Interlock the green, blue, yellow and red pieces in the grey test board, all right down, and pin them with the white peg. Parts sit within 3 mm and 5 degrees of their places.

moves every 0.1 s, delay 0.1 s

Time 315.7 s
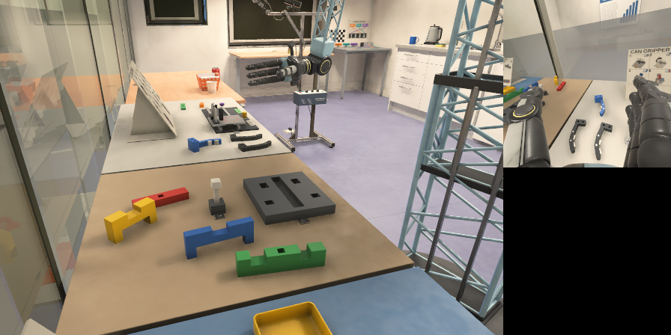C524 R513546565420507441442515580152t500408676i530590678m500590678r470590678e587431575

hold
Ri500503499r500503499
Ri500513494r500513494
Ri500520490r500520490
Ri500528483r500528483
Ri500522485r500522485
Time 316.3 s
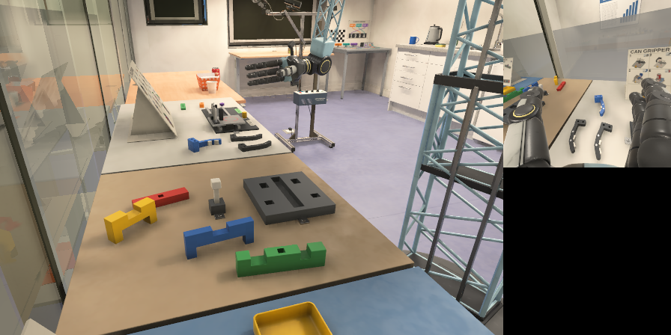C524 R513546565420507441442515580152t500408676i530606671m500590678r470606671e587431575

Ri500512491r500512491
Ri500506495r500506495
Ri500503497r500503497
hold
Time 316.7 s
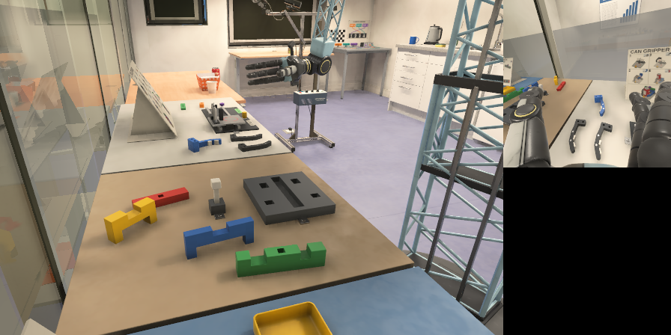C524 R513546565420507441442515580152t500407676i530623659m500590678r470623659e587431575

R500501493501500499500t500504500m500497500
R501503481502501498500t500507500m500493500
R501505467503502497500t500510500m500490500
R502508455505502495500t500510500m500490500
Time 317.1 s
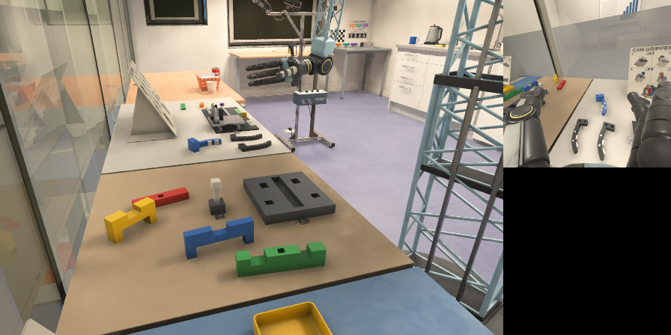C524 R514547558419511443444514582145t500414676i530621660m500583679r470621660e585428574

R502509448506503494500t500510499m500490499e487482490
R502509445506503494500t500508499m500490499e486484489
R503510444505502494500t500507500m500489500e484487488
R502510444505502493500t500506500m500489500e483490487
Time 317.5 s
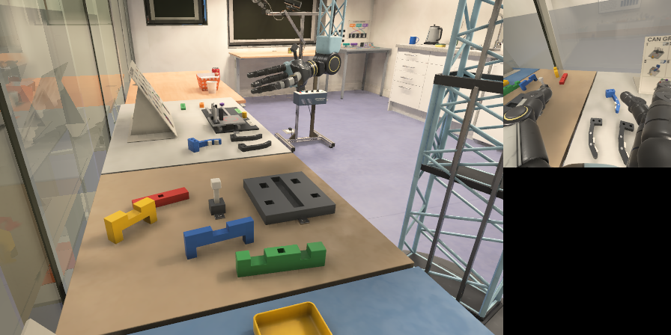C524 R514551538417521447449512585124t500424676i530621660m500571678r470621660e581423571

R501510445506503493500t500507500m500489500
R502510445506503493500t500507500m500489500
R502510444505502493500t500508499m500489500
R502510444505502493500t500508499m500489500
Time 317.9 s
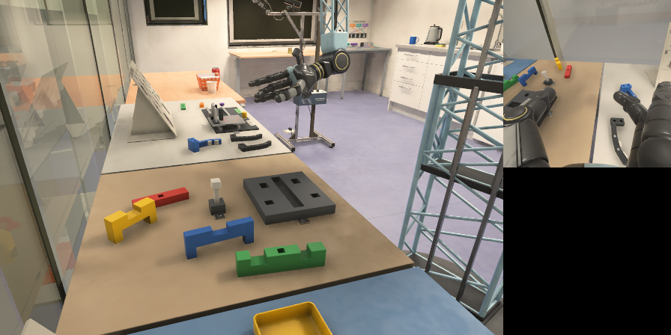C524 R515556514418533454454510588103t500431676i530621660m500558678r470621660e573420565

R502509444505503493500t500509500m500488500
R502510445505503493500t500509500m500488500
R502510445505503493500t500509500m500488500
R502510444505503493500t500509500m500490500
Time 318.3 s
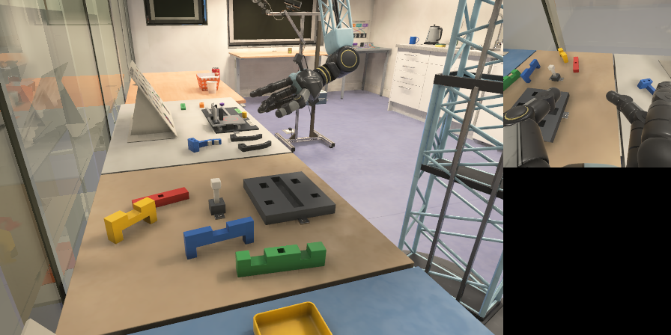C524 R515561490419544460459508591080t500441676i530621660m500544678r470621660e562422556

R502510444505503493500t500509500m500495500
R502510444505503493500t500510500m500496500
R502510445505503493500t500511500m500498500
R502510445505503492500t500512500
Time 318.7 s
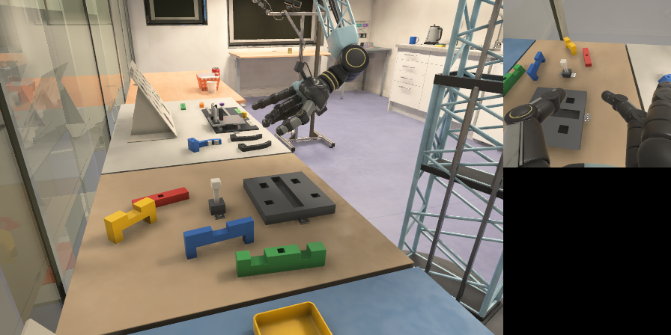C524 R516566466423554468464505593062t500451676i530621660m500536678r470621660e547427541

R502510445504503492500t500503500i500503497m500494499r500503497
R502510445504503493500t500510498i500500499m500482495r500500499
R501510445505503493500t500502500i500504497m500501500r500504497
R501510444505503492500t500503500m500502501
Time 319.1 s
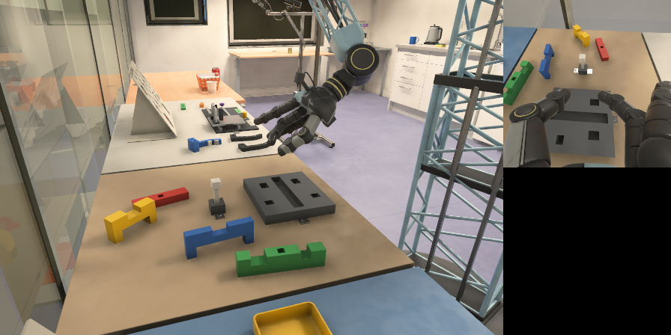C524 R516571439428565476470502595041t500462675i530619662m500525676r470619662e531433514

R502511444504503492500t500501501i500503497m500510503r500503497
R502510445504503493500i500504496m500505501r500505496
R501510446504503493500i500504496
R501510445504503492500i500503497r500505496
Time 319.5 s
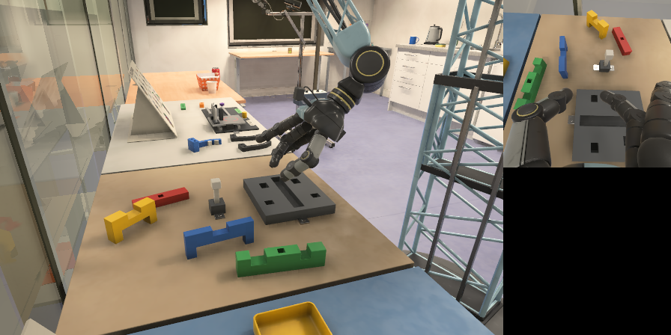C524 R517575418434573482474500596049t500462676i530620661m500534678r470621661e525435495

R501510444504503492500i500503497r500504496
R501510444504503492500r500502498e495505447
R502510446504503492500i500503497e498507450
R501509449503503493500i500506494e500506453
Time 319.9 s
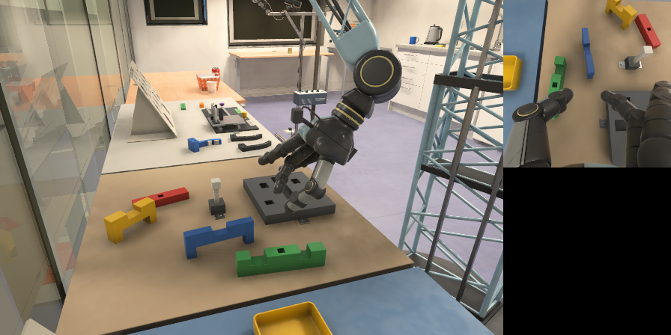C524 R517580394442581489478497598050t500462676i530618663m500535678r470625657e521438471

R501508456502502494500e501505462
R501505468502502495500e502505472
R500503482501501497500
R500501494
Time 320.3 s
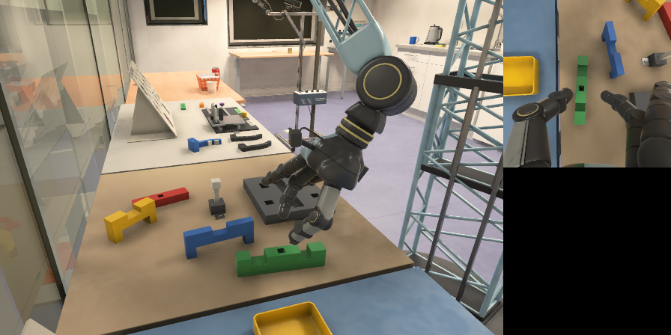C524 R518584377449586495482495598050t500462676i530619662m500535678r470625656e522441454

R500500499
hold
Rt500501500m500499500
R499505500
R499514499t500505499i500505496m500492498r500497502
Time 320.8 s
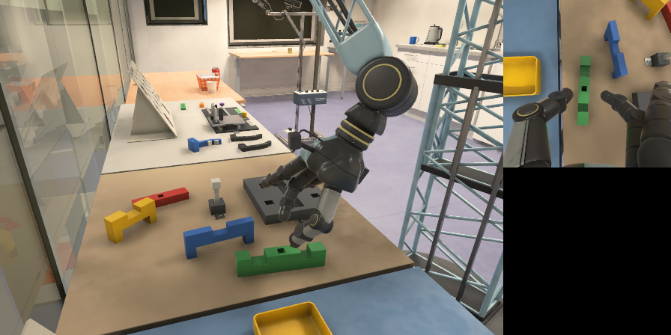C524 R518584376449586494482496598049t500463676i530619662m500535678r470625656e522441453

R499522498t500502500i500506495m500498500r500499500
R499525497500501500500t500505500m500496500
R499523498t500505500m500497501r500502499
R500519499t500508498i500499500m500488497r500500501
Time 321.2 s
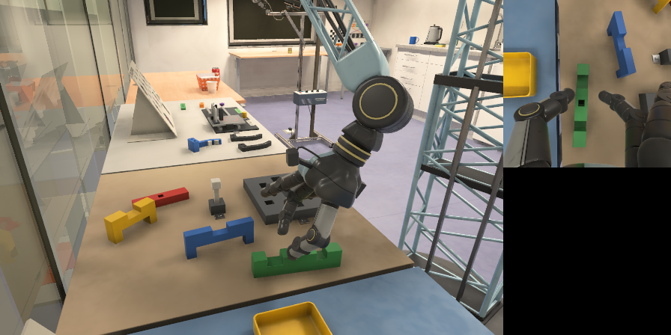C524 R517592376449586495482496598043t500466676i530623658m500531678r470623657e522448451

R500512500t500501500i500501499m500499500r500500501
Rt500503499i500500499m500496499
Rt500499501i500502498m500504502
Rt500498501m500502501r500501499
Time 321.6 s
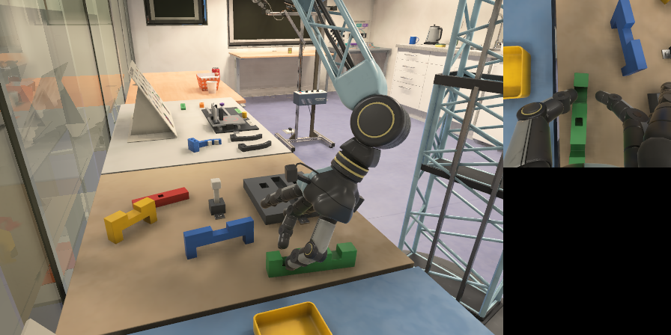C524 R517598375449586495483496598032t500471675i530624657m500526677r470624658e523452449

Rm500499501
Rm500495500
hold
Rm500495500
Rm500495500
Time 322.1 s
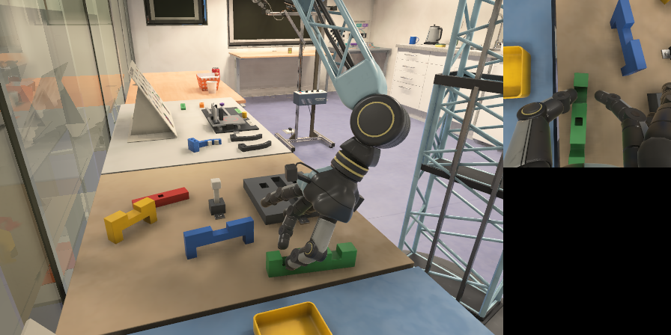C524 R517598375449586495483496598030t500470675i530625656m500523678r470623659e523452450

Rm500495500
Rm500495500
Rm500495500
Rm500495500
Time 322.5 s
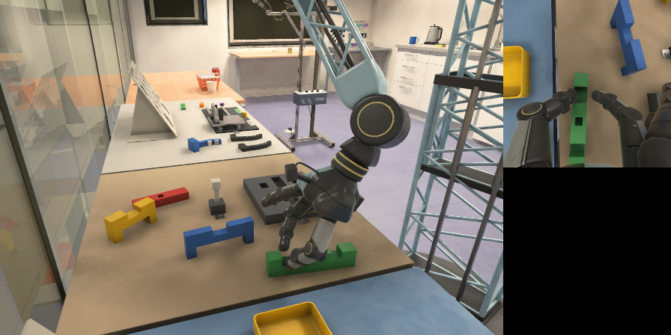C524 R517598375449586495483496598024t500470675i530625656m500518678r470623659e523452450

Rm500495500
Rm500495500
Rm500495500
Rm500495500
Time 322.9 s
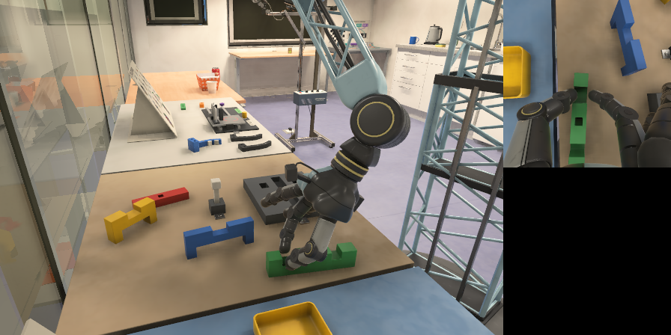C524 R517598375449586495483496598018t500470675i530625656m500512678r470623659e523452450

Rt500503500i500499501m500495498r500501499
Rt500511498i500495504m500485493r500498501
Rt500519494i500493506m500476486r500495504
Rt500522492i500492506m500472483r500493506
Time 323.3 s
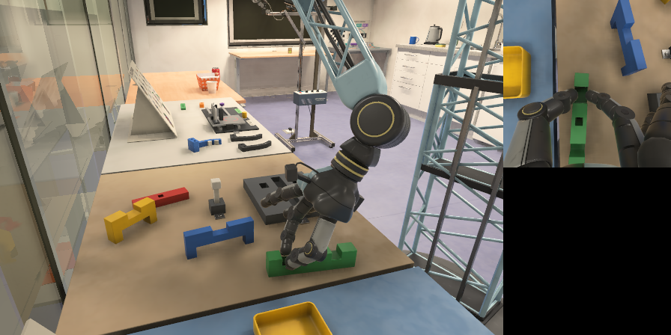C524 R517598375449586495483496598008t500474675i530622659m500505676r470620661e523452450

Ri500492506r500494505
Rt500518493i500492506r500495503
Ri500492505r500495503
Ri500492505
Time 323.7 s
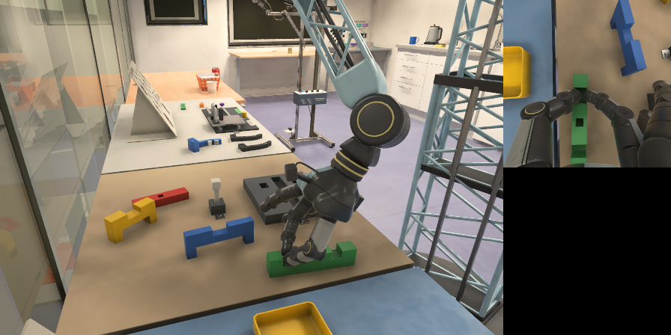C524 R517597375449586495483496598003t500476674i530614665m500503676r470611668e523452450

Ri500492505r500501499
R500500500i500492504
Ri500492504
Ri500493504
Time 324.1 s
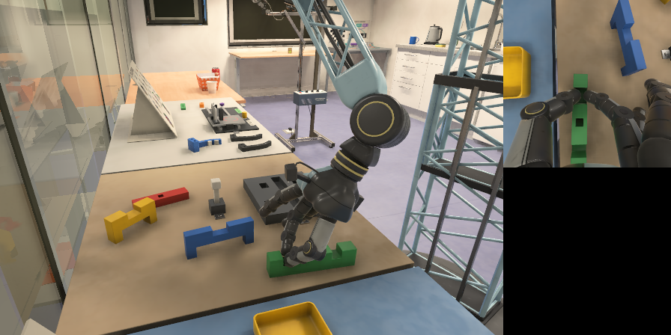C524 R517597375449586495483496598003t500476674i530604671m500503676r470603674e523452450

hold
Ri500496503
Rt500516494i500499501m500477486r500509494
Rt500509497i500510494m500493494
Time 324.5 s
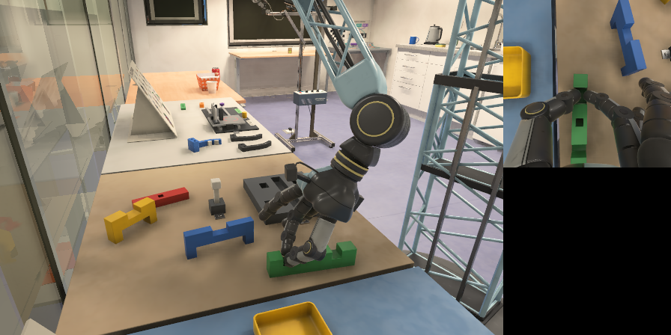C524 R517597375449586495483496598003t500476674i530597675m500503676r470602674e523452450

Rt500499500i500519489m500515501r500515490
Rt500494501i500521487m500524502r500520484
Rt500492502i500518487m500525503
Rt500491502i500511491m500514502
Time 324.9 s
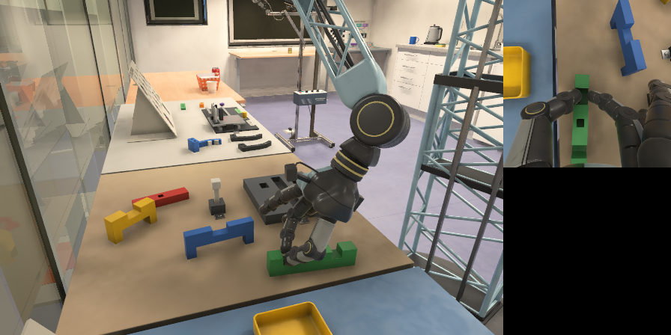C524 R517597375449586495483496598014t500477674i530614666m500514676r470614666e523452450

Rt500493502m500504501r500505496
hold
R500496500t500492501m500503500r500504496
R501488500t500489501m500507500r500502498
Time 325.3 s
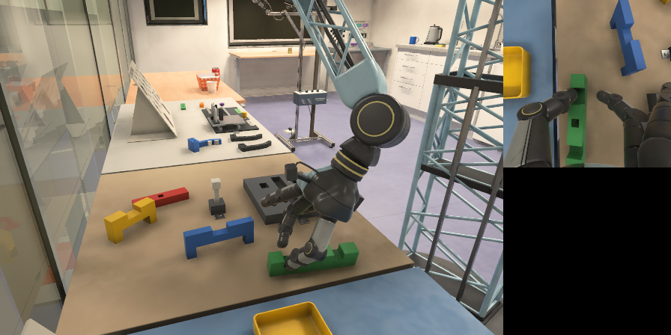C524 R517597375449586495483496598035t500469676i530625657m500527678r470623659e523452450

R508483499t500491500m500508500
R521483499500499500500t500497499
R528486499500498500500t500501499
R524492499
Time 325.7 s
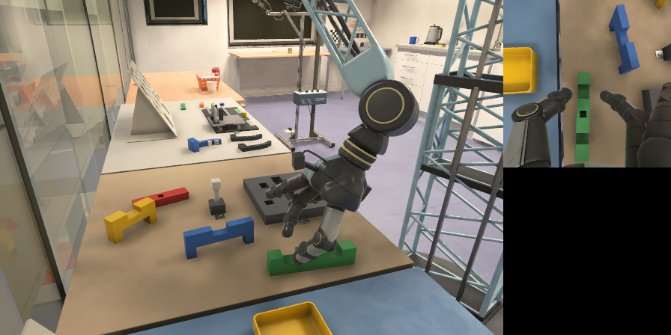C524 R521591375449586494482496598051t500460676i530625657m500535678r470624657e522447449

R516497499501499500500
R508500500
R502500500
hold
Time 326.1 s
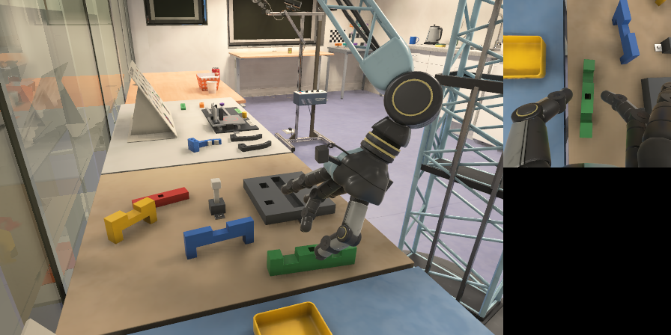C524 R529589375449586494480495598051t500461676i530625657m500536678r470624657e523447447

hold
R500509502t500503500m500496500
R500518504499501500500t500505500m500495500e501518503
R501521503m500495500e501519503
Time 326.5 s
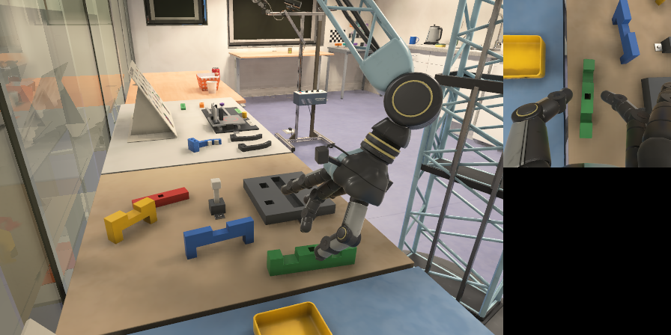C524 R529590375449586494480495598050t500462676i530625657m500535678r470624657e523448447

R500517501t500505500m500495500e502516499
R500510500t500501500m500499500e501508499
Rt500505499i500499501m500491498r500498502e500503501
Rt500501500i500500499m500499500r500500499
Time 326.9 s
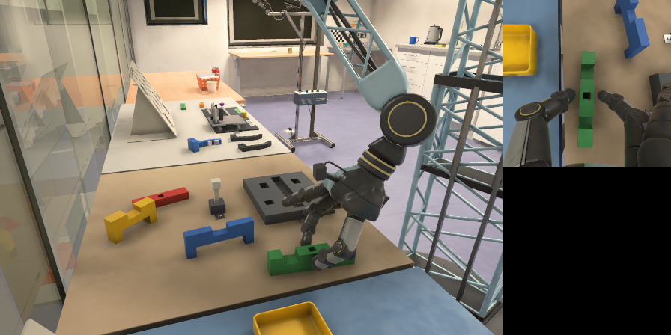C524 R529598376449586494481496598039t500467676i530625657m500529678r470624657e523454447

Rt500504500m500498500r500500499
Rt500504501m500497501r500501499
Rt500504500i500503497
Rt500505500m500495500
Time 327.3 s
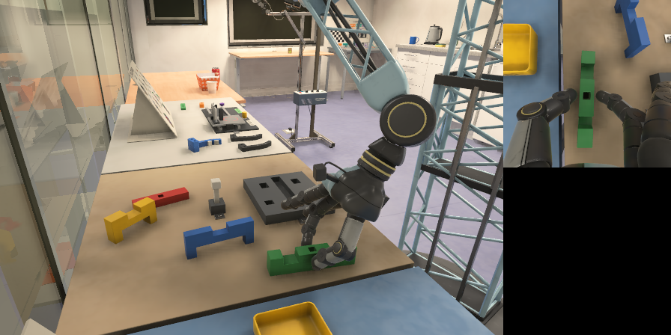C524 R529598376449586493481496598032t500470676i530620661m500526678r470624657e523454448

Rt500505500m500495500
Rt500505500m500495500
Rt500501500m500499500
Rt500508497i500502498m500486495r500497503
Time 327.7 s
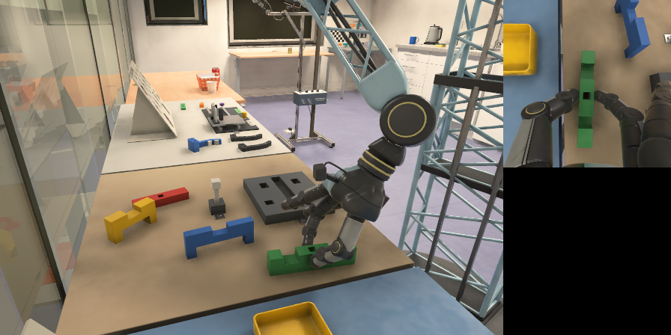C524 R529598376449586493481496598023t500475676i530620661m500521679r470625657e523454448

Rt500516493i500499501m500474488r500493506
Rt500522491i500495504m500466483r500493506
Ri500493505r500492506
Rt500522491i500492506r500492506
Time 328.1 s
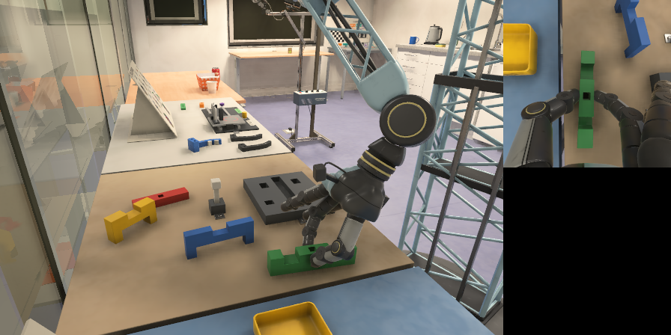C524 R529598376449586494481496598020t500476675i530617664m500519678r470618662e523454448

Ri500492505m500467484r500492506
Ri500492505r500492505
Rr500492505
R500498501i500493504r500492505
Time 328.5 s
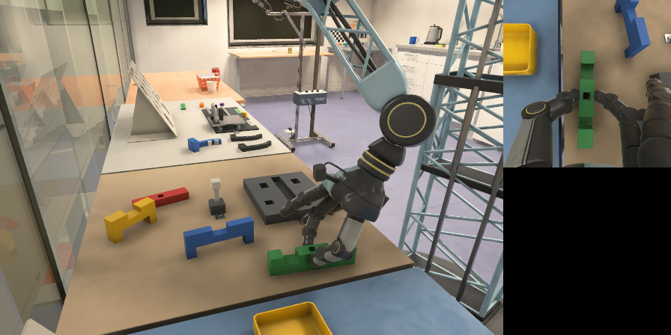C524 R529598376449586493481496598019t500477675i530607671m500519678r470608669e523454448

R500489504i500494503r500492505
R499480508
R498479519i500496502r500497501
R497483527501502500500i500496502r500499500
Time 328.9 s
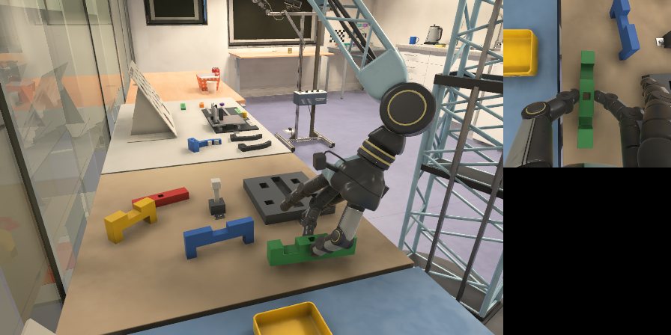C524 R529592378449586493481496598019t500477675i530600674m500519678r470600675e523450449

R498489524501509500500i500496502r500499500e498494517
R498494517501516499500r500497501
R499498513501519499500
R498498513501519500500i500498500r500496501
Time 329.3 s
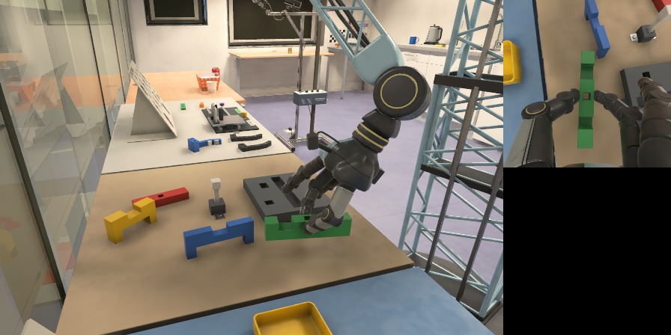C524 R528588388450586502497495600019t500477675i530596676m500519678r470597675e522447457

R498497516501519500500
R497496517501519500500
R497497520501518500500e500507513
R497498521501518499500e500508517
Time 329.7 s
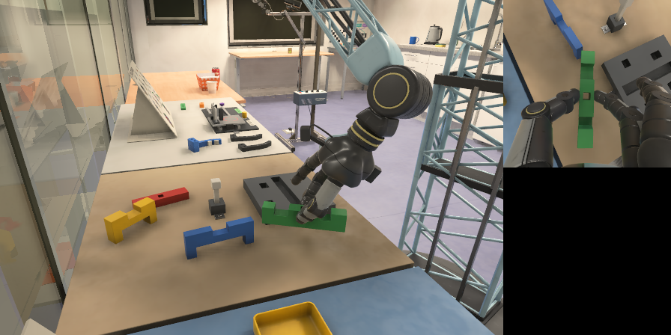C524 R527587397453586519528495596019t500477675i530594676m500519678r470594676e522450461

R497498524501519499500
R496498526501519500500
R496498525501518500500
R496498526501518499500
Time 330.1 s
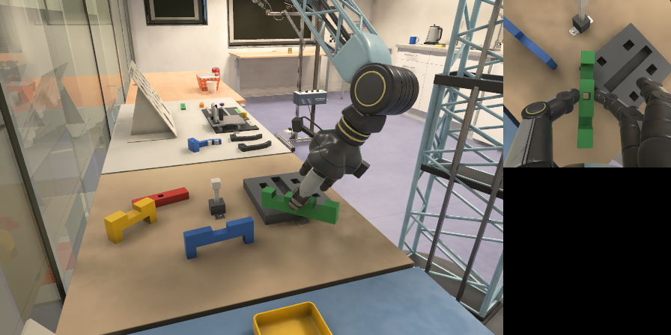C524 R526586407460587530551494586019t500477675i530594676m500519678r470594676e522452468

R497498525501519499500
R497498524501519499500e503508522
R497499521500519499500e503507522
R497500520500519500500e503507520
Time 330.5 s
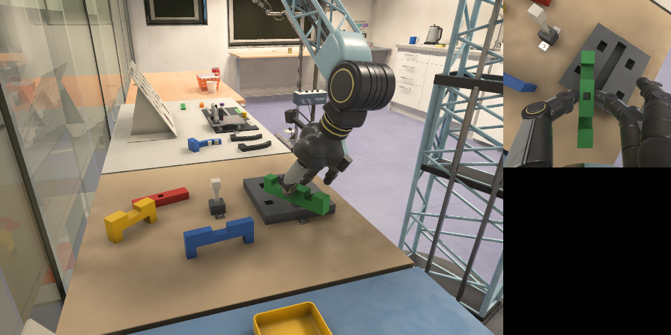C524 R525586418472587540573492568019t500477675i530594676m500519678r470594676e522454477

R496499518501518500500
R497499515500518499500
R497499514500519499500
R497499514500518499500
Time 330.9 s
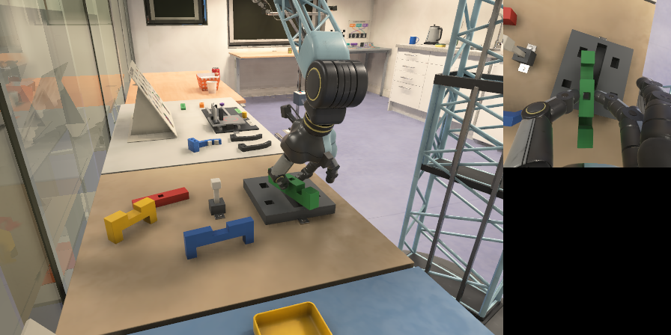C524 R524586425484587546589492545019t500477675i530594676m500519678r470594676e524456485

R497500518500514499500
R497501523500509500500
R497504526500504500500e505500522
R498506523e505502519
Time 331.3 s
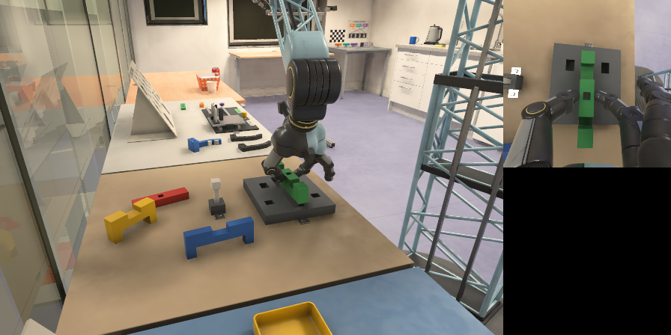C524 R522586434494587548596492528019t500477675i530594676m500519678r470594676e525457493

R499504514
hold
hold
hold
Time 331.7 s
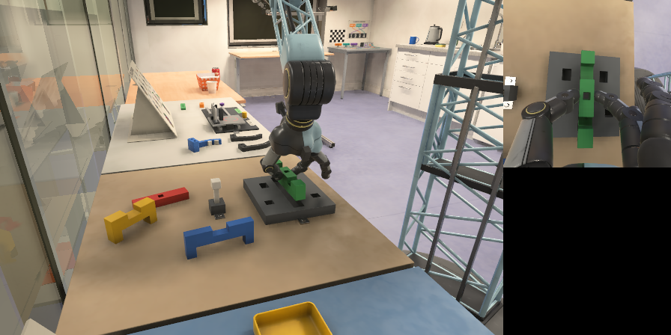C524 R522587439494587548596491528019t500477675i530594676m500519678r470594676e527458498

R500500500
R500502500501501500500
R500504500
R500505501
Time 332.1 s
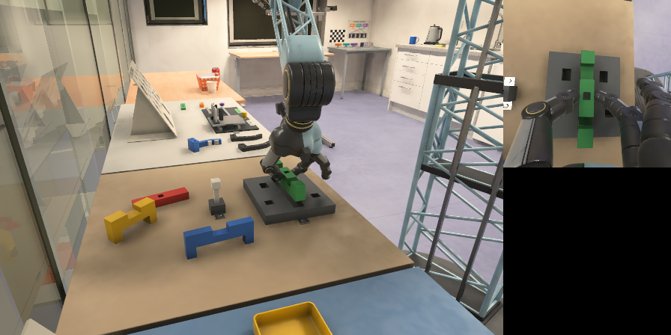C524 R522588439494587549596491527019t500477675i530594676m500519678r470594676e527458498

R500505502
R501506501
R501506500
R500504500
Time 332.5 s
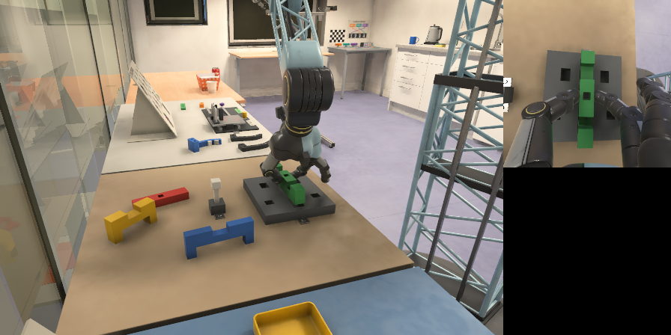C524 R522591440494587549596491527019t500477675i530594676m500519678r470594676e527460497

R499503501501500501500
hold
R499502499501500502500
R500502499500500503500
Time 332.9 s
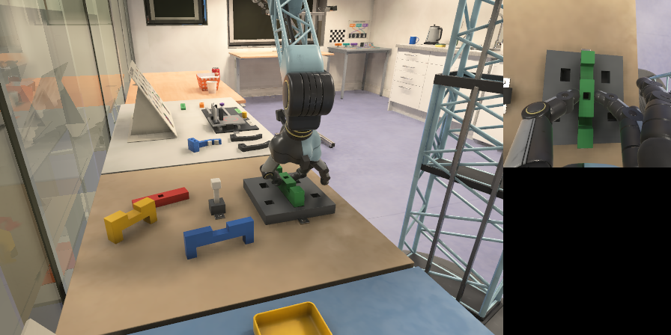C524 R522592440493586550596492527019t500477675i530594676m500519678r470594676e527461496

R502503499499500503500
R502504500499500503500
R501506500
R501506500500500501500
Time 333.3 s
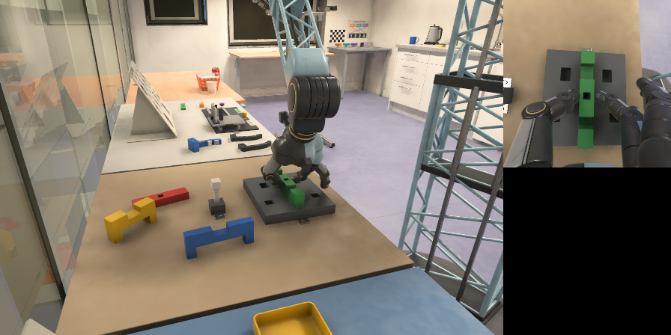C524 R522594440490586549596496527019t500477675i530594676m500519678r470594676e527461496

R501505500
R500503500
hold
hold
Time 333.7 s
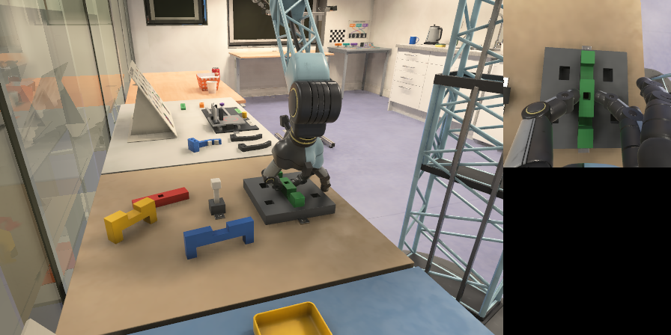C524 R522596440489586549596496527019t500477675i530594676m500519678r470595675e527463495

R500501500t500517494m500473488
Rt500507498m500489496
Rt500499500m500500501r500499500
Rm500501500r500499500
Rt500499500r500499500
Rm500500499r500500501
Rt500497500i500502499m500502500r500501500
Rt500495500m500504500r500502500
Rm500504500r500501499
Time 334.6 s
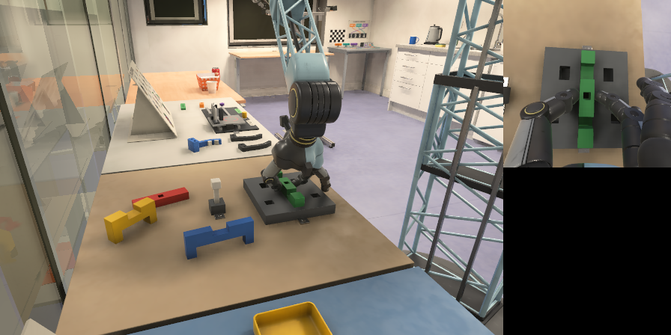C524 R522596440489586549596497527025t500474675i530595676m500523678r470596675e527463495

Rt500495500m500502500
R500499500
R498491498t500492500i500512494m500505500r500512494
R495482494i500520489m500506500r500518490e499492501
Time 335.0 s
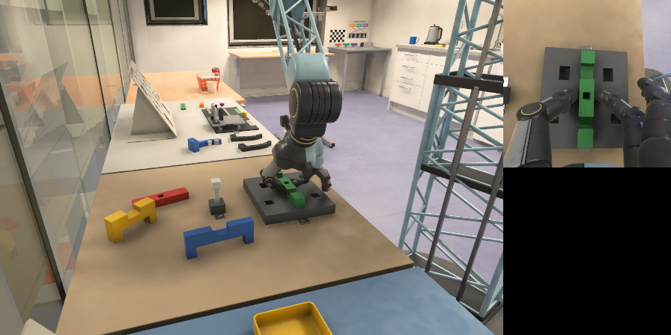C524 R522595440489586549596497527033t500469675i530596675m500525678r470597674e527463495

R491482486500498500500t500497501i500517490r500516490
R489488480501495499500t500500501i500514490r500516489
R489493481501489499500i500511492r500510493
R492496487501484499500i500509493r500508494
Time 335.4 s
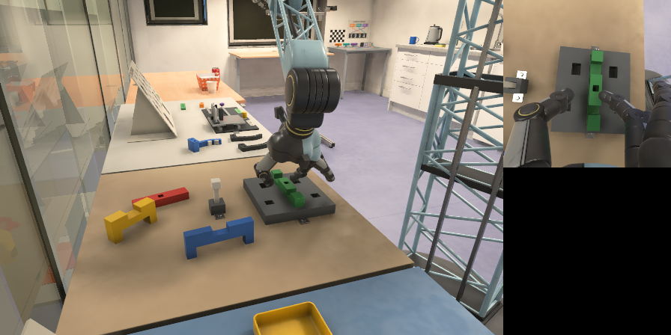C524 R518589433487586549595496532043t500465676i530617663m500531678r470619661e526459492

R494497491501481500500t500501500r500503497
R494497489501481500500
R494497487502481499500e497493486
R493497488502481499500r500501499
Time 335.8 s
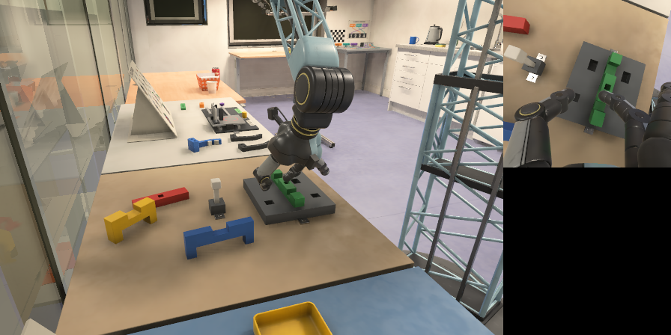C524 R515587428475585546582494557042t500466676i530624657m500531678r470624658e524454485

R492497487501481500500
R492497486501481500500
R492498485502481500500
R490497484502481500500
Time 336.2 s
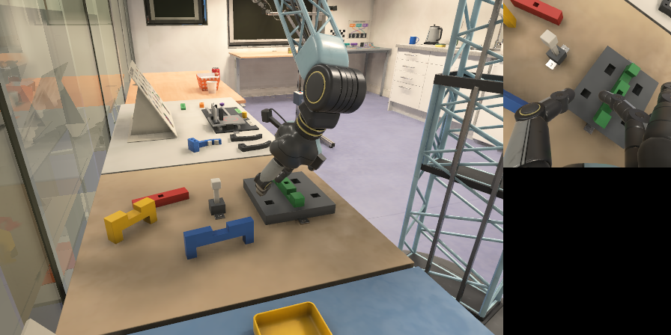C524 R511586421462584538559491580042t500466676i530624657m500531678r470624657e522449477

R489497484501481500500
R489497483501481500500e499491490
R490497483501481500500e499491493
R491498485501481501500
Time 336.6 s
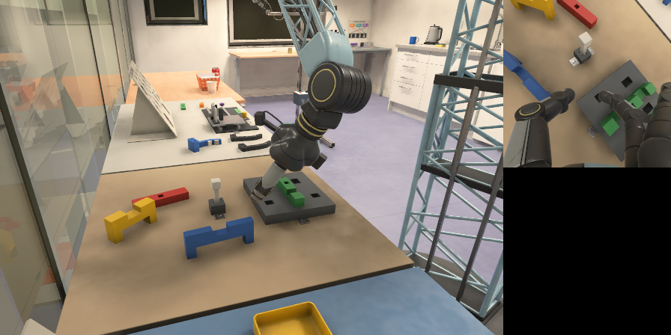C524 R505585414452583528534488593042t500466676i530624657m500531678r470624657e521444472

R492498486501481501500
R492497487501481501500
R492499488502481501500
R492499489501481501500
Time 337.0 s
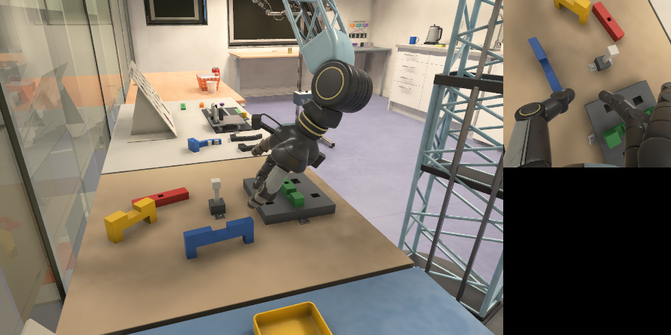C524 R502584408446582517510486599042t500466676i530624657m500531678r470624657e521440470

R494499490501481501500e500491502
R494498492501481501500
R494499493501481501500
R494500492501482501500
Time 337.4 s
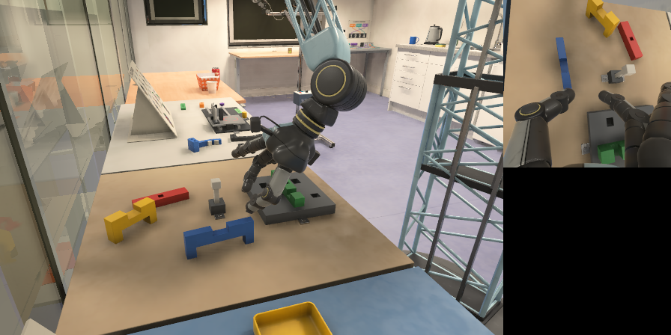C524 R499584404442581503481483597042t500466676i530624657m500531678r470624657e521436469

R492500488500485501500
R489501483500489501500
R487504480500494500500
R488508481
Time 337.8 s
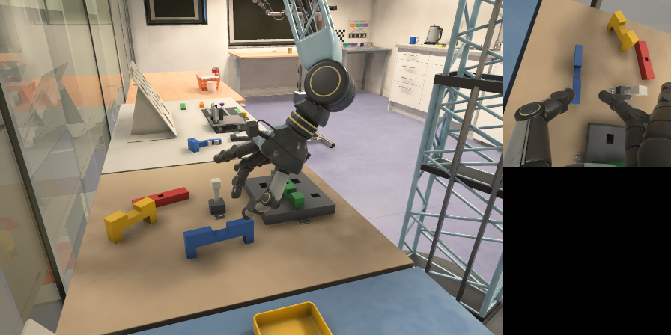C524 R495584397441580492462482591042t500466676i530624657m500531678r470624657e521433467

R493506488
R497502496
hold
hold
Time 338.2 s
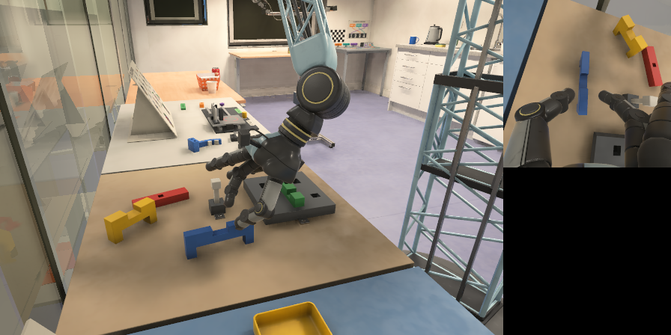C524 R492586393441581492462482591042t500466676i530624657m500531678r470624657e521435463

R501509500500500501500t500502500m500499500
R501518500t500505500m500495500e499520498
R500520499500501501500t500505500e500521498
R500516500t500505500m500495500e499517497
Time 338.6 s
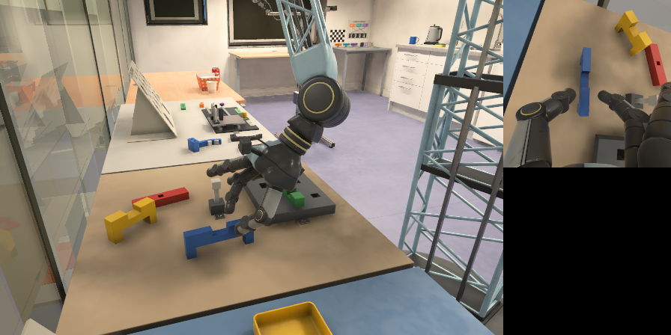C524 R492591393441580492462481591037t500469676i530624657m500529678r470624657e521439462

R500509500t500503499m500496499e500508500
Rt500509497i500497503m500487496r500495504e500502501
R500500500t500501500i500500499m500499500r500501500
Rt500505499i500499501m500494499r500498502
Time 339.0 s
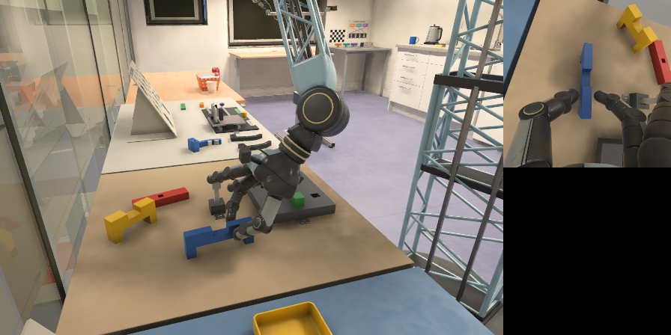C524 R492594393440580492463481591022t500475675i530623658m500520676r470622659e521443462

Rt500498501i500502498m500503502r500503498
Rt500502501m500498501r500501499
Rt500503501m500498501
Rm500496501
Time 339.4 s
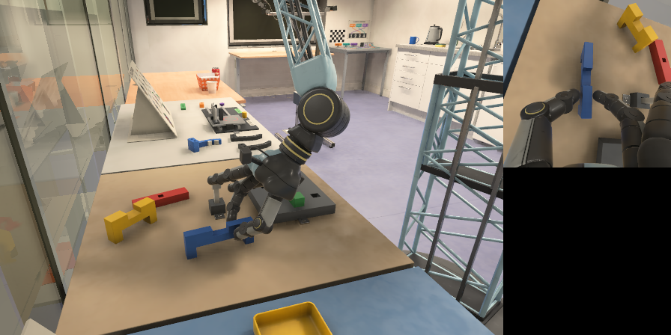C524 R492595393440580492463481591021t500475675i530622659m500520678r470624657e521444462

Rt500504500m500496500
Rt500505500m500495500
Rt500503499m500494498
Rt500511495i500500499m500482492r500495505
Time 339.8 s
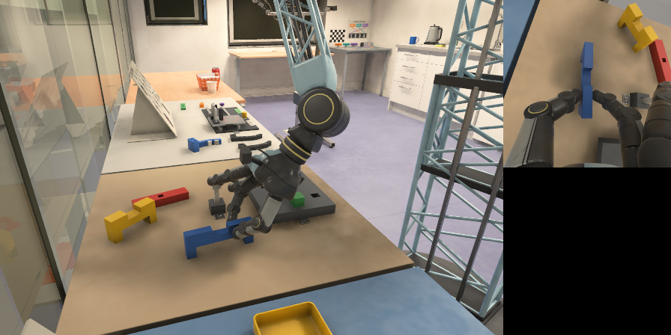C524 R492594393440580492463481591015t500479676i530621660m500517679r470624657e521444462

Rt500519492i500497503m500470485r500493506
Rt500522490i500493505m500467483r500493506
Ri500493505r500490508
Ri500493505r500494505
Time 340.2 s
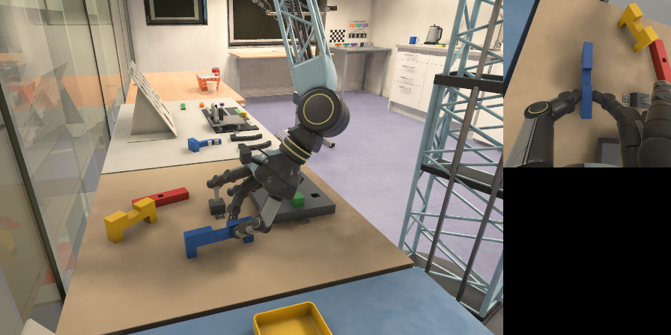C524 R492595393440580492463481591012t500480675i530615665m500515677r470615665e521444462

Ri500492505r500495503
Ri500492505r500497502
R501498501i500493504r500496502
R504490503i500493504r500495503
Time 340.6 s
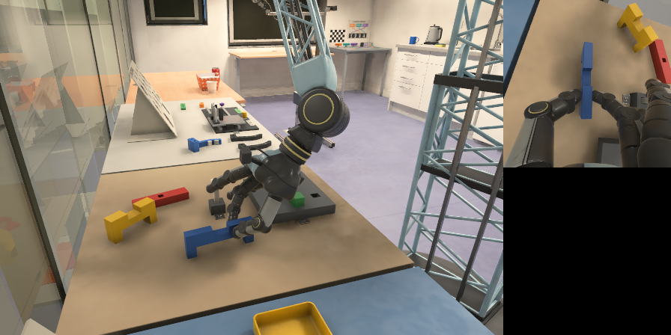C524 R492595393440580492463481591012t500480675i530606671m500515677r470609669e521444462

R508482508
R518478518500501500500i500495502r500495503
R528477527500502500500e500482523
R535479533500503499500i500497501e502485526
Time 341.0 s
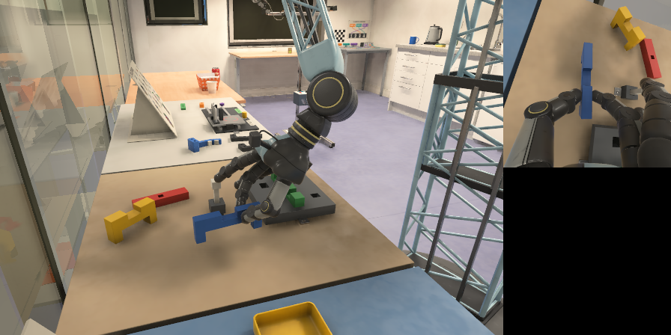C524 R500586400440580493464482591012t500480675i530598675m500515677r470602673e521436468

R536482534500504499500i500496502r500498501e502488524
R538485535500504499500e502490526
R537483535500503500500e503492525
R538487536500504499500e503495525
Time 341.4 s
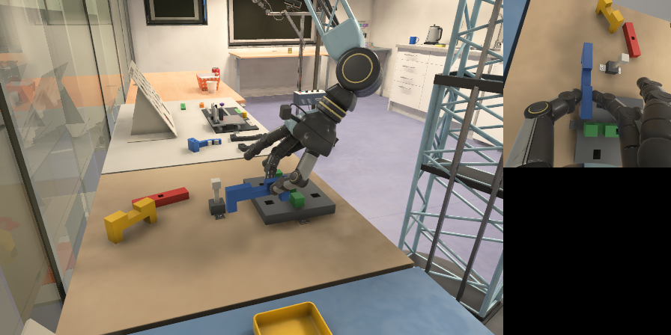C524 R516578415441580495468482593012t500480675i530595676m500515677r470601674e522431480

R538492535500505499500r500499500e503501522
R536502533e502511521
R534513531501502500500r500498501e502524517
R523521521r500497501
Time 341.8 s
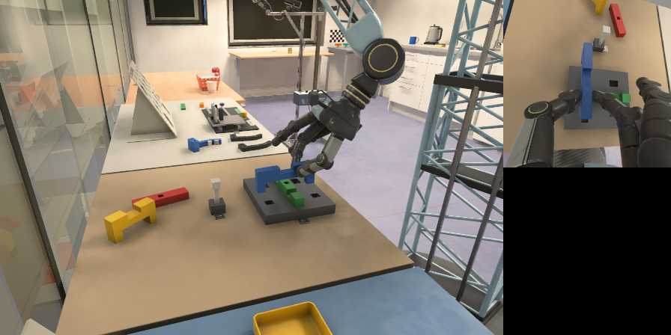C524 R532578430441581498473483595012t500480675i530594677m500515677r470599675e523435489

R511525510500501500500
R503516503
Rr500498501
hold
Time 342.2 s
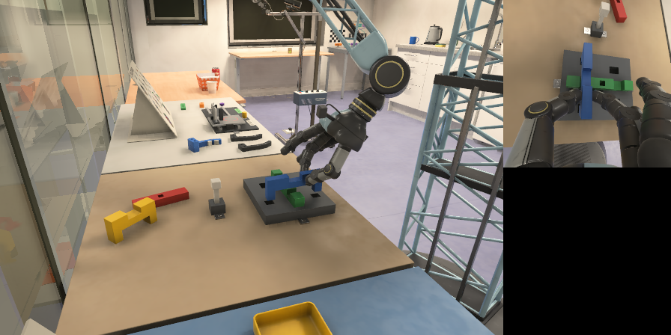C524 R534585432441581498473483595012t500480675i530594677m500515677r470596676e524443490

hold
R500501500
R500503500500500501500
R500504500500500502500
R500505500
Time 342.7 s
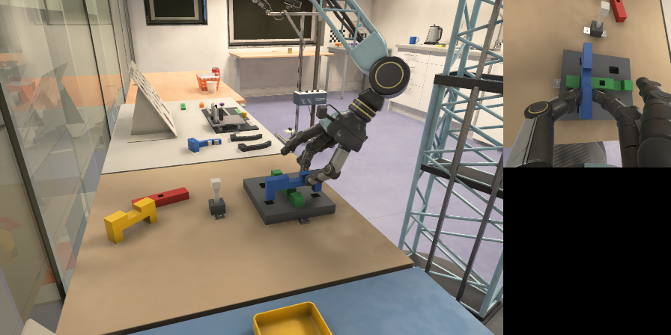C524 R534586433441581498473483595012t500480675i530594677m500515677r470595676e524443490

R500506500
R500505500500500501500
R499504500499500502500
R499503499
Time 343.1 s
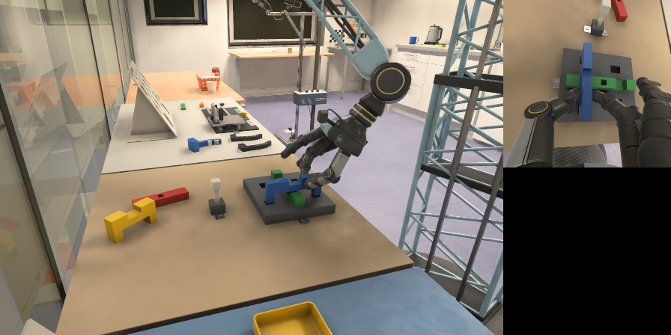C524 R534588432440580498474482595012t500480675i530594677m500515677r470595676e524446489

R500502499498500501500
R501501499
R501503501498500500500
R500505502498500499500
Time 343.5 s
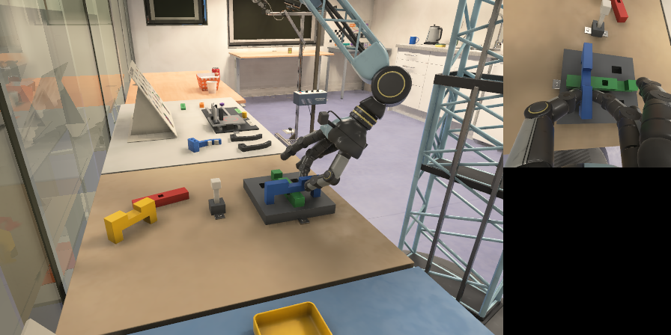C524 R534589432438579496474484595012t500480675i530594677m500515677r470595676e524449491

R500506501
R500505500499500500500
R500505500
R500505501
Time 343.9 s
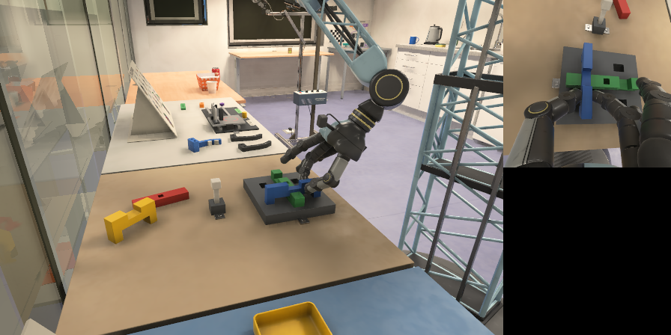C524 R534591433439579495474486596012t500480675i530594677m500515677r470595676e524450492

hold
R500501500
hold
hold
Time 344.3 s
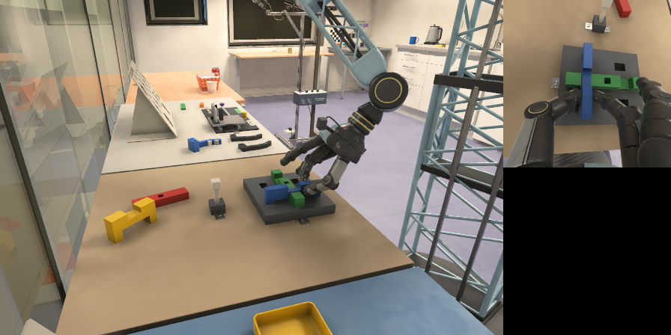C524 R534593433439579495474486596013t500480675i530594677m500516678r470595676e524451492

Rt500511496m500483493
Rt500501500m500499500
Rt500499500m500501500
hold
Rt500499500
Rm500500499
Rt500496500m500503500
Rm500503500
Rt500496499
Rt500499500i500514493m500503500r500513493
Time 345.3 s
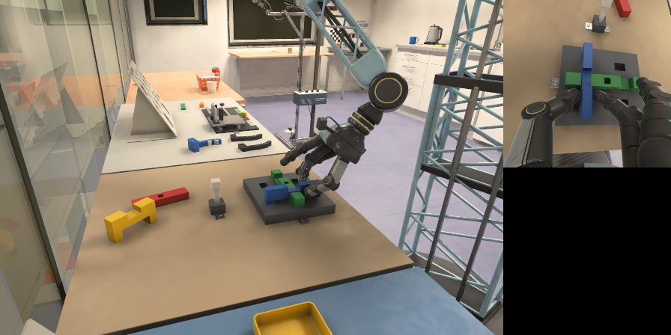C524 R534593433439579495474486596021t500475676i530594677m500520678r470595676e524451492

R499495499t500498500i500519489m500505500r500517491
R496486499t500494500i500522486m500508500r500520487
R485481497500499500500t500491500i500515489m500510500r500516489
R470482494500498500500t500489500i500512491m500511500r500513490
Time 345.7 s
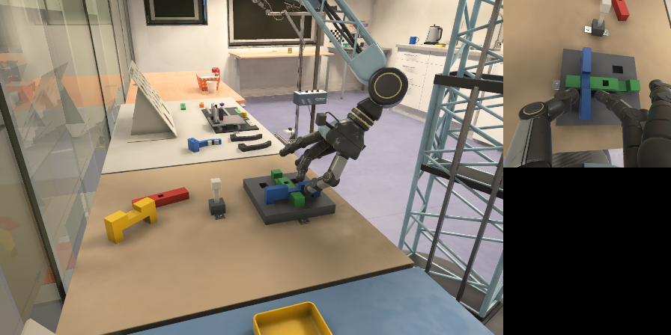C524 R533589432439579495474486596031t500471675i530614665m500526678r470613666e524449492

R459486492499494499500t500491500i500507494m500509500e501465506
R453489492498488499500i500504496r500504496
R451490493498486499500i500502498r500502498
R449491492498487499500
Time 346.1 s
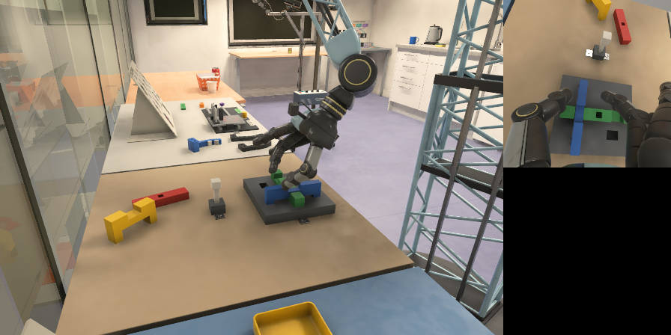C524 R515583429440579487463487592051t500462675i530623658m500536678r470623658e524434493

R448492491498488499500r500501499
R448492492498489499500
R448491492498489499500
R448492492499489499500
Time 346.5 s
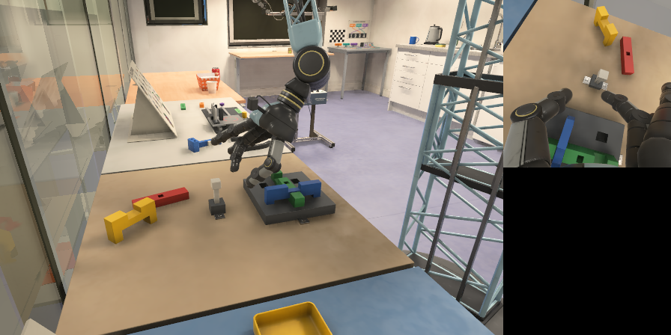C524 R492580425445579475447490584052t500461675i530625657m500536678r470624657e526423494

R448492491499489499500
R448492491498489499500
R448492492498489499500
R448493492498488499500
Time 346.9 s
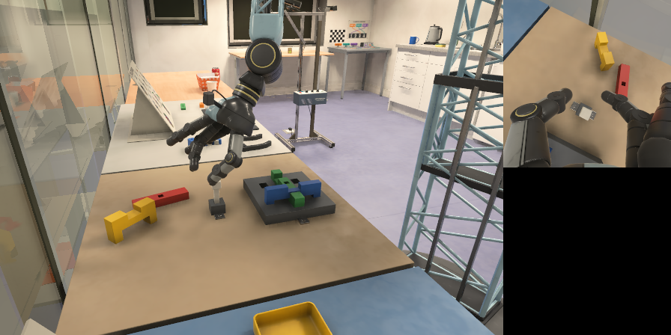C524 R470576421451580465434492575052t500461675i530625657m500536678r470624657e526419494

R450496491498487498500
R455500492498485498500
R458507494499488499500
R460517495
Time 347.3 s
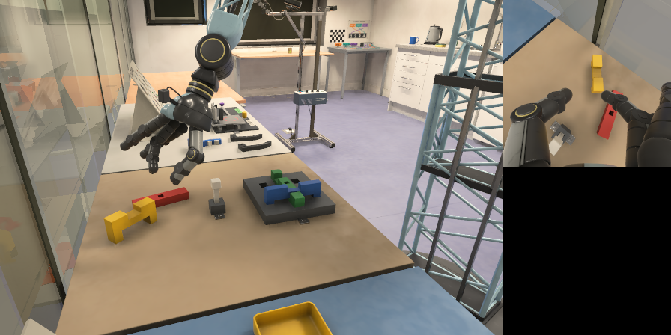C524 R449575417462580455420496560052t500461675i530625657m500536678r470624657e526427497

R468524493
R482527496
R493521499
R499510500
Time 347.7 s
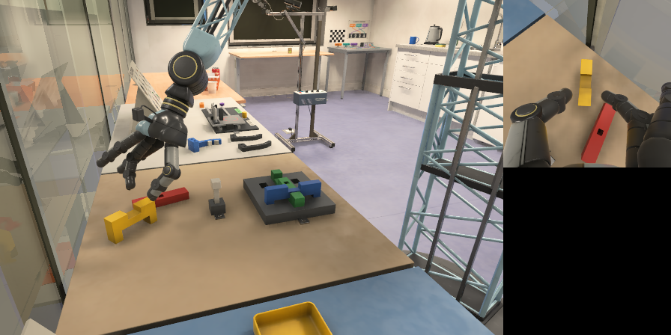C524 R438585415463581454418496558052t500461675i530625657m500536678r470624657e525442494

hold
hold
hold
R501509499t500503500m500497500
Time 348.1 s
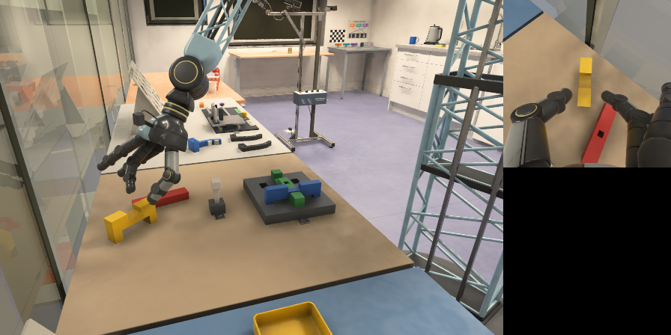C524 R438587415462580454419496558052t500461675i530625657m500536678r470624657e525445494

R501517497500501500500t500504500m500496500
R501520497m500496500
R500516499t500504500m500496500
R501509500t500504500m500496500
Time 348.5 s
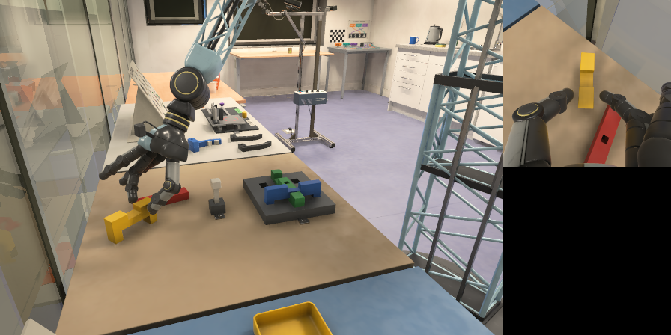C524 R438593414462580454419496559045t500464675i530625657m500533678r470624657e525450493

Rt500504500
Rt500504499i500498501m500493498r500499501
Rt500500501i500501500m500500501r500501500
Rt500503501m500498501
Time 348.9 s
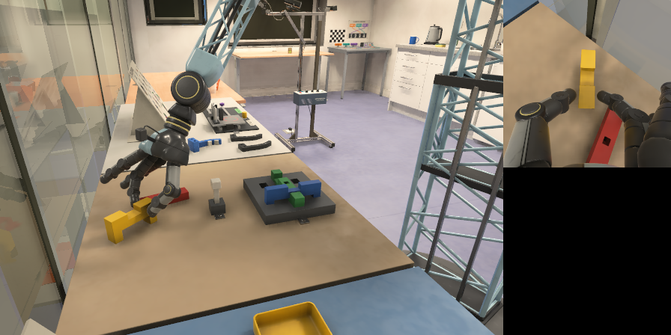C524 R438595414462580454419496559035t500468675i530623658m500527677r470624657e525453492

Rt500503501m500498501
Rt500505500m500495500
Rt500505500m500495500
Rt500505500m500495500
Rt500505500m500495500
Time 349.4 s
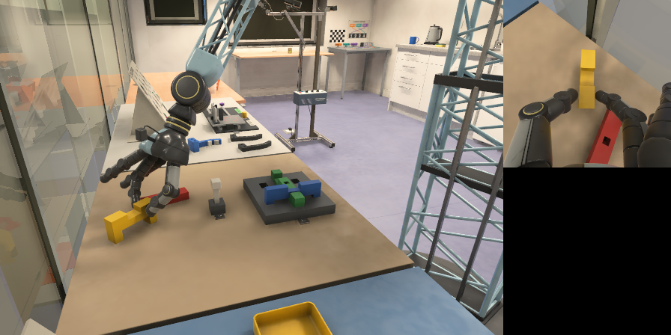C524 R438595414462580454419496559027t500473676i530625656m500523678r470625657e525452492

Rt500501500m500498500
Rt500509497i500496504m500486495r500496503
Rt500517493i500493506m500473488r500493506
Rt500523490i500493506m500466483r500493506
Ri500492506m500468484r500492506
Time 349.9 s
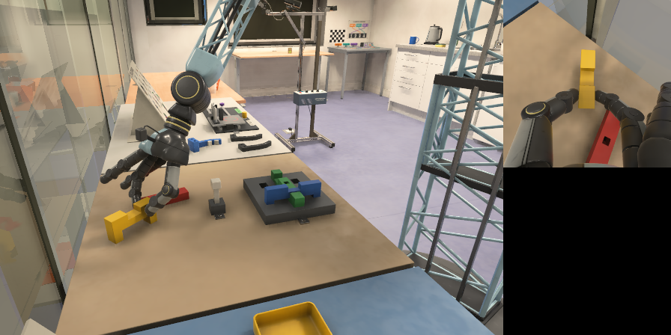C524 R438595414462580454419496559022t500475676i530622659m500521678r470622659e525452492

Rt500522491i500492506m500467484r500492506
Ri500492506r500492506
Ri500492505r500492505
R500498500i500492505r500492505
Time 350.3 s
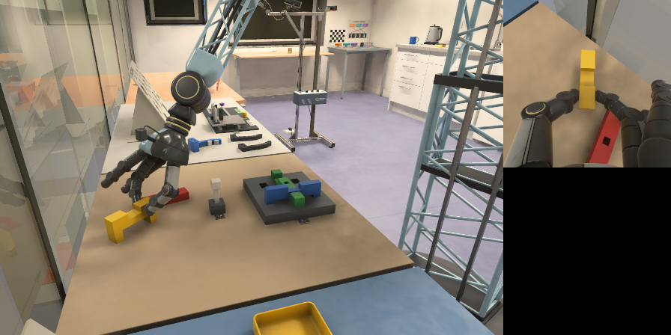C524 R438595414462580454419496559021t500476675i530613667m500521677r470612667e525452492

R501488501i500492505r500492505
R502475502i500492505r500492505
R508462504i500493504r500493504
R516456506500500500500
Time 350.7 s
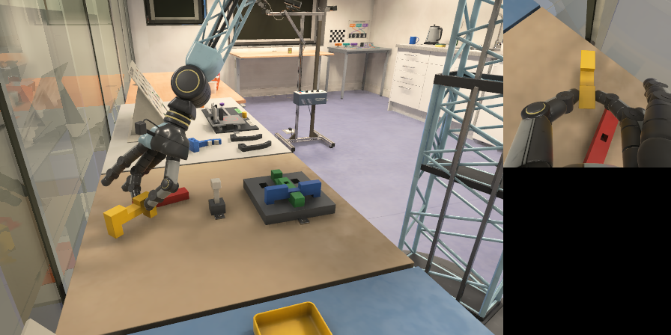C524 R439587415462580454420495559021t500476675i530602673m500521677r470601674e525442494

R525459510500501500500
R533467514500503500500
R540477517500509500500i500498501r500498500
R544484519500514499500
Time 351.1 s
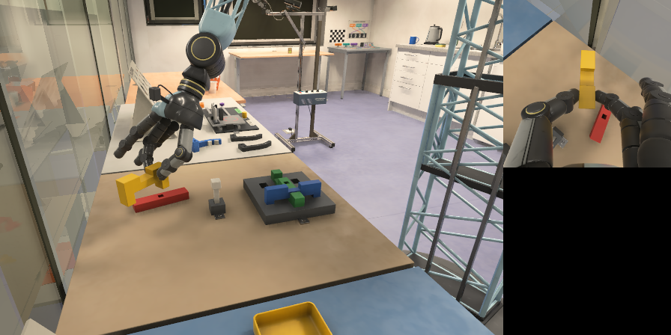C524 R448573419460580455421495561021t500476675i530599675m500521677r470599675e527426499

R548490520501514499500r500498501
R550494521501512500500
R551497522501511500500
R551497522501511499500
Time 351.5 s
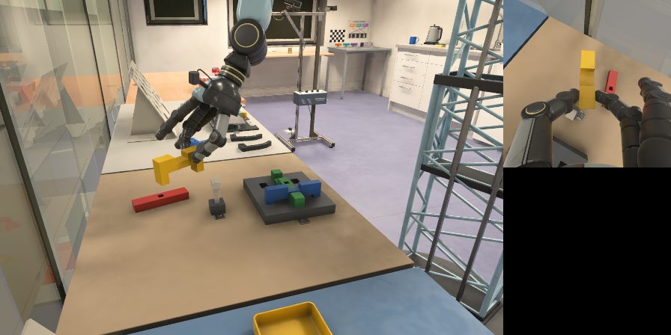C524 R468567428452580464435494575021t500476675i530597676m500521677r470596676e530411502

R550496521501510499500
R551497521501510500500
R551497522501511500500
R550497522501511500500
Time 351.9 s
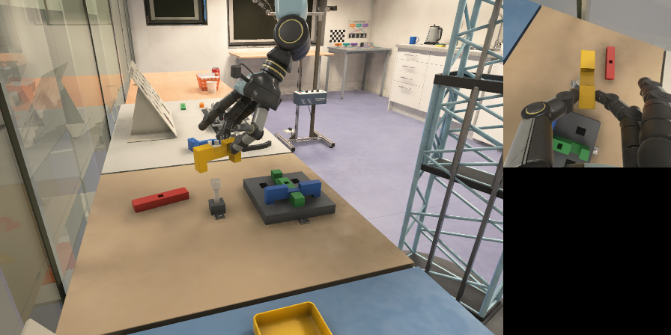C524 R490566437447580473447493585021t500476675i530597676m500521677r470596676e533407507

R549498520501512500500
R548502520501514499500
R544509519501513499500
R540517517501510500500
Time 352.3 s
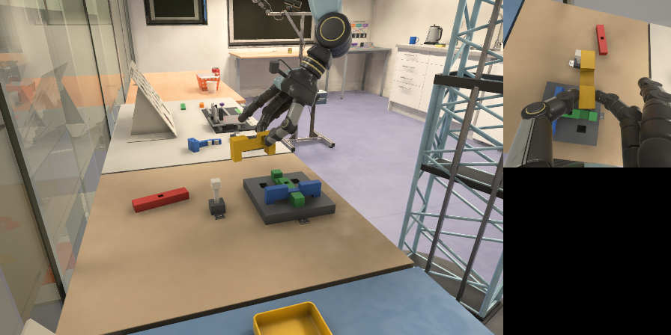C524 R512565447443581485464492593021t500476675i530597676m500521677r470596676e534409512

R534529514500506500500
R527538511
R517539507
R507532502
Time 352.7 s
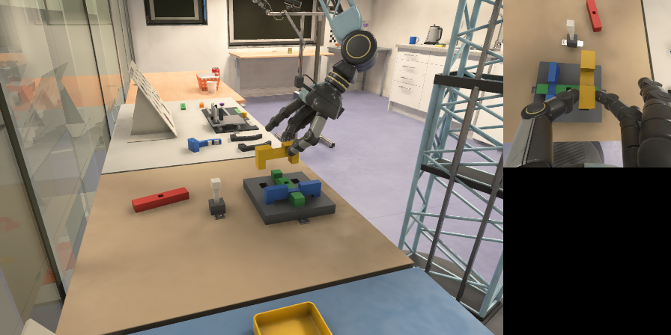C524 R526576454442581490473492596021t500476675i530597676m500521677r470596676e533426517

R503518500
hold
R501500500
hold
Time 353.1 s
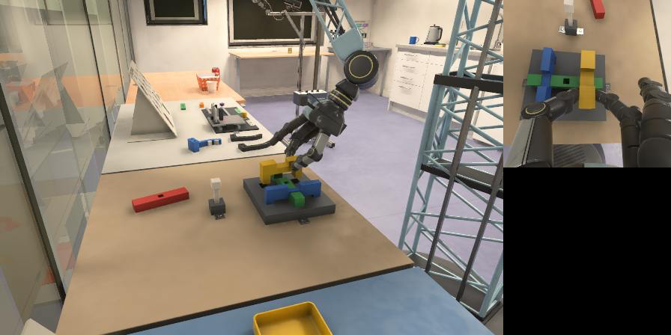C524 R528585454442581490473492596021t500476675i530597676m500521677r470596676e533435518

hold
R500502500500500501500
R500504500500500502500
R500506500
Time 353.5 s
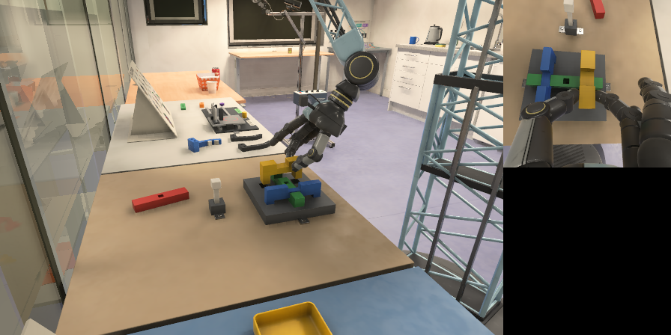C524 R528586454441580490473492596021t500476675i530597676m500521677r470596676e533437518

R499506500500500501500
R499505500
R500504500500500501500
R499503500500500502500
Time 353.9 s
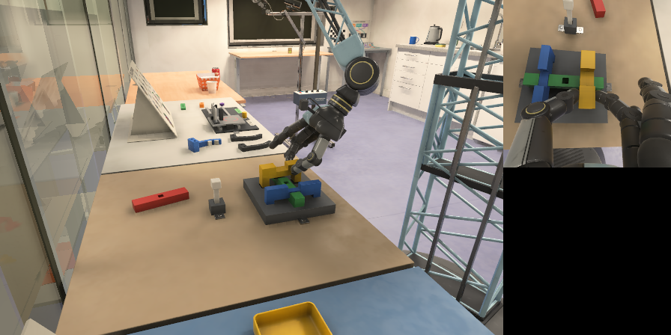C524 R528588454440580490473492596021t500476675i530597676m500521677r470596676e533439518

R500502499499500502500
R501501499498500501500
R501502500498500500500
R500504501498500499500
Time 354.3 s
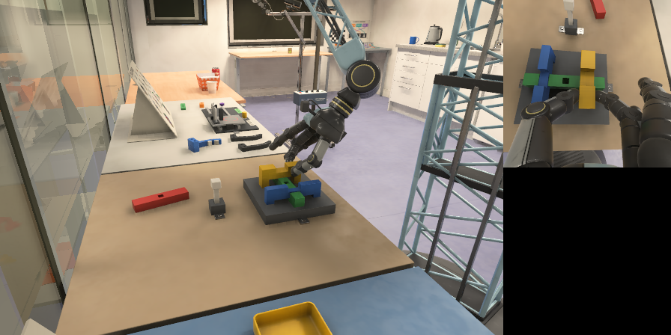C524 R528589454439578489473493596021t500476675i530597676m500521677r470596676e533442519

R500505501498500499500
R500505501
R500505501
R500505500
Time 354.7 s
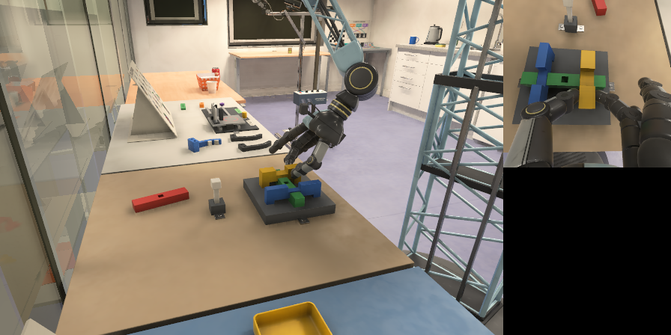C524 R528591454440579487473495596021t500476675i530597676m500521677r470596676e534443521

R500505500
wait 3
Rt500517494i500499500m500472488r500499500
Rt500507498m500489496r500499500
Rt500499500i500501500m500500501r500501500
Ri500501500m500501500r500501500
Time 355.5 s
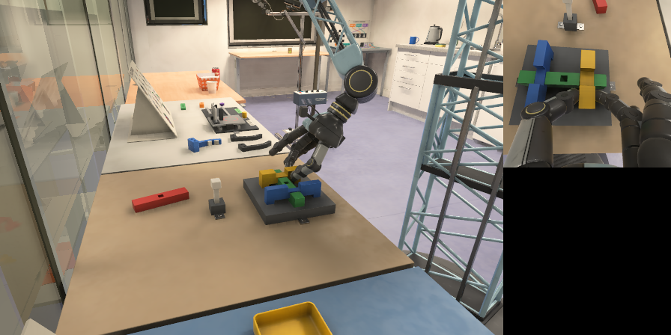C524 R528593454440579487473495596023t500475675i530597676m500522678r470595676e534445521

Rt500499500
Rm500500499
Rt500498500m500502500
Rt500496500m500504500
Rt500496500
Ri500506497m500503500r500506497
R500499500t500499500i500515491r500515491
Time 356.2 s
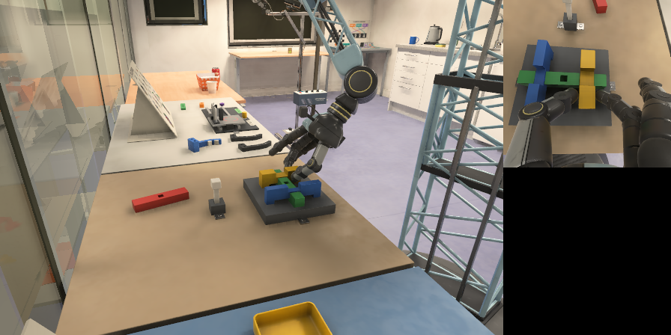C524 R528593454440579487473495596032t500471676i530597676m500526678r470596676e534445521

R499491500t500496500i500515491m500504500r500517490
R496481499t500493500i500514491m500508500r500516489
R482477496t500490500i500512491m500510500r500515489
R466479493i500510492m500508500r500511491
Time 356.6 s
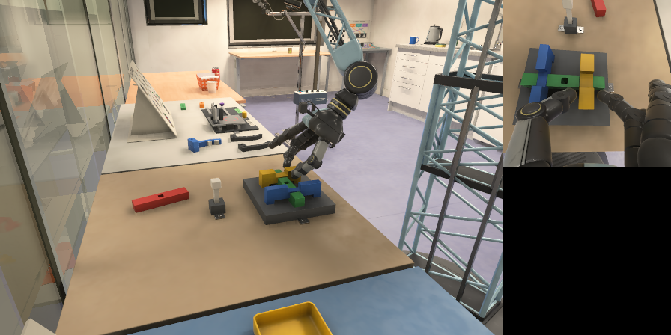C524 R527589454440579487473495596040t500467676i530613667m500530678r470613667e534441521

R455485491500497499500i500508493r500507494
R450490490500494498500r500502498
R449494490500493497500r500504496
R449496490500494497500i500503497
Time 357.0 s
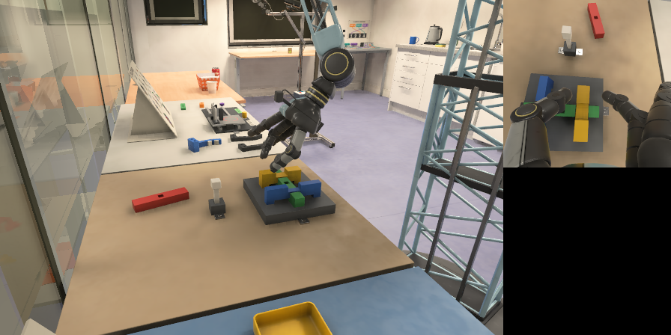C524 R509582451441579485469495595055t500460676i530622659m500538678r470621660e532427515

R449496489500495498500
R450497490500496498500r500503497
R449497490501496498500
R449497490501496499500
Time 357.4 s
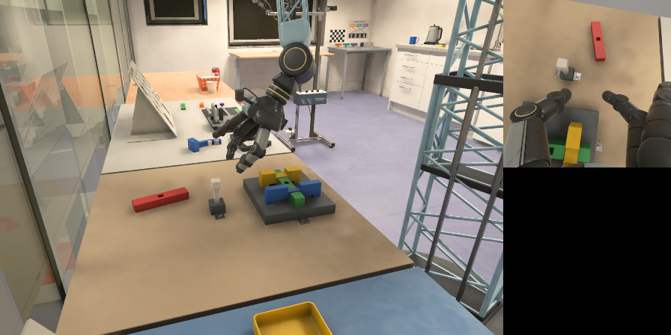C524 R487581446445581481462497592055t500460676i530622659m500538678r470621660e530420507

R449498490500496499500r500503497
R449499491500495498500
R449502491501494498500r500503497
R450506489501494498500r500503497
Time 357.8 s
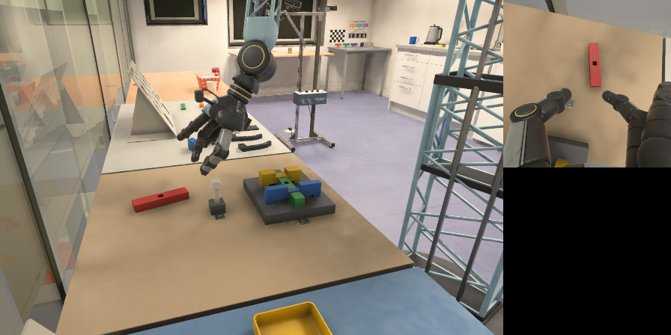C524 R465580442449583477456497590055t500460676i530622659m500538678r470619662e527419498

R455515490500496498500r500503497
R462524492r500503497
R475528496r500503497
R488526498501500501500
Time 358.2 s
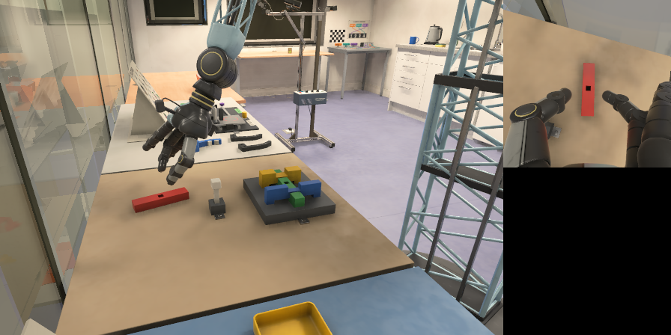C524 R445586438453585474450499587055t500460676i530622659m500538678r470617663e524428489

R497516499
hold
Rr500506495
hold
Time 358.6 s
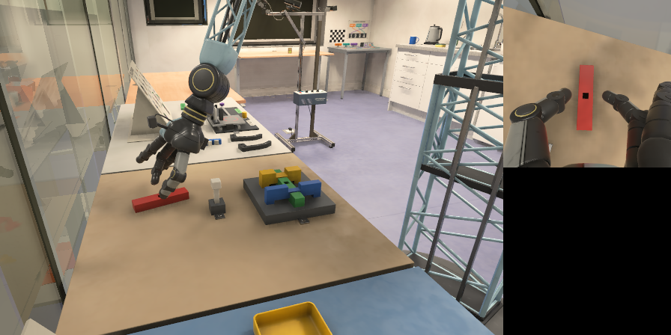C524 R442594437453584475450497587055t500460676i530622659m500538678r470615665e523436487

R501501500t500501500i500503497m500499500r500509492
R500509500t500504500m500495500
R500517500500500501500t500505500
R500520499i500503497m500495500
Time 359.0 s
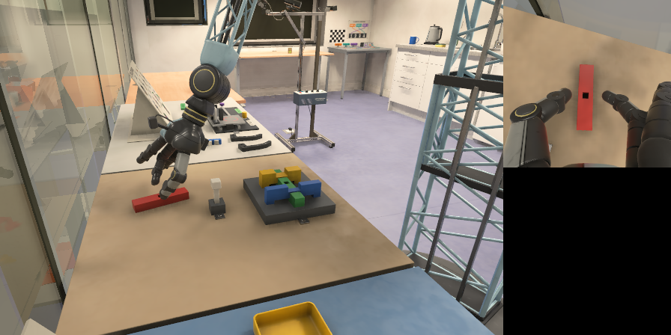C524 R442595437452584475450497587053t500460676i530622660m500537678r470620661e523437487

R500517500t500505500m500496500
R500510500t500504499i500502498m500493498r500504497
R500504500t500501500i500504497m500499500r500505496
R501502500500500500500t500501500m500498500
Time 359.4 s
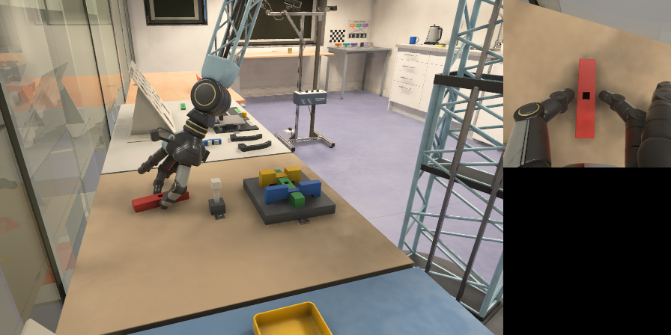C524 R442602437452584475450497587042t500466675i530621661m500531678r470621660e523444487

Rt500506499i500501499m500491498r500499501
Rt500513497i500495504m500480494r500495504
Rt500521494i500493506m500470489r500492506
Rt500522493i500492506m500473489r500492507
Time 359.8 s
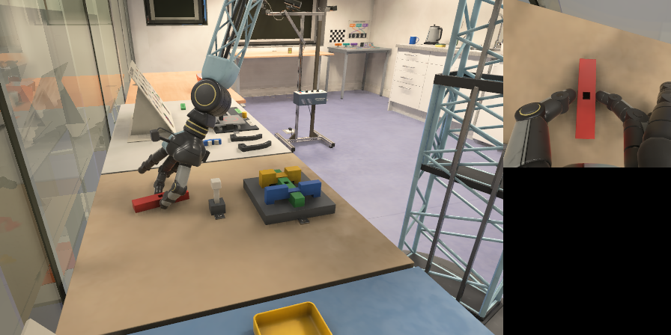C524 R442602437452584475450498587029t500470675i530622659m500522676r470622660e523445488

Rt500522493i500492506m500473489r500492506
Ri500492506r500492505
Ri500492505m500472488r500492505
R500501500i500492505r500492505
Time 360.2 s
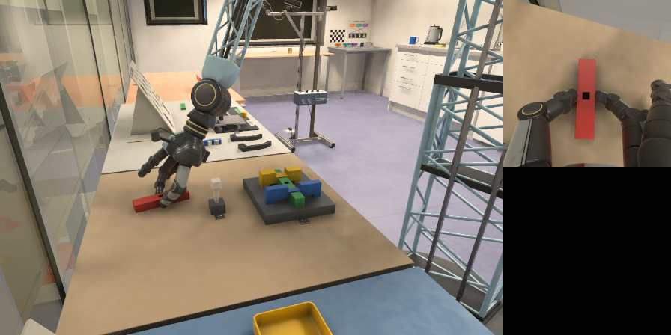C524 R442602437452584475450497587026t500472675i530612667m500521676r470613667e523445488

Ri500493504m500471487r500492505
R500500500i500492504r500492505
R501491499
R504478499i500494503r500492505
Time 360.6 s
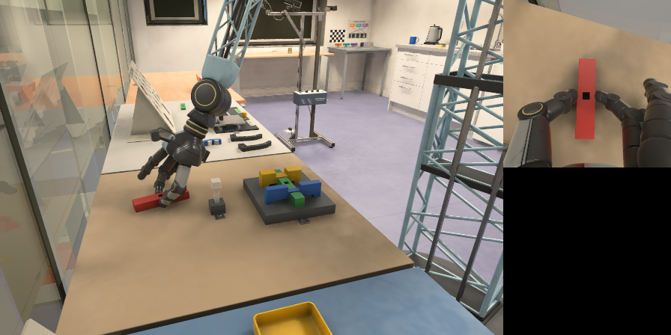C524 R442602437452584475450497587026t500473675i530603672m500521676r470609669e523444487

R512466501t500518494i500494503m500473489r500492504
R521460502t500515496i500494503m500479492r500494503
R525467501500496500500t500517494i500496501m500475490
R525478502500492500500t500519493i500499500m500472488r500496502
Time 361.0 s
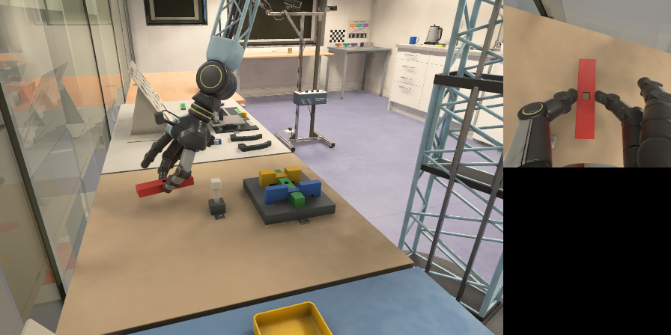C524 R447589437451584475450497587026t500472675i530596676m500522676r470599674e524431490

R523487502500488499500t500520492m500471487
R519490502500484499500
R521492502500481500500r500498500
R524492502500480500500t500520493
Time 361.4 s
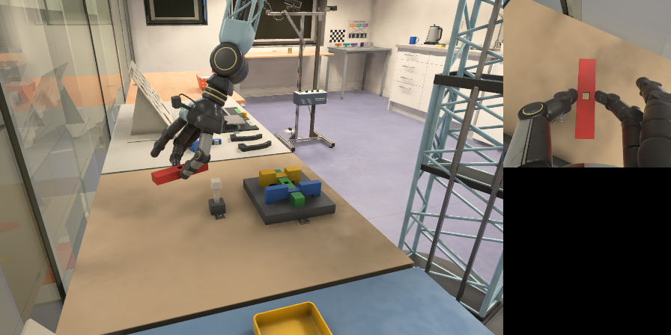C524 R457582438456584468437496577026t500473675i530594676m500521676r470596676e527423500

R529492503500480500500
R533491503499481500500
R536491503499481500500
R538492504500481500500
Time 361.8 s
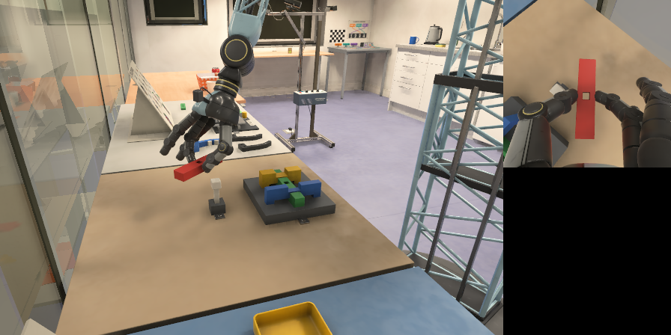C524 R469579439466584458417495556026t500473675i530594676m500522676r470594676e532422514

R539492502500481500500
R539492502499481500500
R538492503499480500500
R537493504500480500500
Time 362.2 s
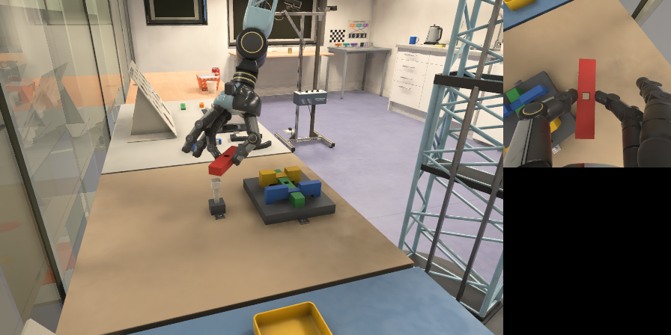C524 R486575439479584451405494531026t500473675i530594676m500522676r470594676e538421526

R534494502500481500500
R530495501500481500500
R525497502499481500500
R521499502499481500500
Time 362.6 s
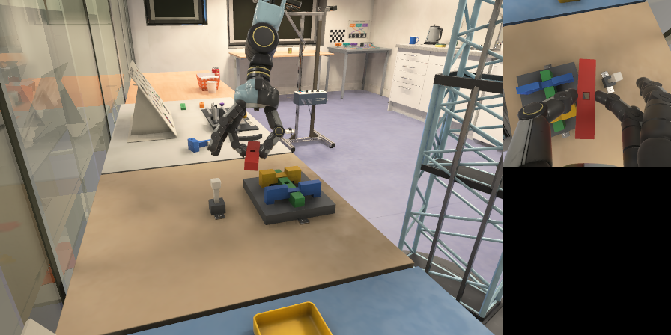C524 R501573440493584447400493502026t500473675i530594676m500522676r470594676e543421534

R519501502500482500500
R519502501500484500500
R525509501500490500500
R532517501
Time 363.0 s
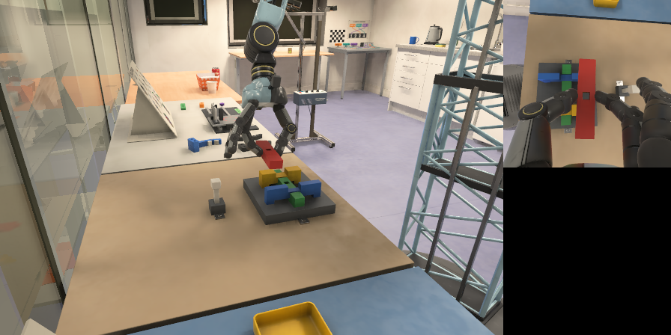C524 R511573441506584447403492476026t500473675i530594676m500522676r470594676e546424538

R526523501500499499500t500518494m500473489
R514525500t500513496i500498501m500481493r500498501
R505517500t500509497m500486495
R501506500t500510497i500499501m500485495r500499501
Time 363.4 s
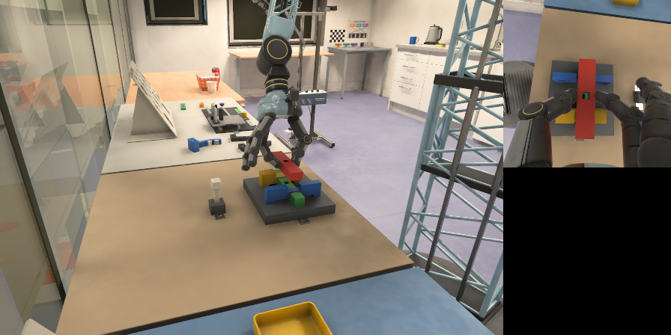C524 R521583442509584447404492472026t500472675i530594677m500522676r470593676e545432539

hold
Rt500508498m500488496
Ri500501499r500501500
R501502501
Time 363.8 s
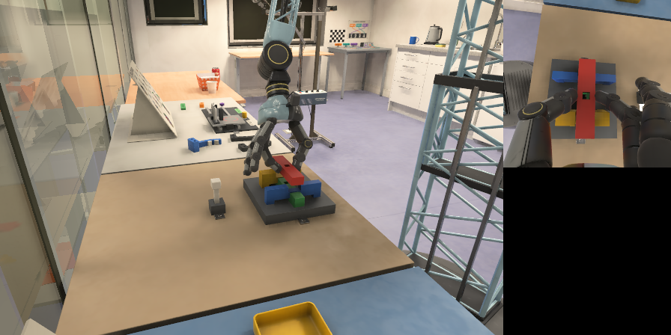C524 R521584442509584447404492472027t500472675i530593677m500522676r470593677e545432539

R501504501501501501500
R501505501
R500505500
R500505500
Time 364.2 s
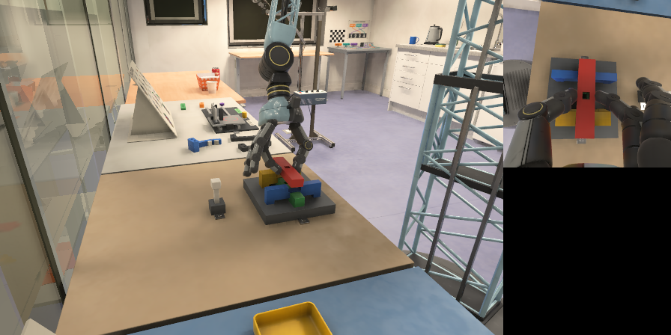C524 R521585442508585448404492473027t500472675i530594676m500522676r470594677e544432538

R501503500501500498500
R501502500501500497500e499503499
R500503499501500497500e499506499
R499504500501500497500
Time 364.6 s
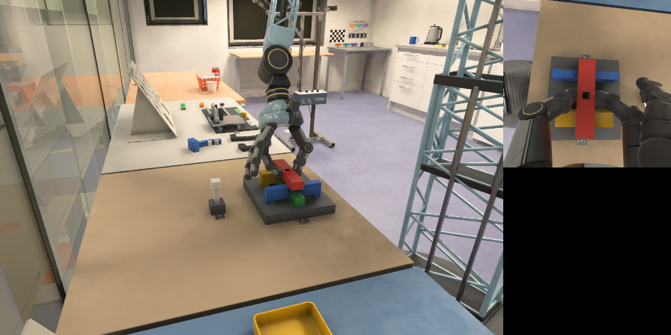C524 R521587442510585448404494473027t500472675i530594676m500522676r470594677e544433537

R499505500
R500505499
R501504500
R500503500
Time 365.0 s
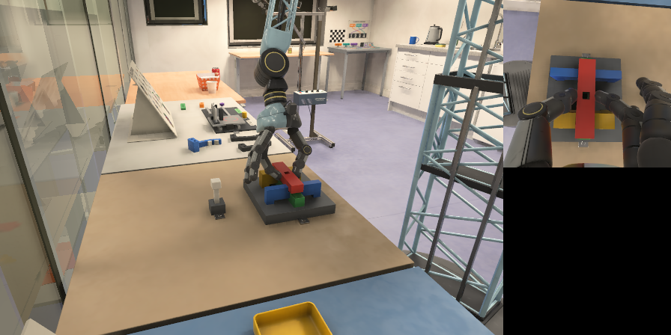C524 R521589442512585449404497473027t500472675i530594676m500522676r470594677e543436536

R500502500
hold
Rm500487496
Rm500488496
Rt500505499m500492498
Rt500501500m500498500
Rt500499500m500501500
hold
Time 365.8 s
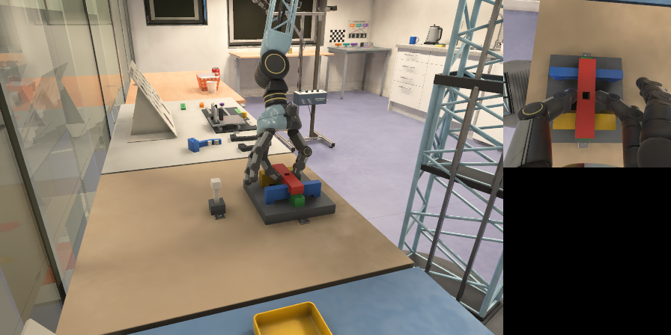C524 R521590442512585449404497473030t500471676i530594676m500524677r470594677e543436536

Rt500499500m500501500
Rt500499500
Rt500498500m500502500
Rt500498500
hold
Ri500514493m500503500r500515492
R499497500t500498500i500517491m500505501r500517491
R499488500t500495500i500521488m500508501r500517490
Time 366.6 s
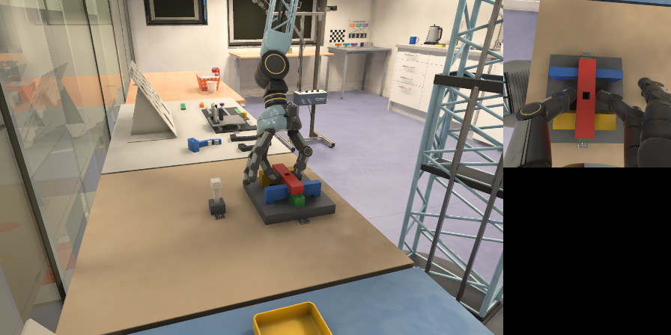C524 R521589442512585449404497473037t500468676i530605671m500528677r470605671e543436536

R493480498499500500500i500518488r500515489
R479478493498500499500i500513490r500513490
R465481488496499498500r500510492
R455487485492499498500i500504496r500506495
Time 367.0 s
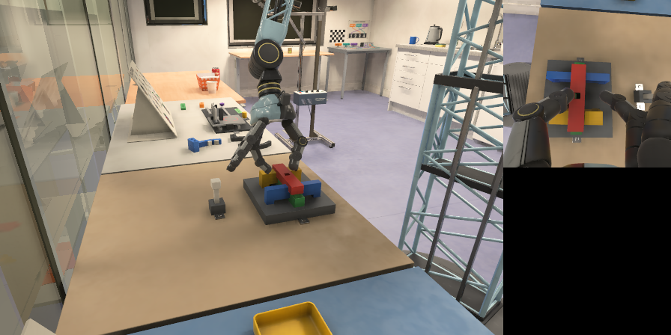C524 R515582440512584447404497473047t500464676i530621660m500534678r470620661e544433537

R451494485490499497500i500504496
R451498486490499497500i500504496
R451500484491499498500i500504497m500499500r500501499e499547493
R454500484491499498500t500503499i500502498m500495499r500499501e496543486
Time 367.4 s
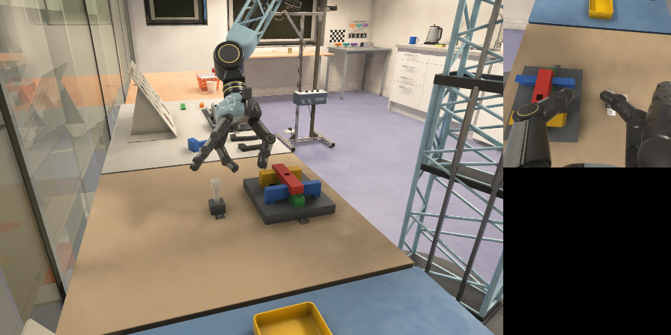C524 R494579433517576437404498471047t500463676i530621660m500534678r470624657e544447538

R459500487492500498500t500500501i500503497m500500501r500501499e493535481
R468500490495500499500t500501500m500501500e494525483
R480501492497500500500r500501499e496517488
R491500496498501500500e499507495
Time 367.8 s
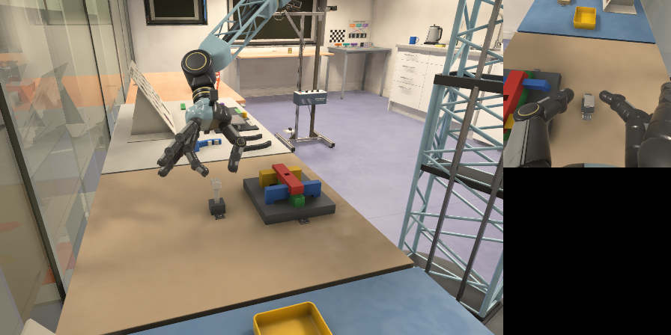C524 R478579428521569431405498470046t500464676i530624657m500533678r470625657e542463530

R498500499
hold
hold
R501510501500501501500t500502500m500498500
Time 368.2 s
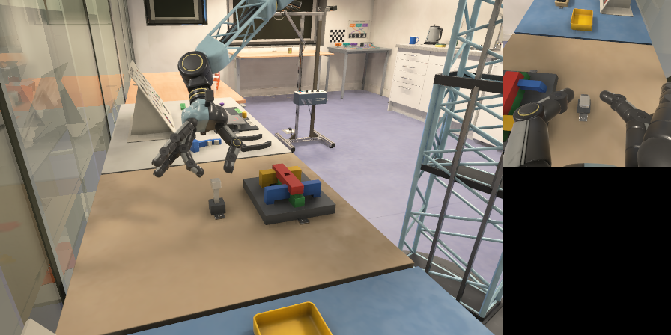C524 R477579428520568430404498470046t500465676i530625657m500534678r470625657e541465529

R501519503501502501500t500504500m500496500
R501522502501502500500t500504500m500496500
R501517501t500504500m500496500
R502511500t500504500m500496500
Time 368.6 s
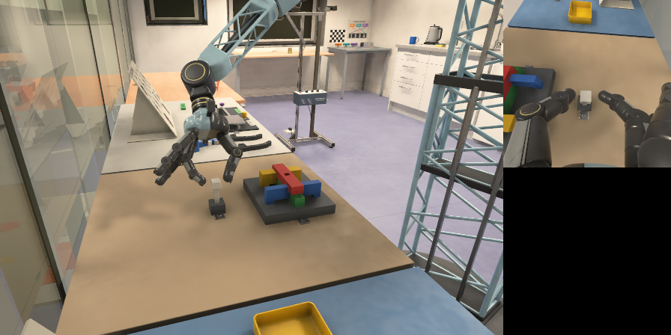C524 R477586428518569430404498472039t500468676i530625657m500530678r470625657e542468528

Rt500502499i500499501m500496499r500499501
Rt500509498i500495505m500486496r500495505
Rt500502500i500501500m500499500r500500501
Rt500503501i500501499m500498502r500501499
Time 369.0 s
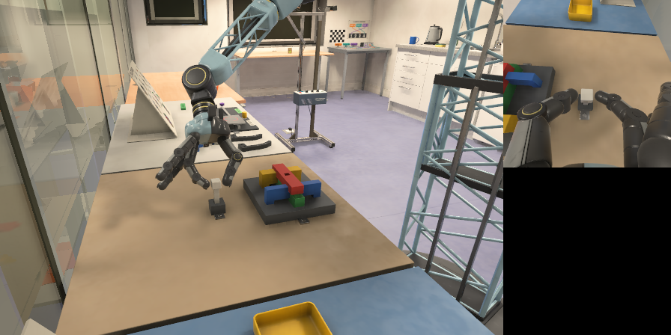C524 R478588428518569430404497473023t500474675i530623659m500520676r470623659e542470527

Rt500502501m500500502
Rt500503501m500497501
Rt500504500m500495500
Rt500504500m500495500
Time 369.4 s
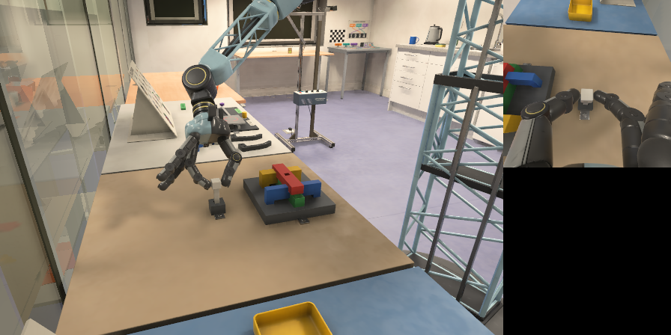C524 R478588428518569430404497473021t500476676i530622660m500520678r470622660e542470527

Rt500505500m500495500
Rt500506498i500502498m500490496r500502498
Rt500514495i500499501m500478490r500498501
Rt500521490i500495504m500467482r500495504
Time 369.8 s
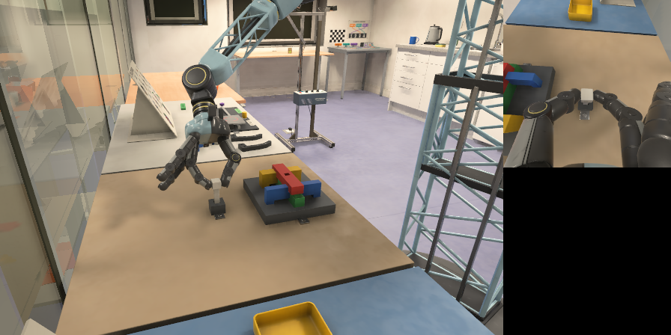C524 R478588428518569430404497473017t500478676i530621660m500518678r470621660e542470527

Rt500521490i500492506r500493506
Rt500522490i500492506m500467483r500494504
Rt500521491i500492506r500496503
Ri500492505r500496503
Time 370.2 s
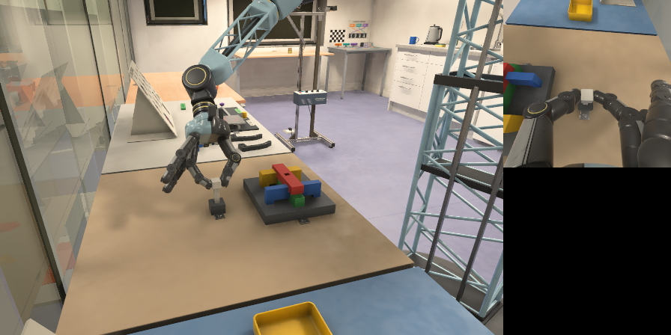C524 R478588428518569430404497473015t500479675i530612667m500518677r470611668e542470527

Ri500494504r500494503
R500498500i500497502r500498502
R500490500i500496502r500499501
R501482500i500497501r500495503
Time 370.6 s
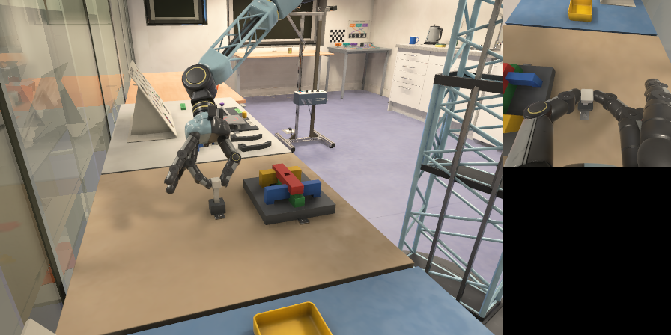C524 R477586428518569430404497473015t500479675i530606672m500518677r470608670e542469528

R505478502i500498501r500496502
R511478504i500496502r500499501e507484517
R520481506i500495502r500498501e511483522
R528485508500500501500i500496502r500498501
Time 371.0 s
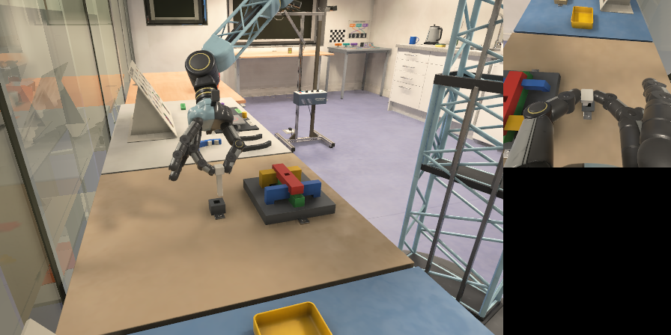C524 R482577430518569430404497473015t500479675i530600674m500518677r470606672e544461534

R537486510500501502500i500497501r500502498
R545486513501501502500i500496502
R548485515501500502500
R548487515501500502500e522475528
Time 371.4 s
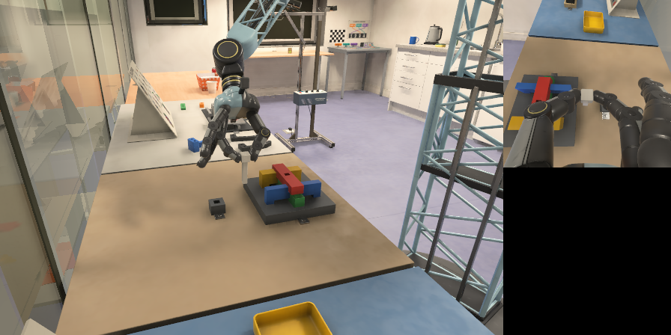C524 R498572435514571431404494474015t500479675i530597676m500518677r470600675e550452544

R547489514501500501500e522478525
R546491514501500501500e520478522
R536497511e516487516
R525502507e511497511
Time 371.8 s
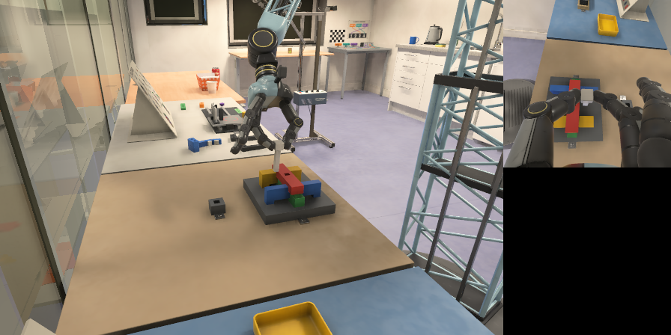C524 R518568441512572432404492475015t500479675i530595677m500518677r470601674e559441555

R512501503
hold
hold
hold
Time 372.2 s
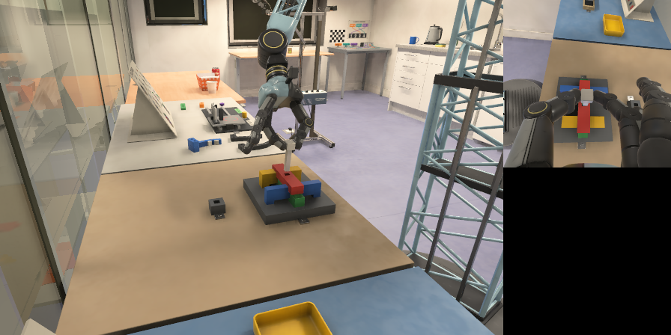C524 R523569442512572432404492475015t500479675i530595677m500518677r470601674e562440558

R500501500
R500504501
R500505500
R500505500
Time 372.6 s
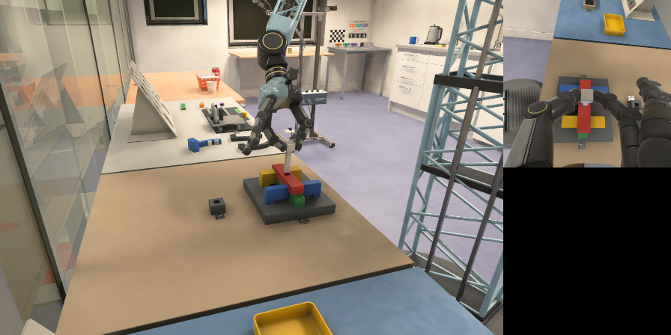C524 R523570442513572432404492474015t500479675i530595677m500518677r470601674e562441558

R500505500
R501503500499500500500
R501501499498500500500
R500501501498500498500
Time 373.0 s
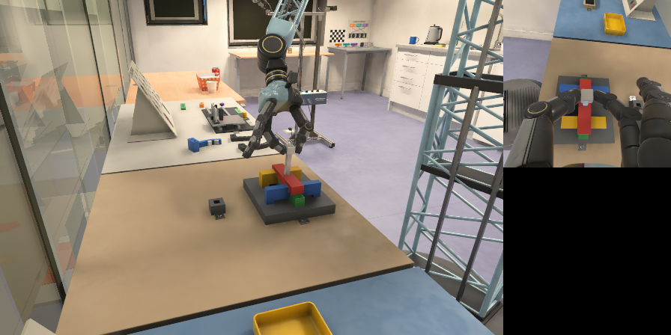C524 R523571442513571431404492474015t500479675i530595677m500518677r470601674e563444559

R499501502498500497500
R498503501498500497500
R498504501499500497500
R498505501
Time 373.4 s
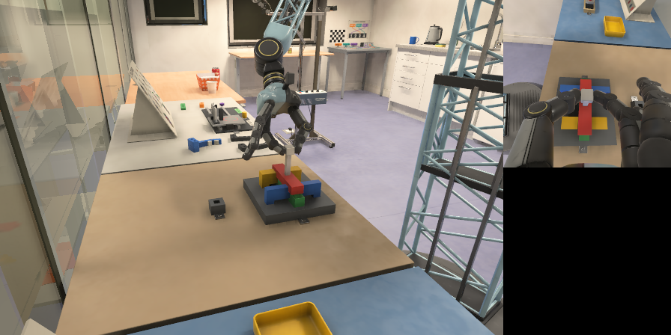C524 R522572442515569429403495475015t500479675i530595677m500518677r470601674e564447559

R499505500
R500506499
R500506500
R500506500
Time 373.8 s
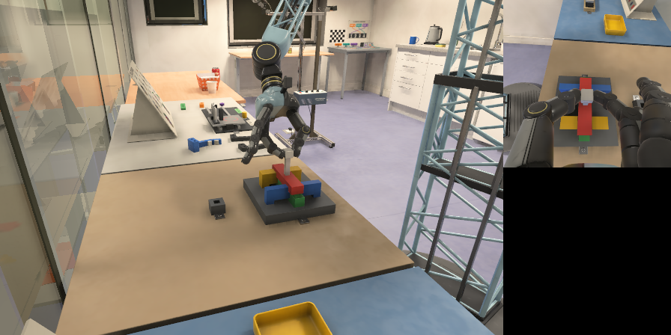C524 R522575443516568429403496475015t500479675i530595677m500518677r470601674e563449559

R500506500
R500505499
R500504499
R500504500
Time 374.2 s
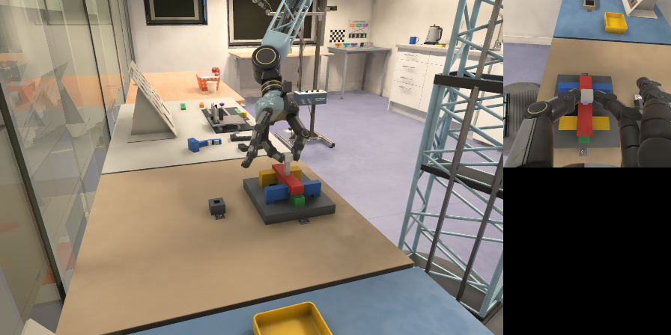C524 R522577442516568429403496475015t500479675i530595677m500518677r470601674e563451558

R501504501
R501504501
R500505500
R499505499
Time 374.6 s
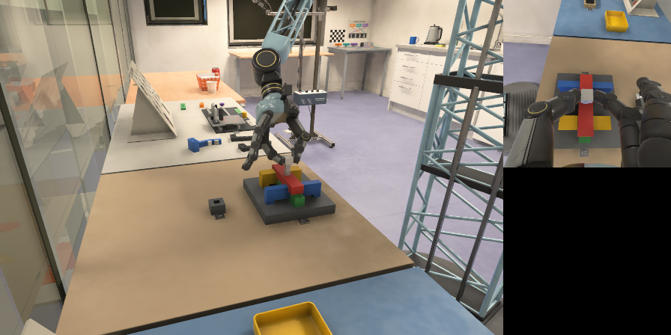C524 R522579443516568429403496475015t500479675i530595677m500518677r470601674e563453558

R500505499
R500505500
R500505500
R500505500
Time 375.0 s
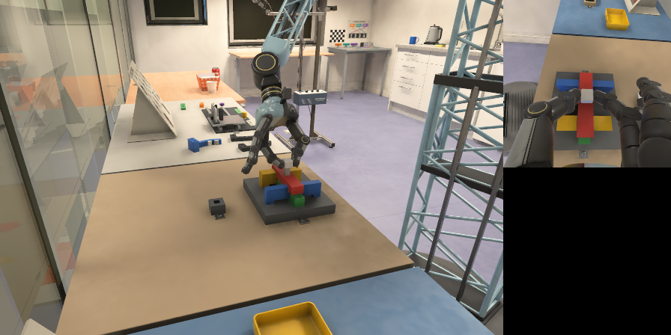C524 R522581443516568429403496475015t500479675i530595677m500518677r470601674e563455557

R500505500
R500505500
R500505500
R500505500
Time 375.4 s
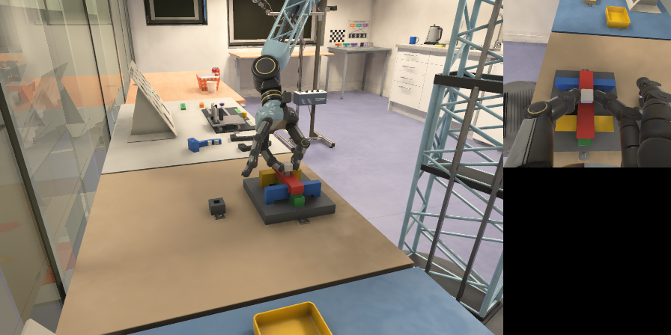C524 R522584443516568429403496475015t500479675i530595677m500518677r470601674e563456557

R500505500
R500505500
R500505500e504507502
Re504507502
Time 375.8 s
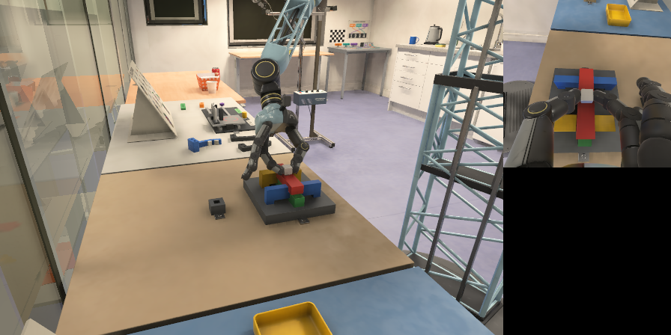C524 R522586443516568429403496475015t500479675i530595677m500518677r470601674e563459557

R500501500
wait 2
Rt500514495m500477491r500504497
Rt500503499m500494498r500501499
Rt500499500m500501500r500501500
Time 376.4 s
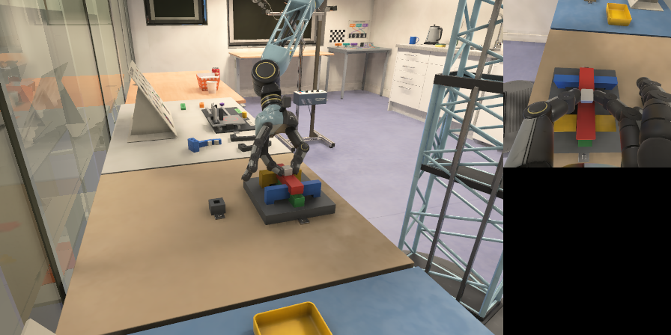C524 R522586443516568429403497475015t500479675i530595677m500518678r470601675e564460557

hold
Rt500499500
Rm500500499
Rt500496500i500505497m500504500r500505497
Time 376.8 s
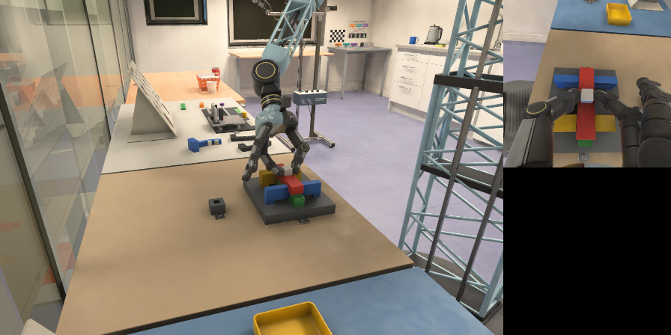C524 R522586443516568429403496475020t500477675i530595677m500520678r470601675e564460557

Rt500495500m500505500
hold
Rt500498500i500510495m500502500r500508495
R500497500t500498500i500517490m500502500r500511493
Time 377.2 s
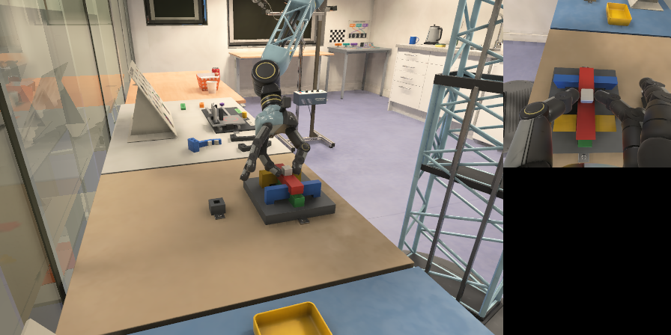C524 R522586443516568429403496475028t500473675i530599674m500524678r470605672e564460557

R500488500t500495500i500519488m500506500r500513490
R500477501t500491500i500515489m500509500r500511491
R500465503501500500500t500489500i500509492m500511500r500509492
R499458506504500500500t500488500i500504496m500511500r500509492e498455503
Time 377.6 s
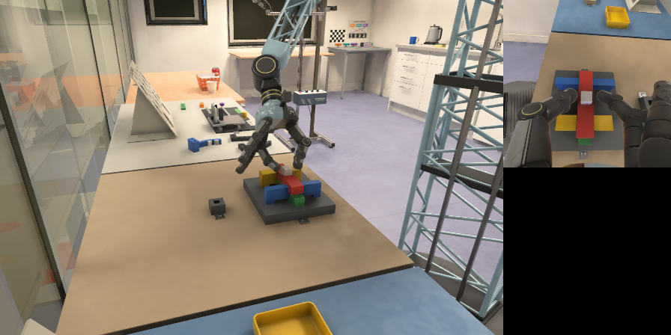C524 R522581443516569429403496475038t500469676i530620662m500530678r470615665e564456558

R498457510508500500500t500488500i500505496m500512500e499451502
R498462511510500500500t500488500i500505496m500512500r500507494e499452499
R498471510508500500500e496456494
R498481506506499499500i500503497r500504497e493467490
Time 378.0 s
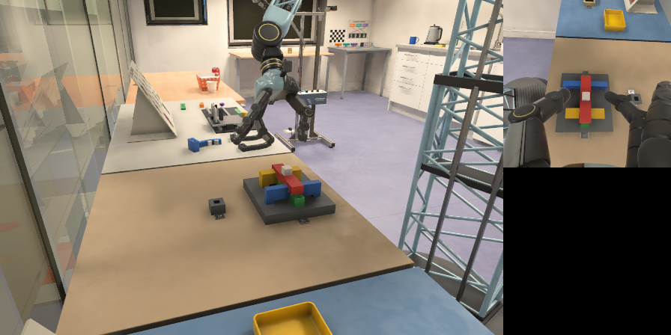C524 R521564447515576436403498475065t500455676i530621660m500543678r470620662e563435559

R498491503r500504496e495483493
R500498501r500502498e500496500
Ri500501499
hold
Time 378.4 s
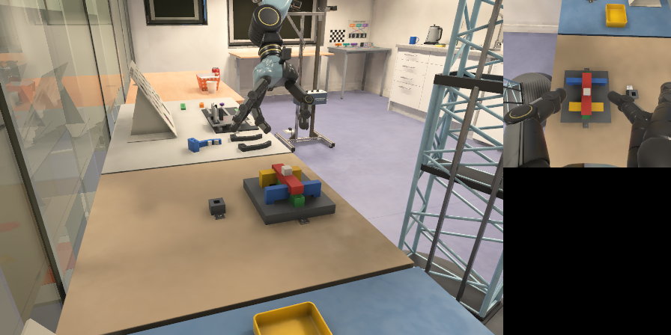C524 R520559449516579441403500475074t500451676i530624657m500548678r470624657e562426556

R500500499500500500500
hold
hold
hold
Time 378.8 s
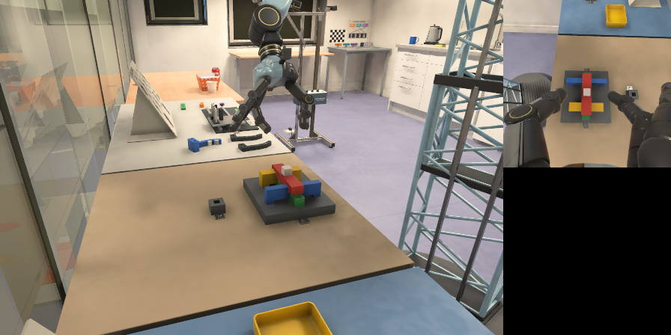C524 R520559449516579441403500475074t500450676i530624657m500548678r470625657e562426556

hold
hold
hold
hold
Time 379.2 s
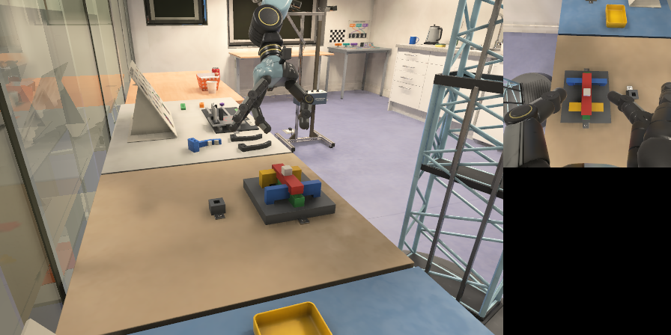C524 R520559449516579440403500475074t500450676i530624657m500548678r470625657e562426556

hold
hold
hold
hold
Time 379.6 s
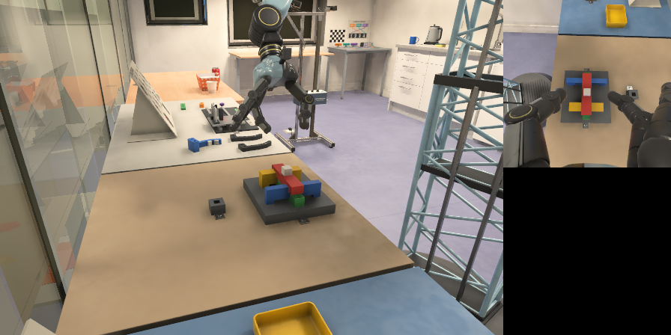C524 R520559449516579440403500475074t500450676i530624657m500548678r470625657e562426556

done
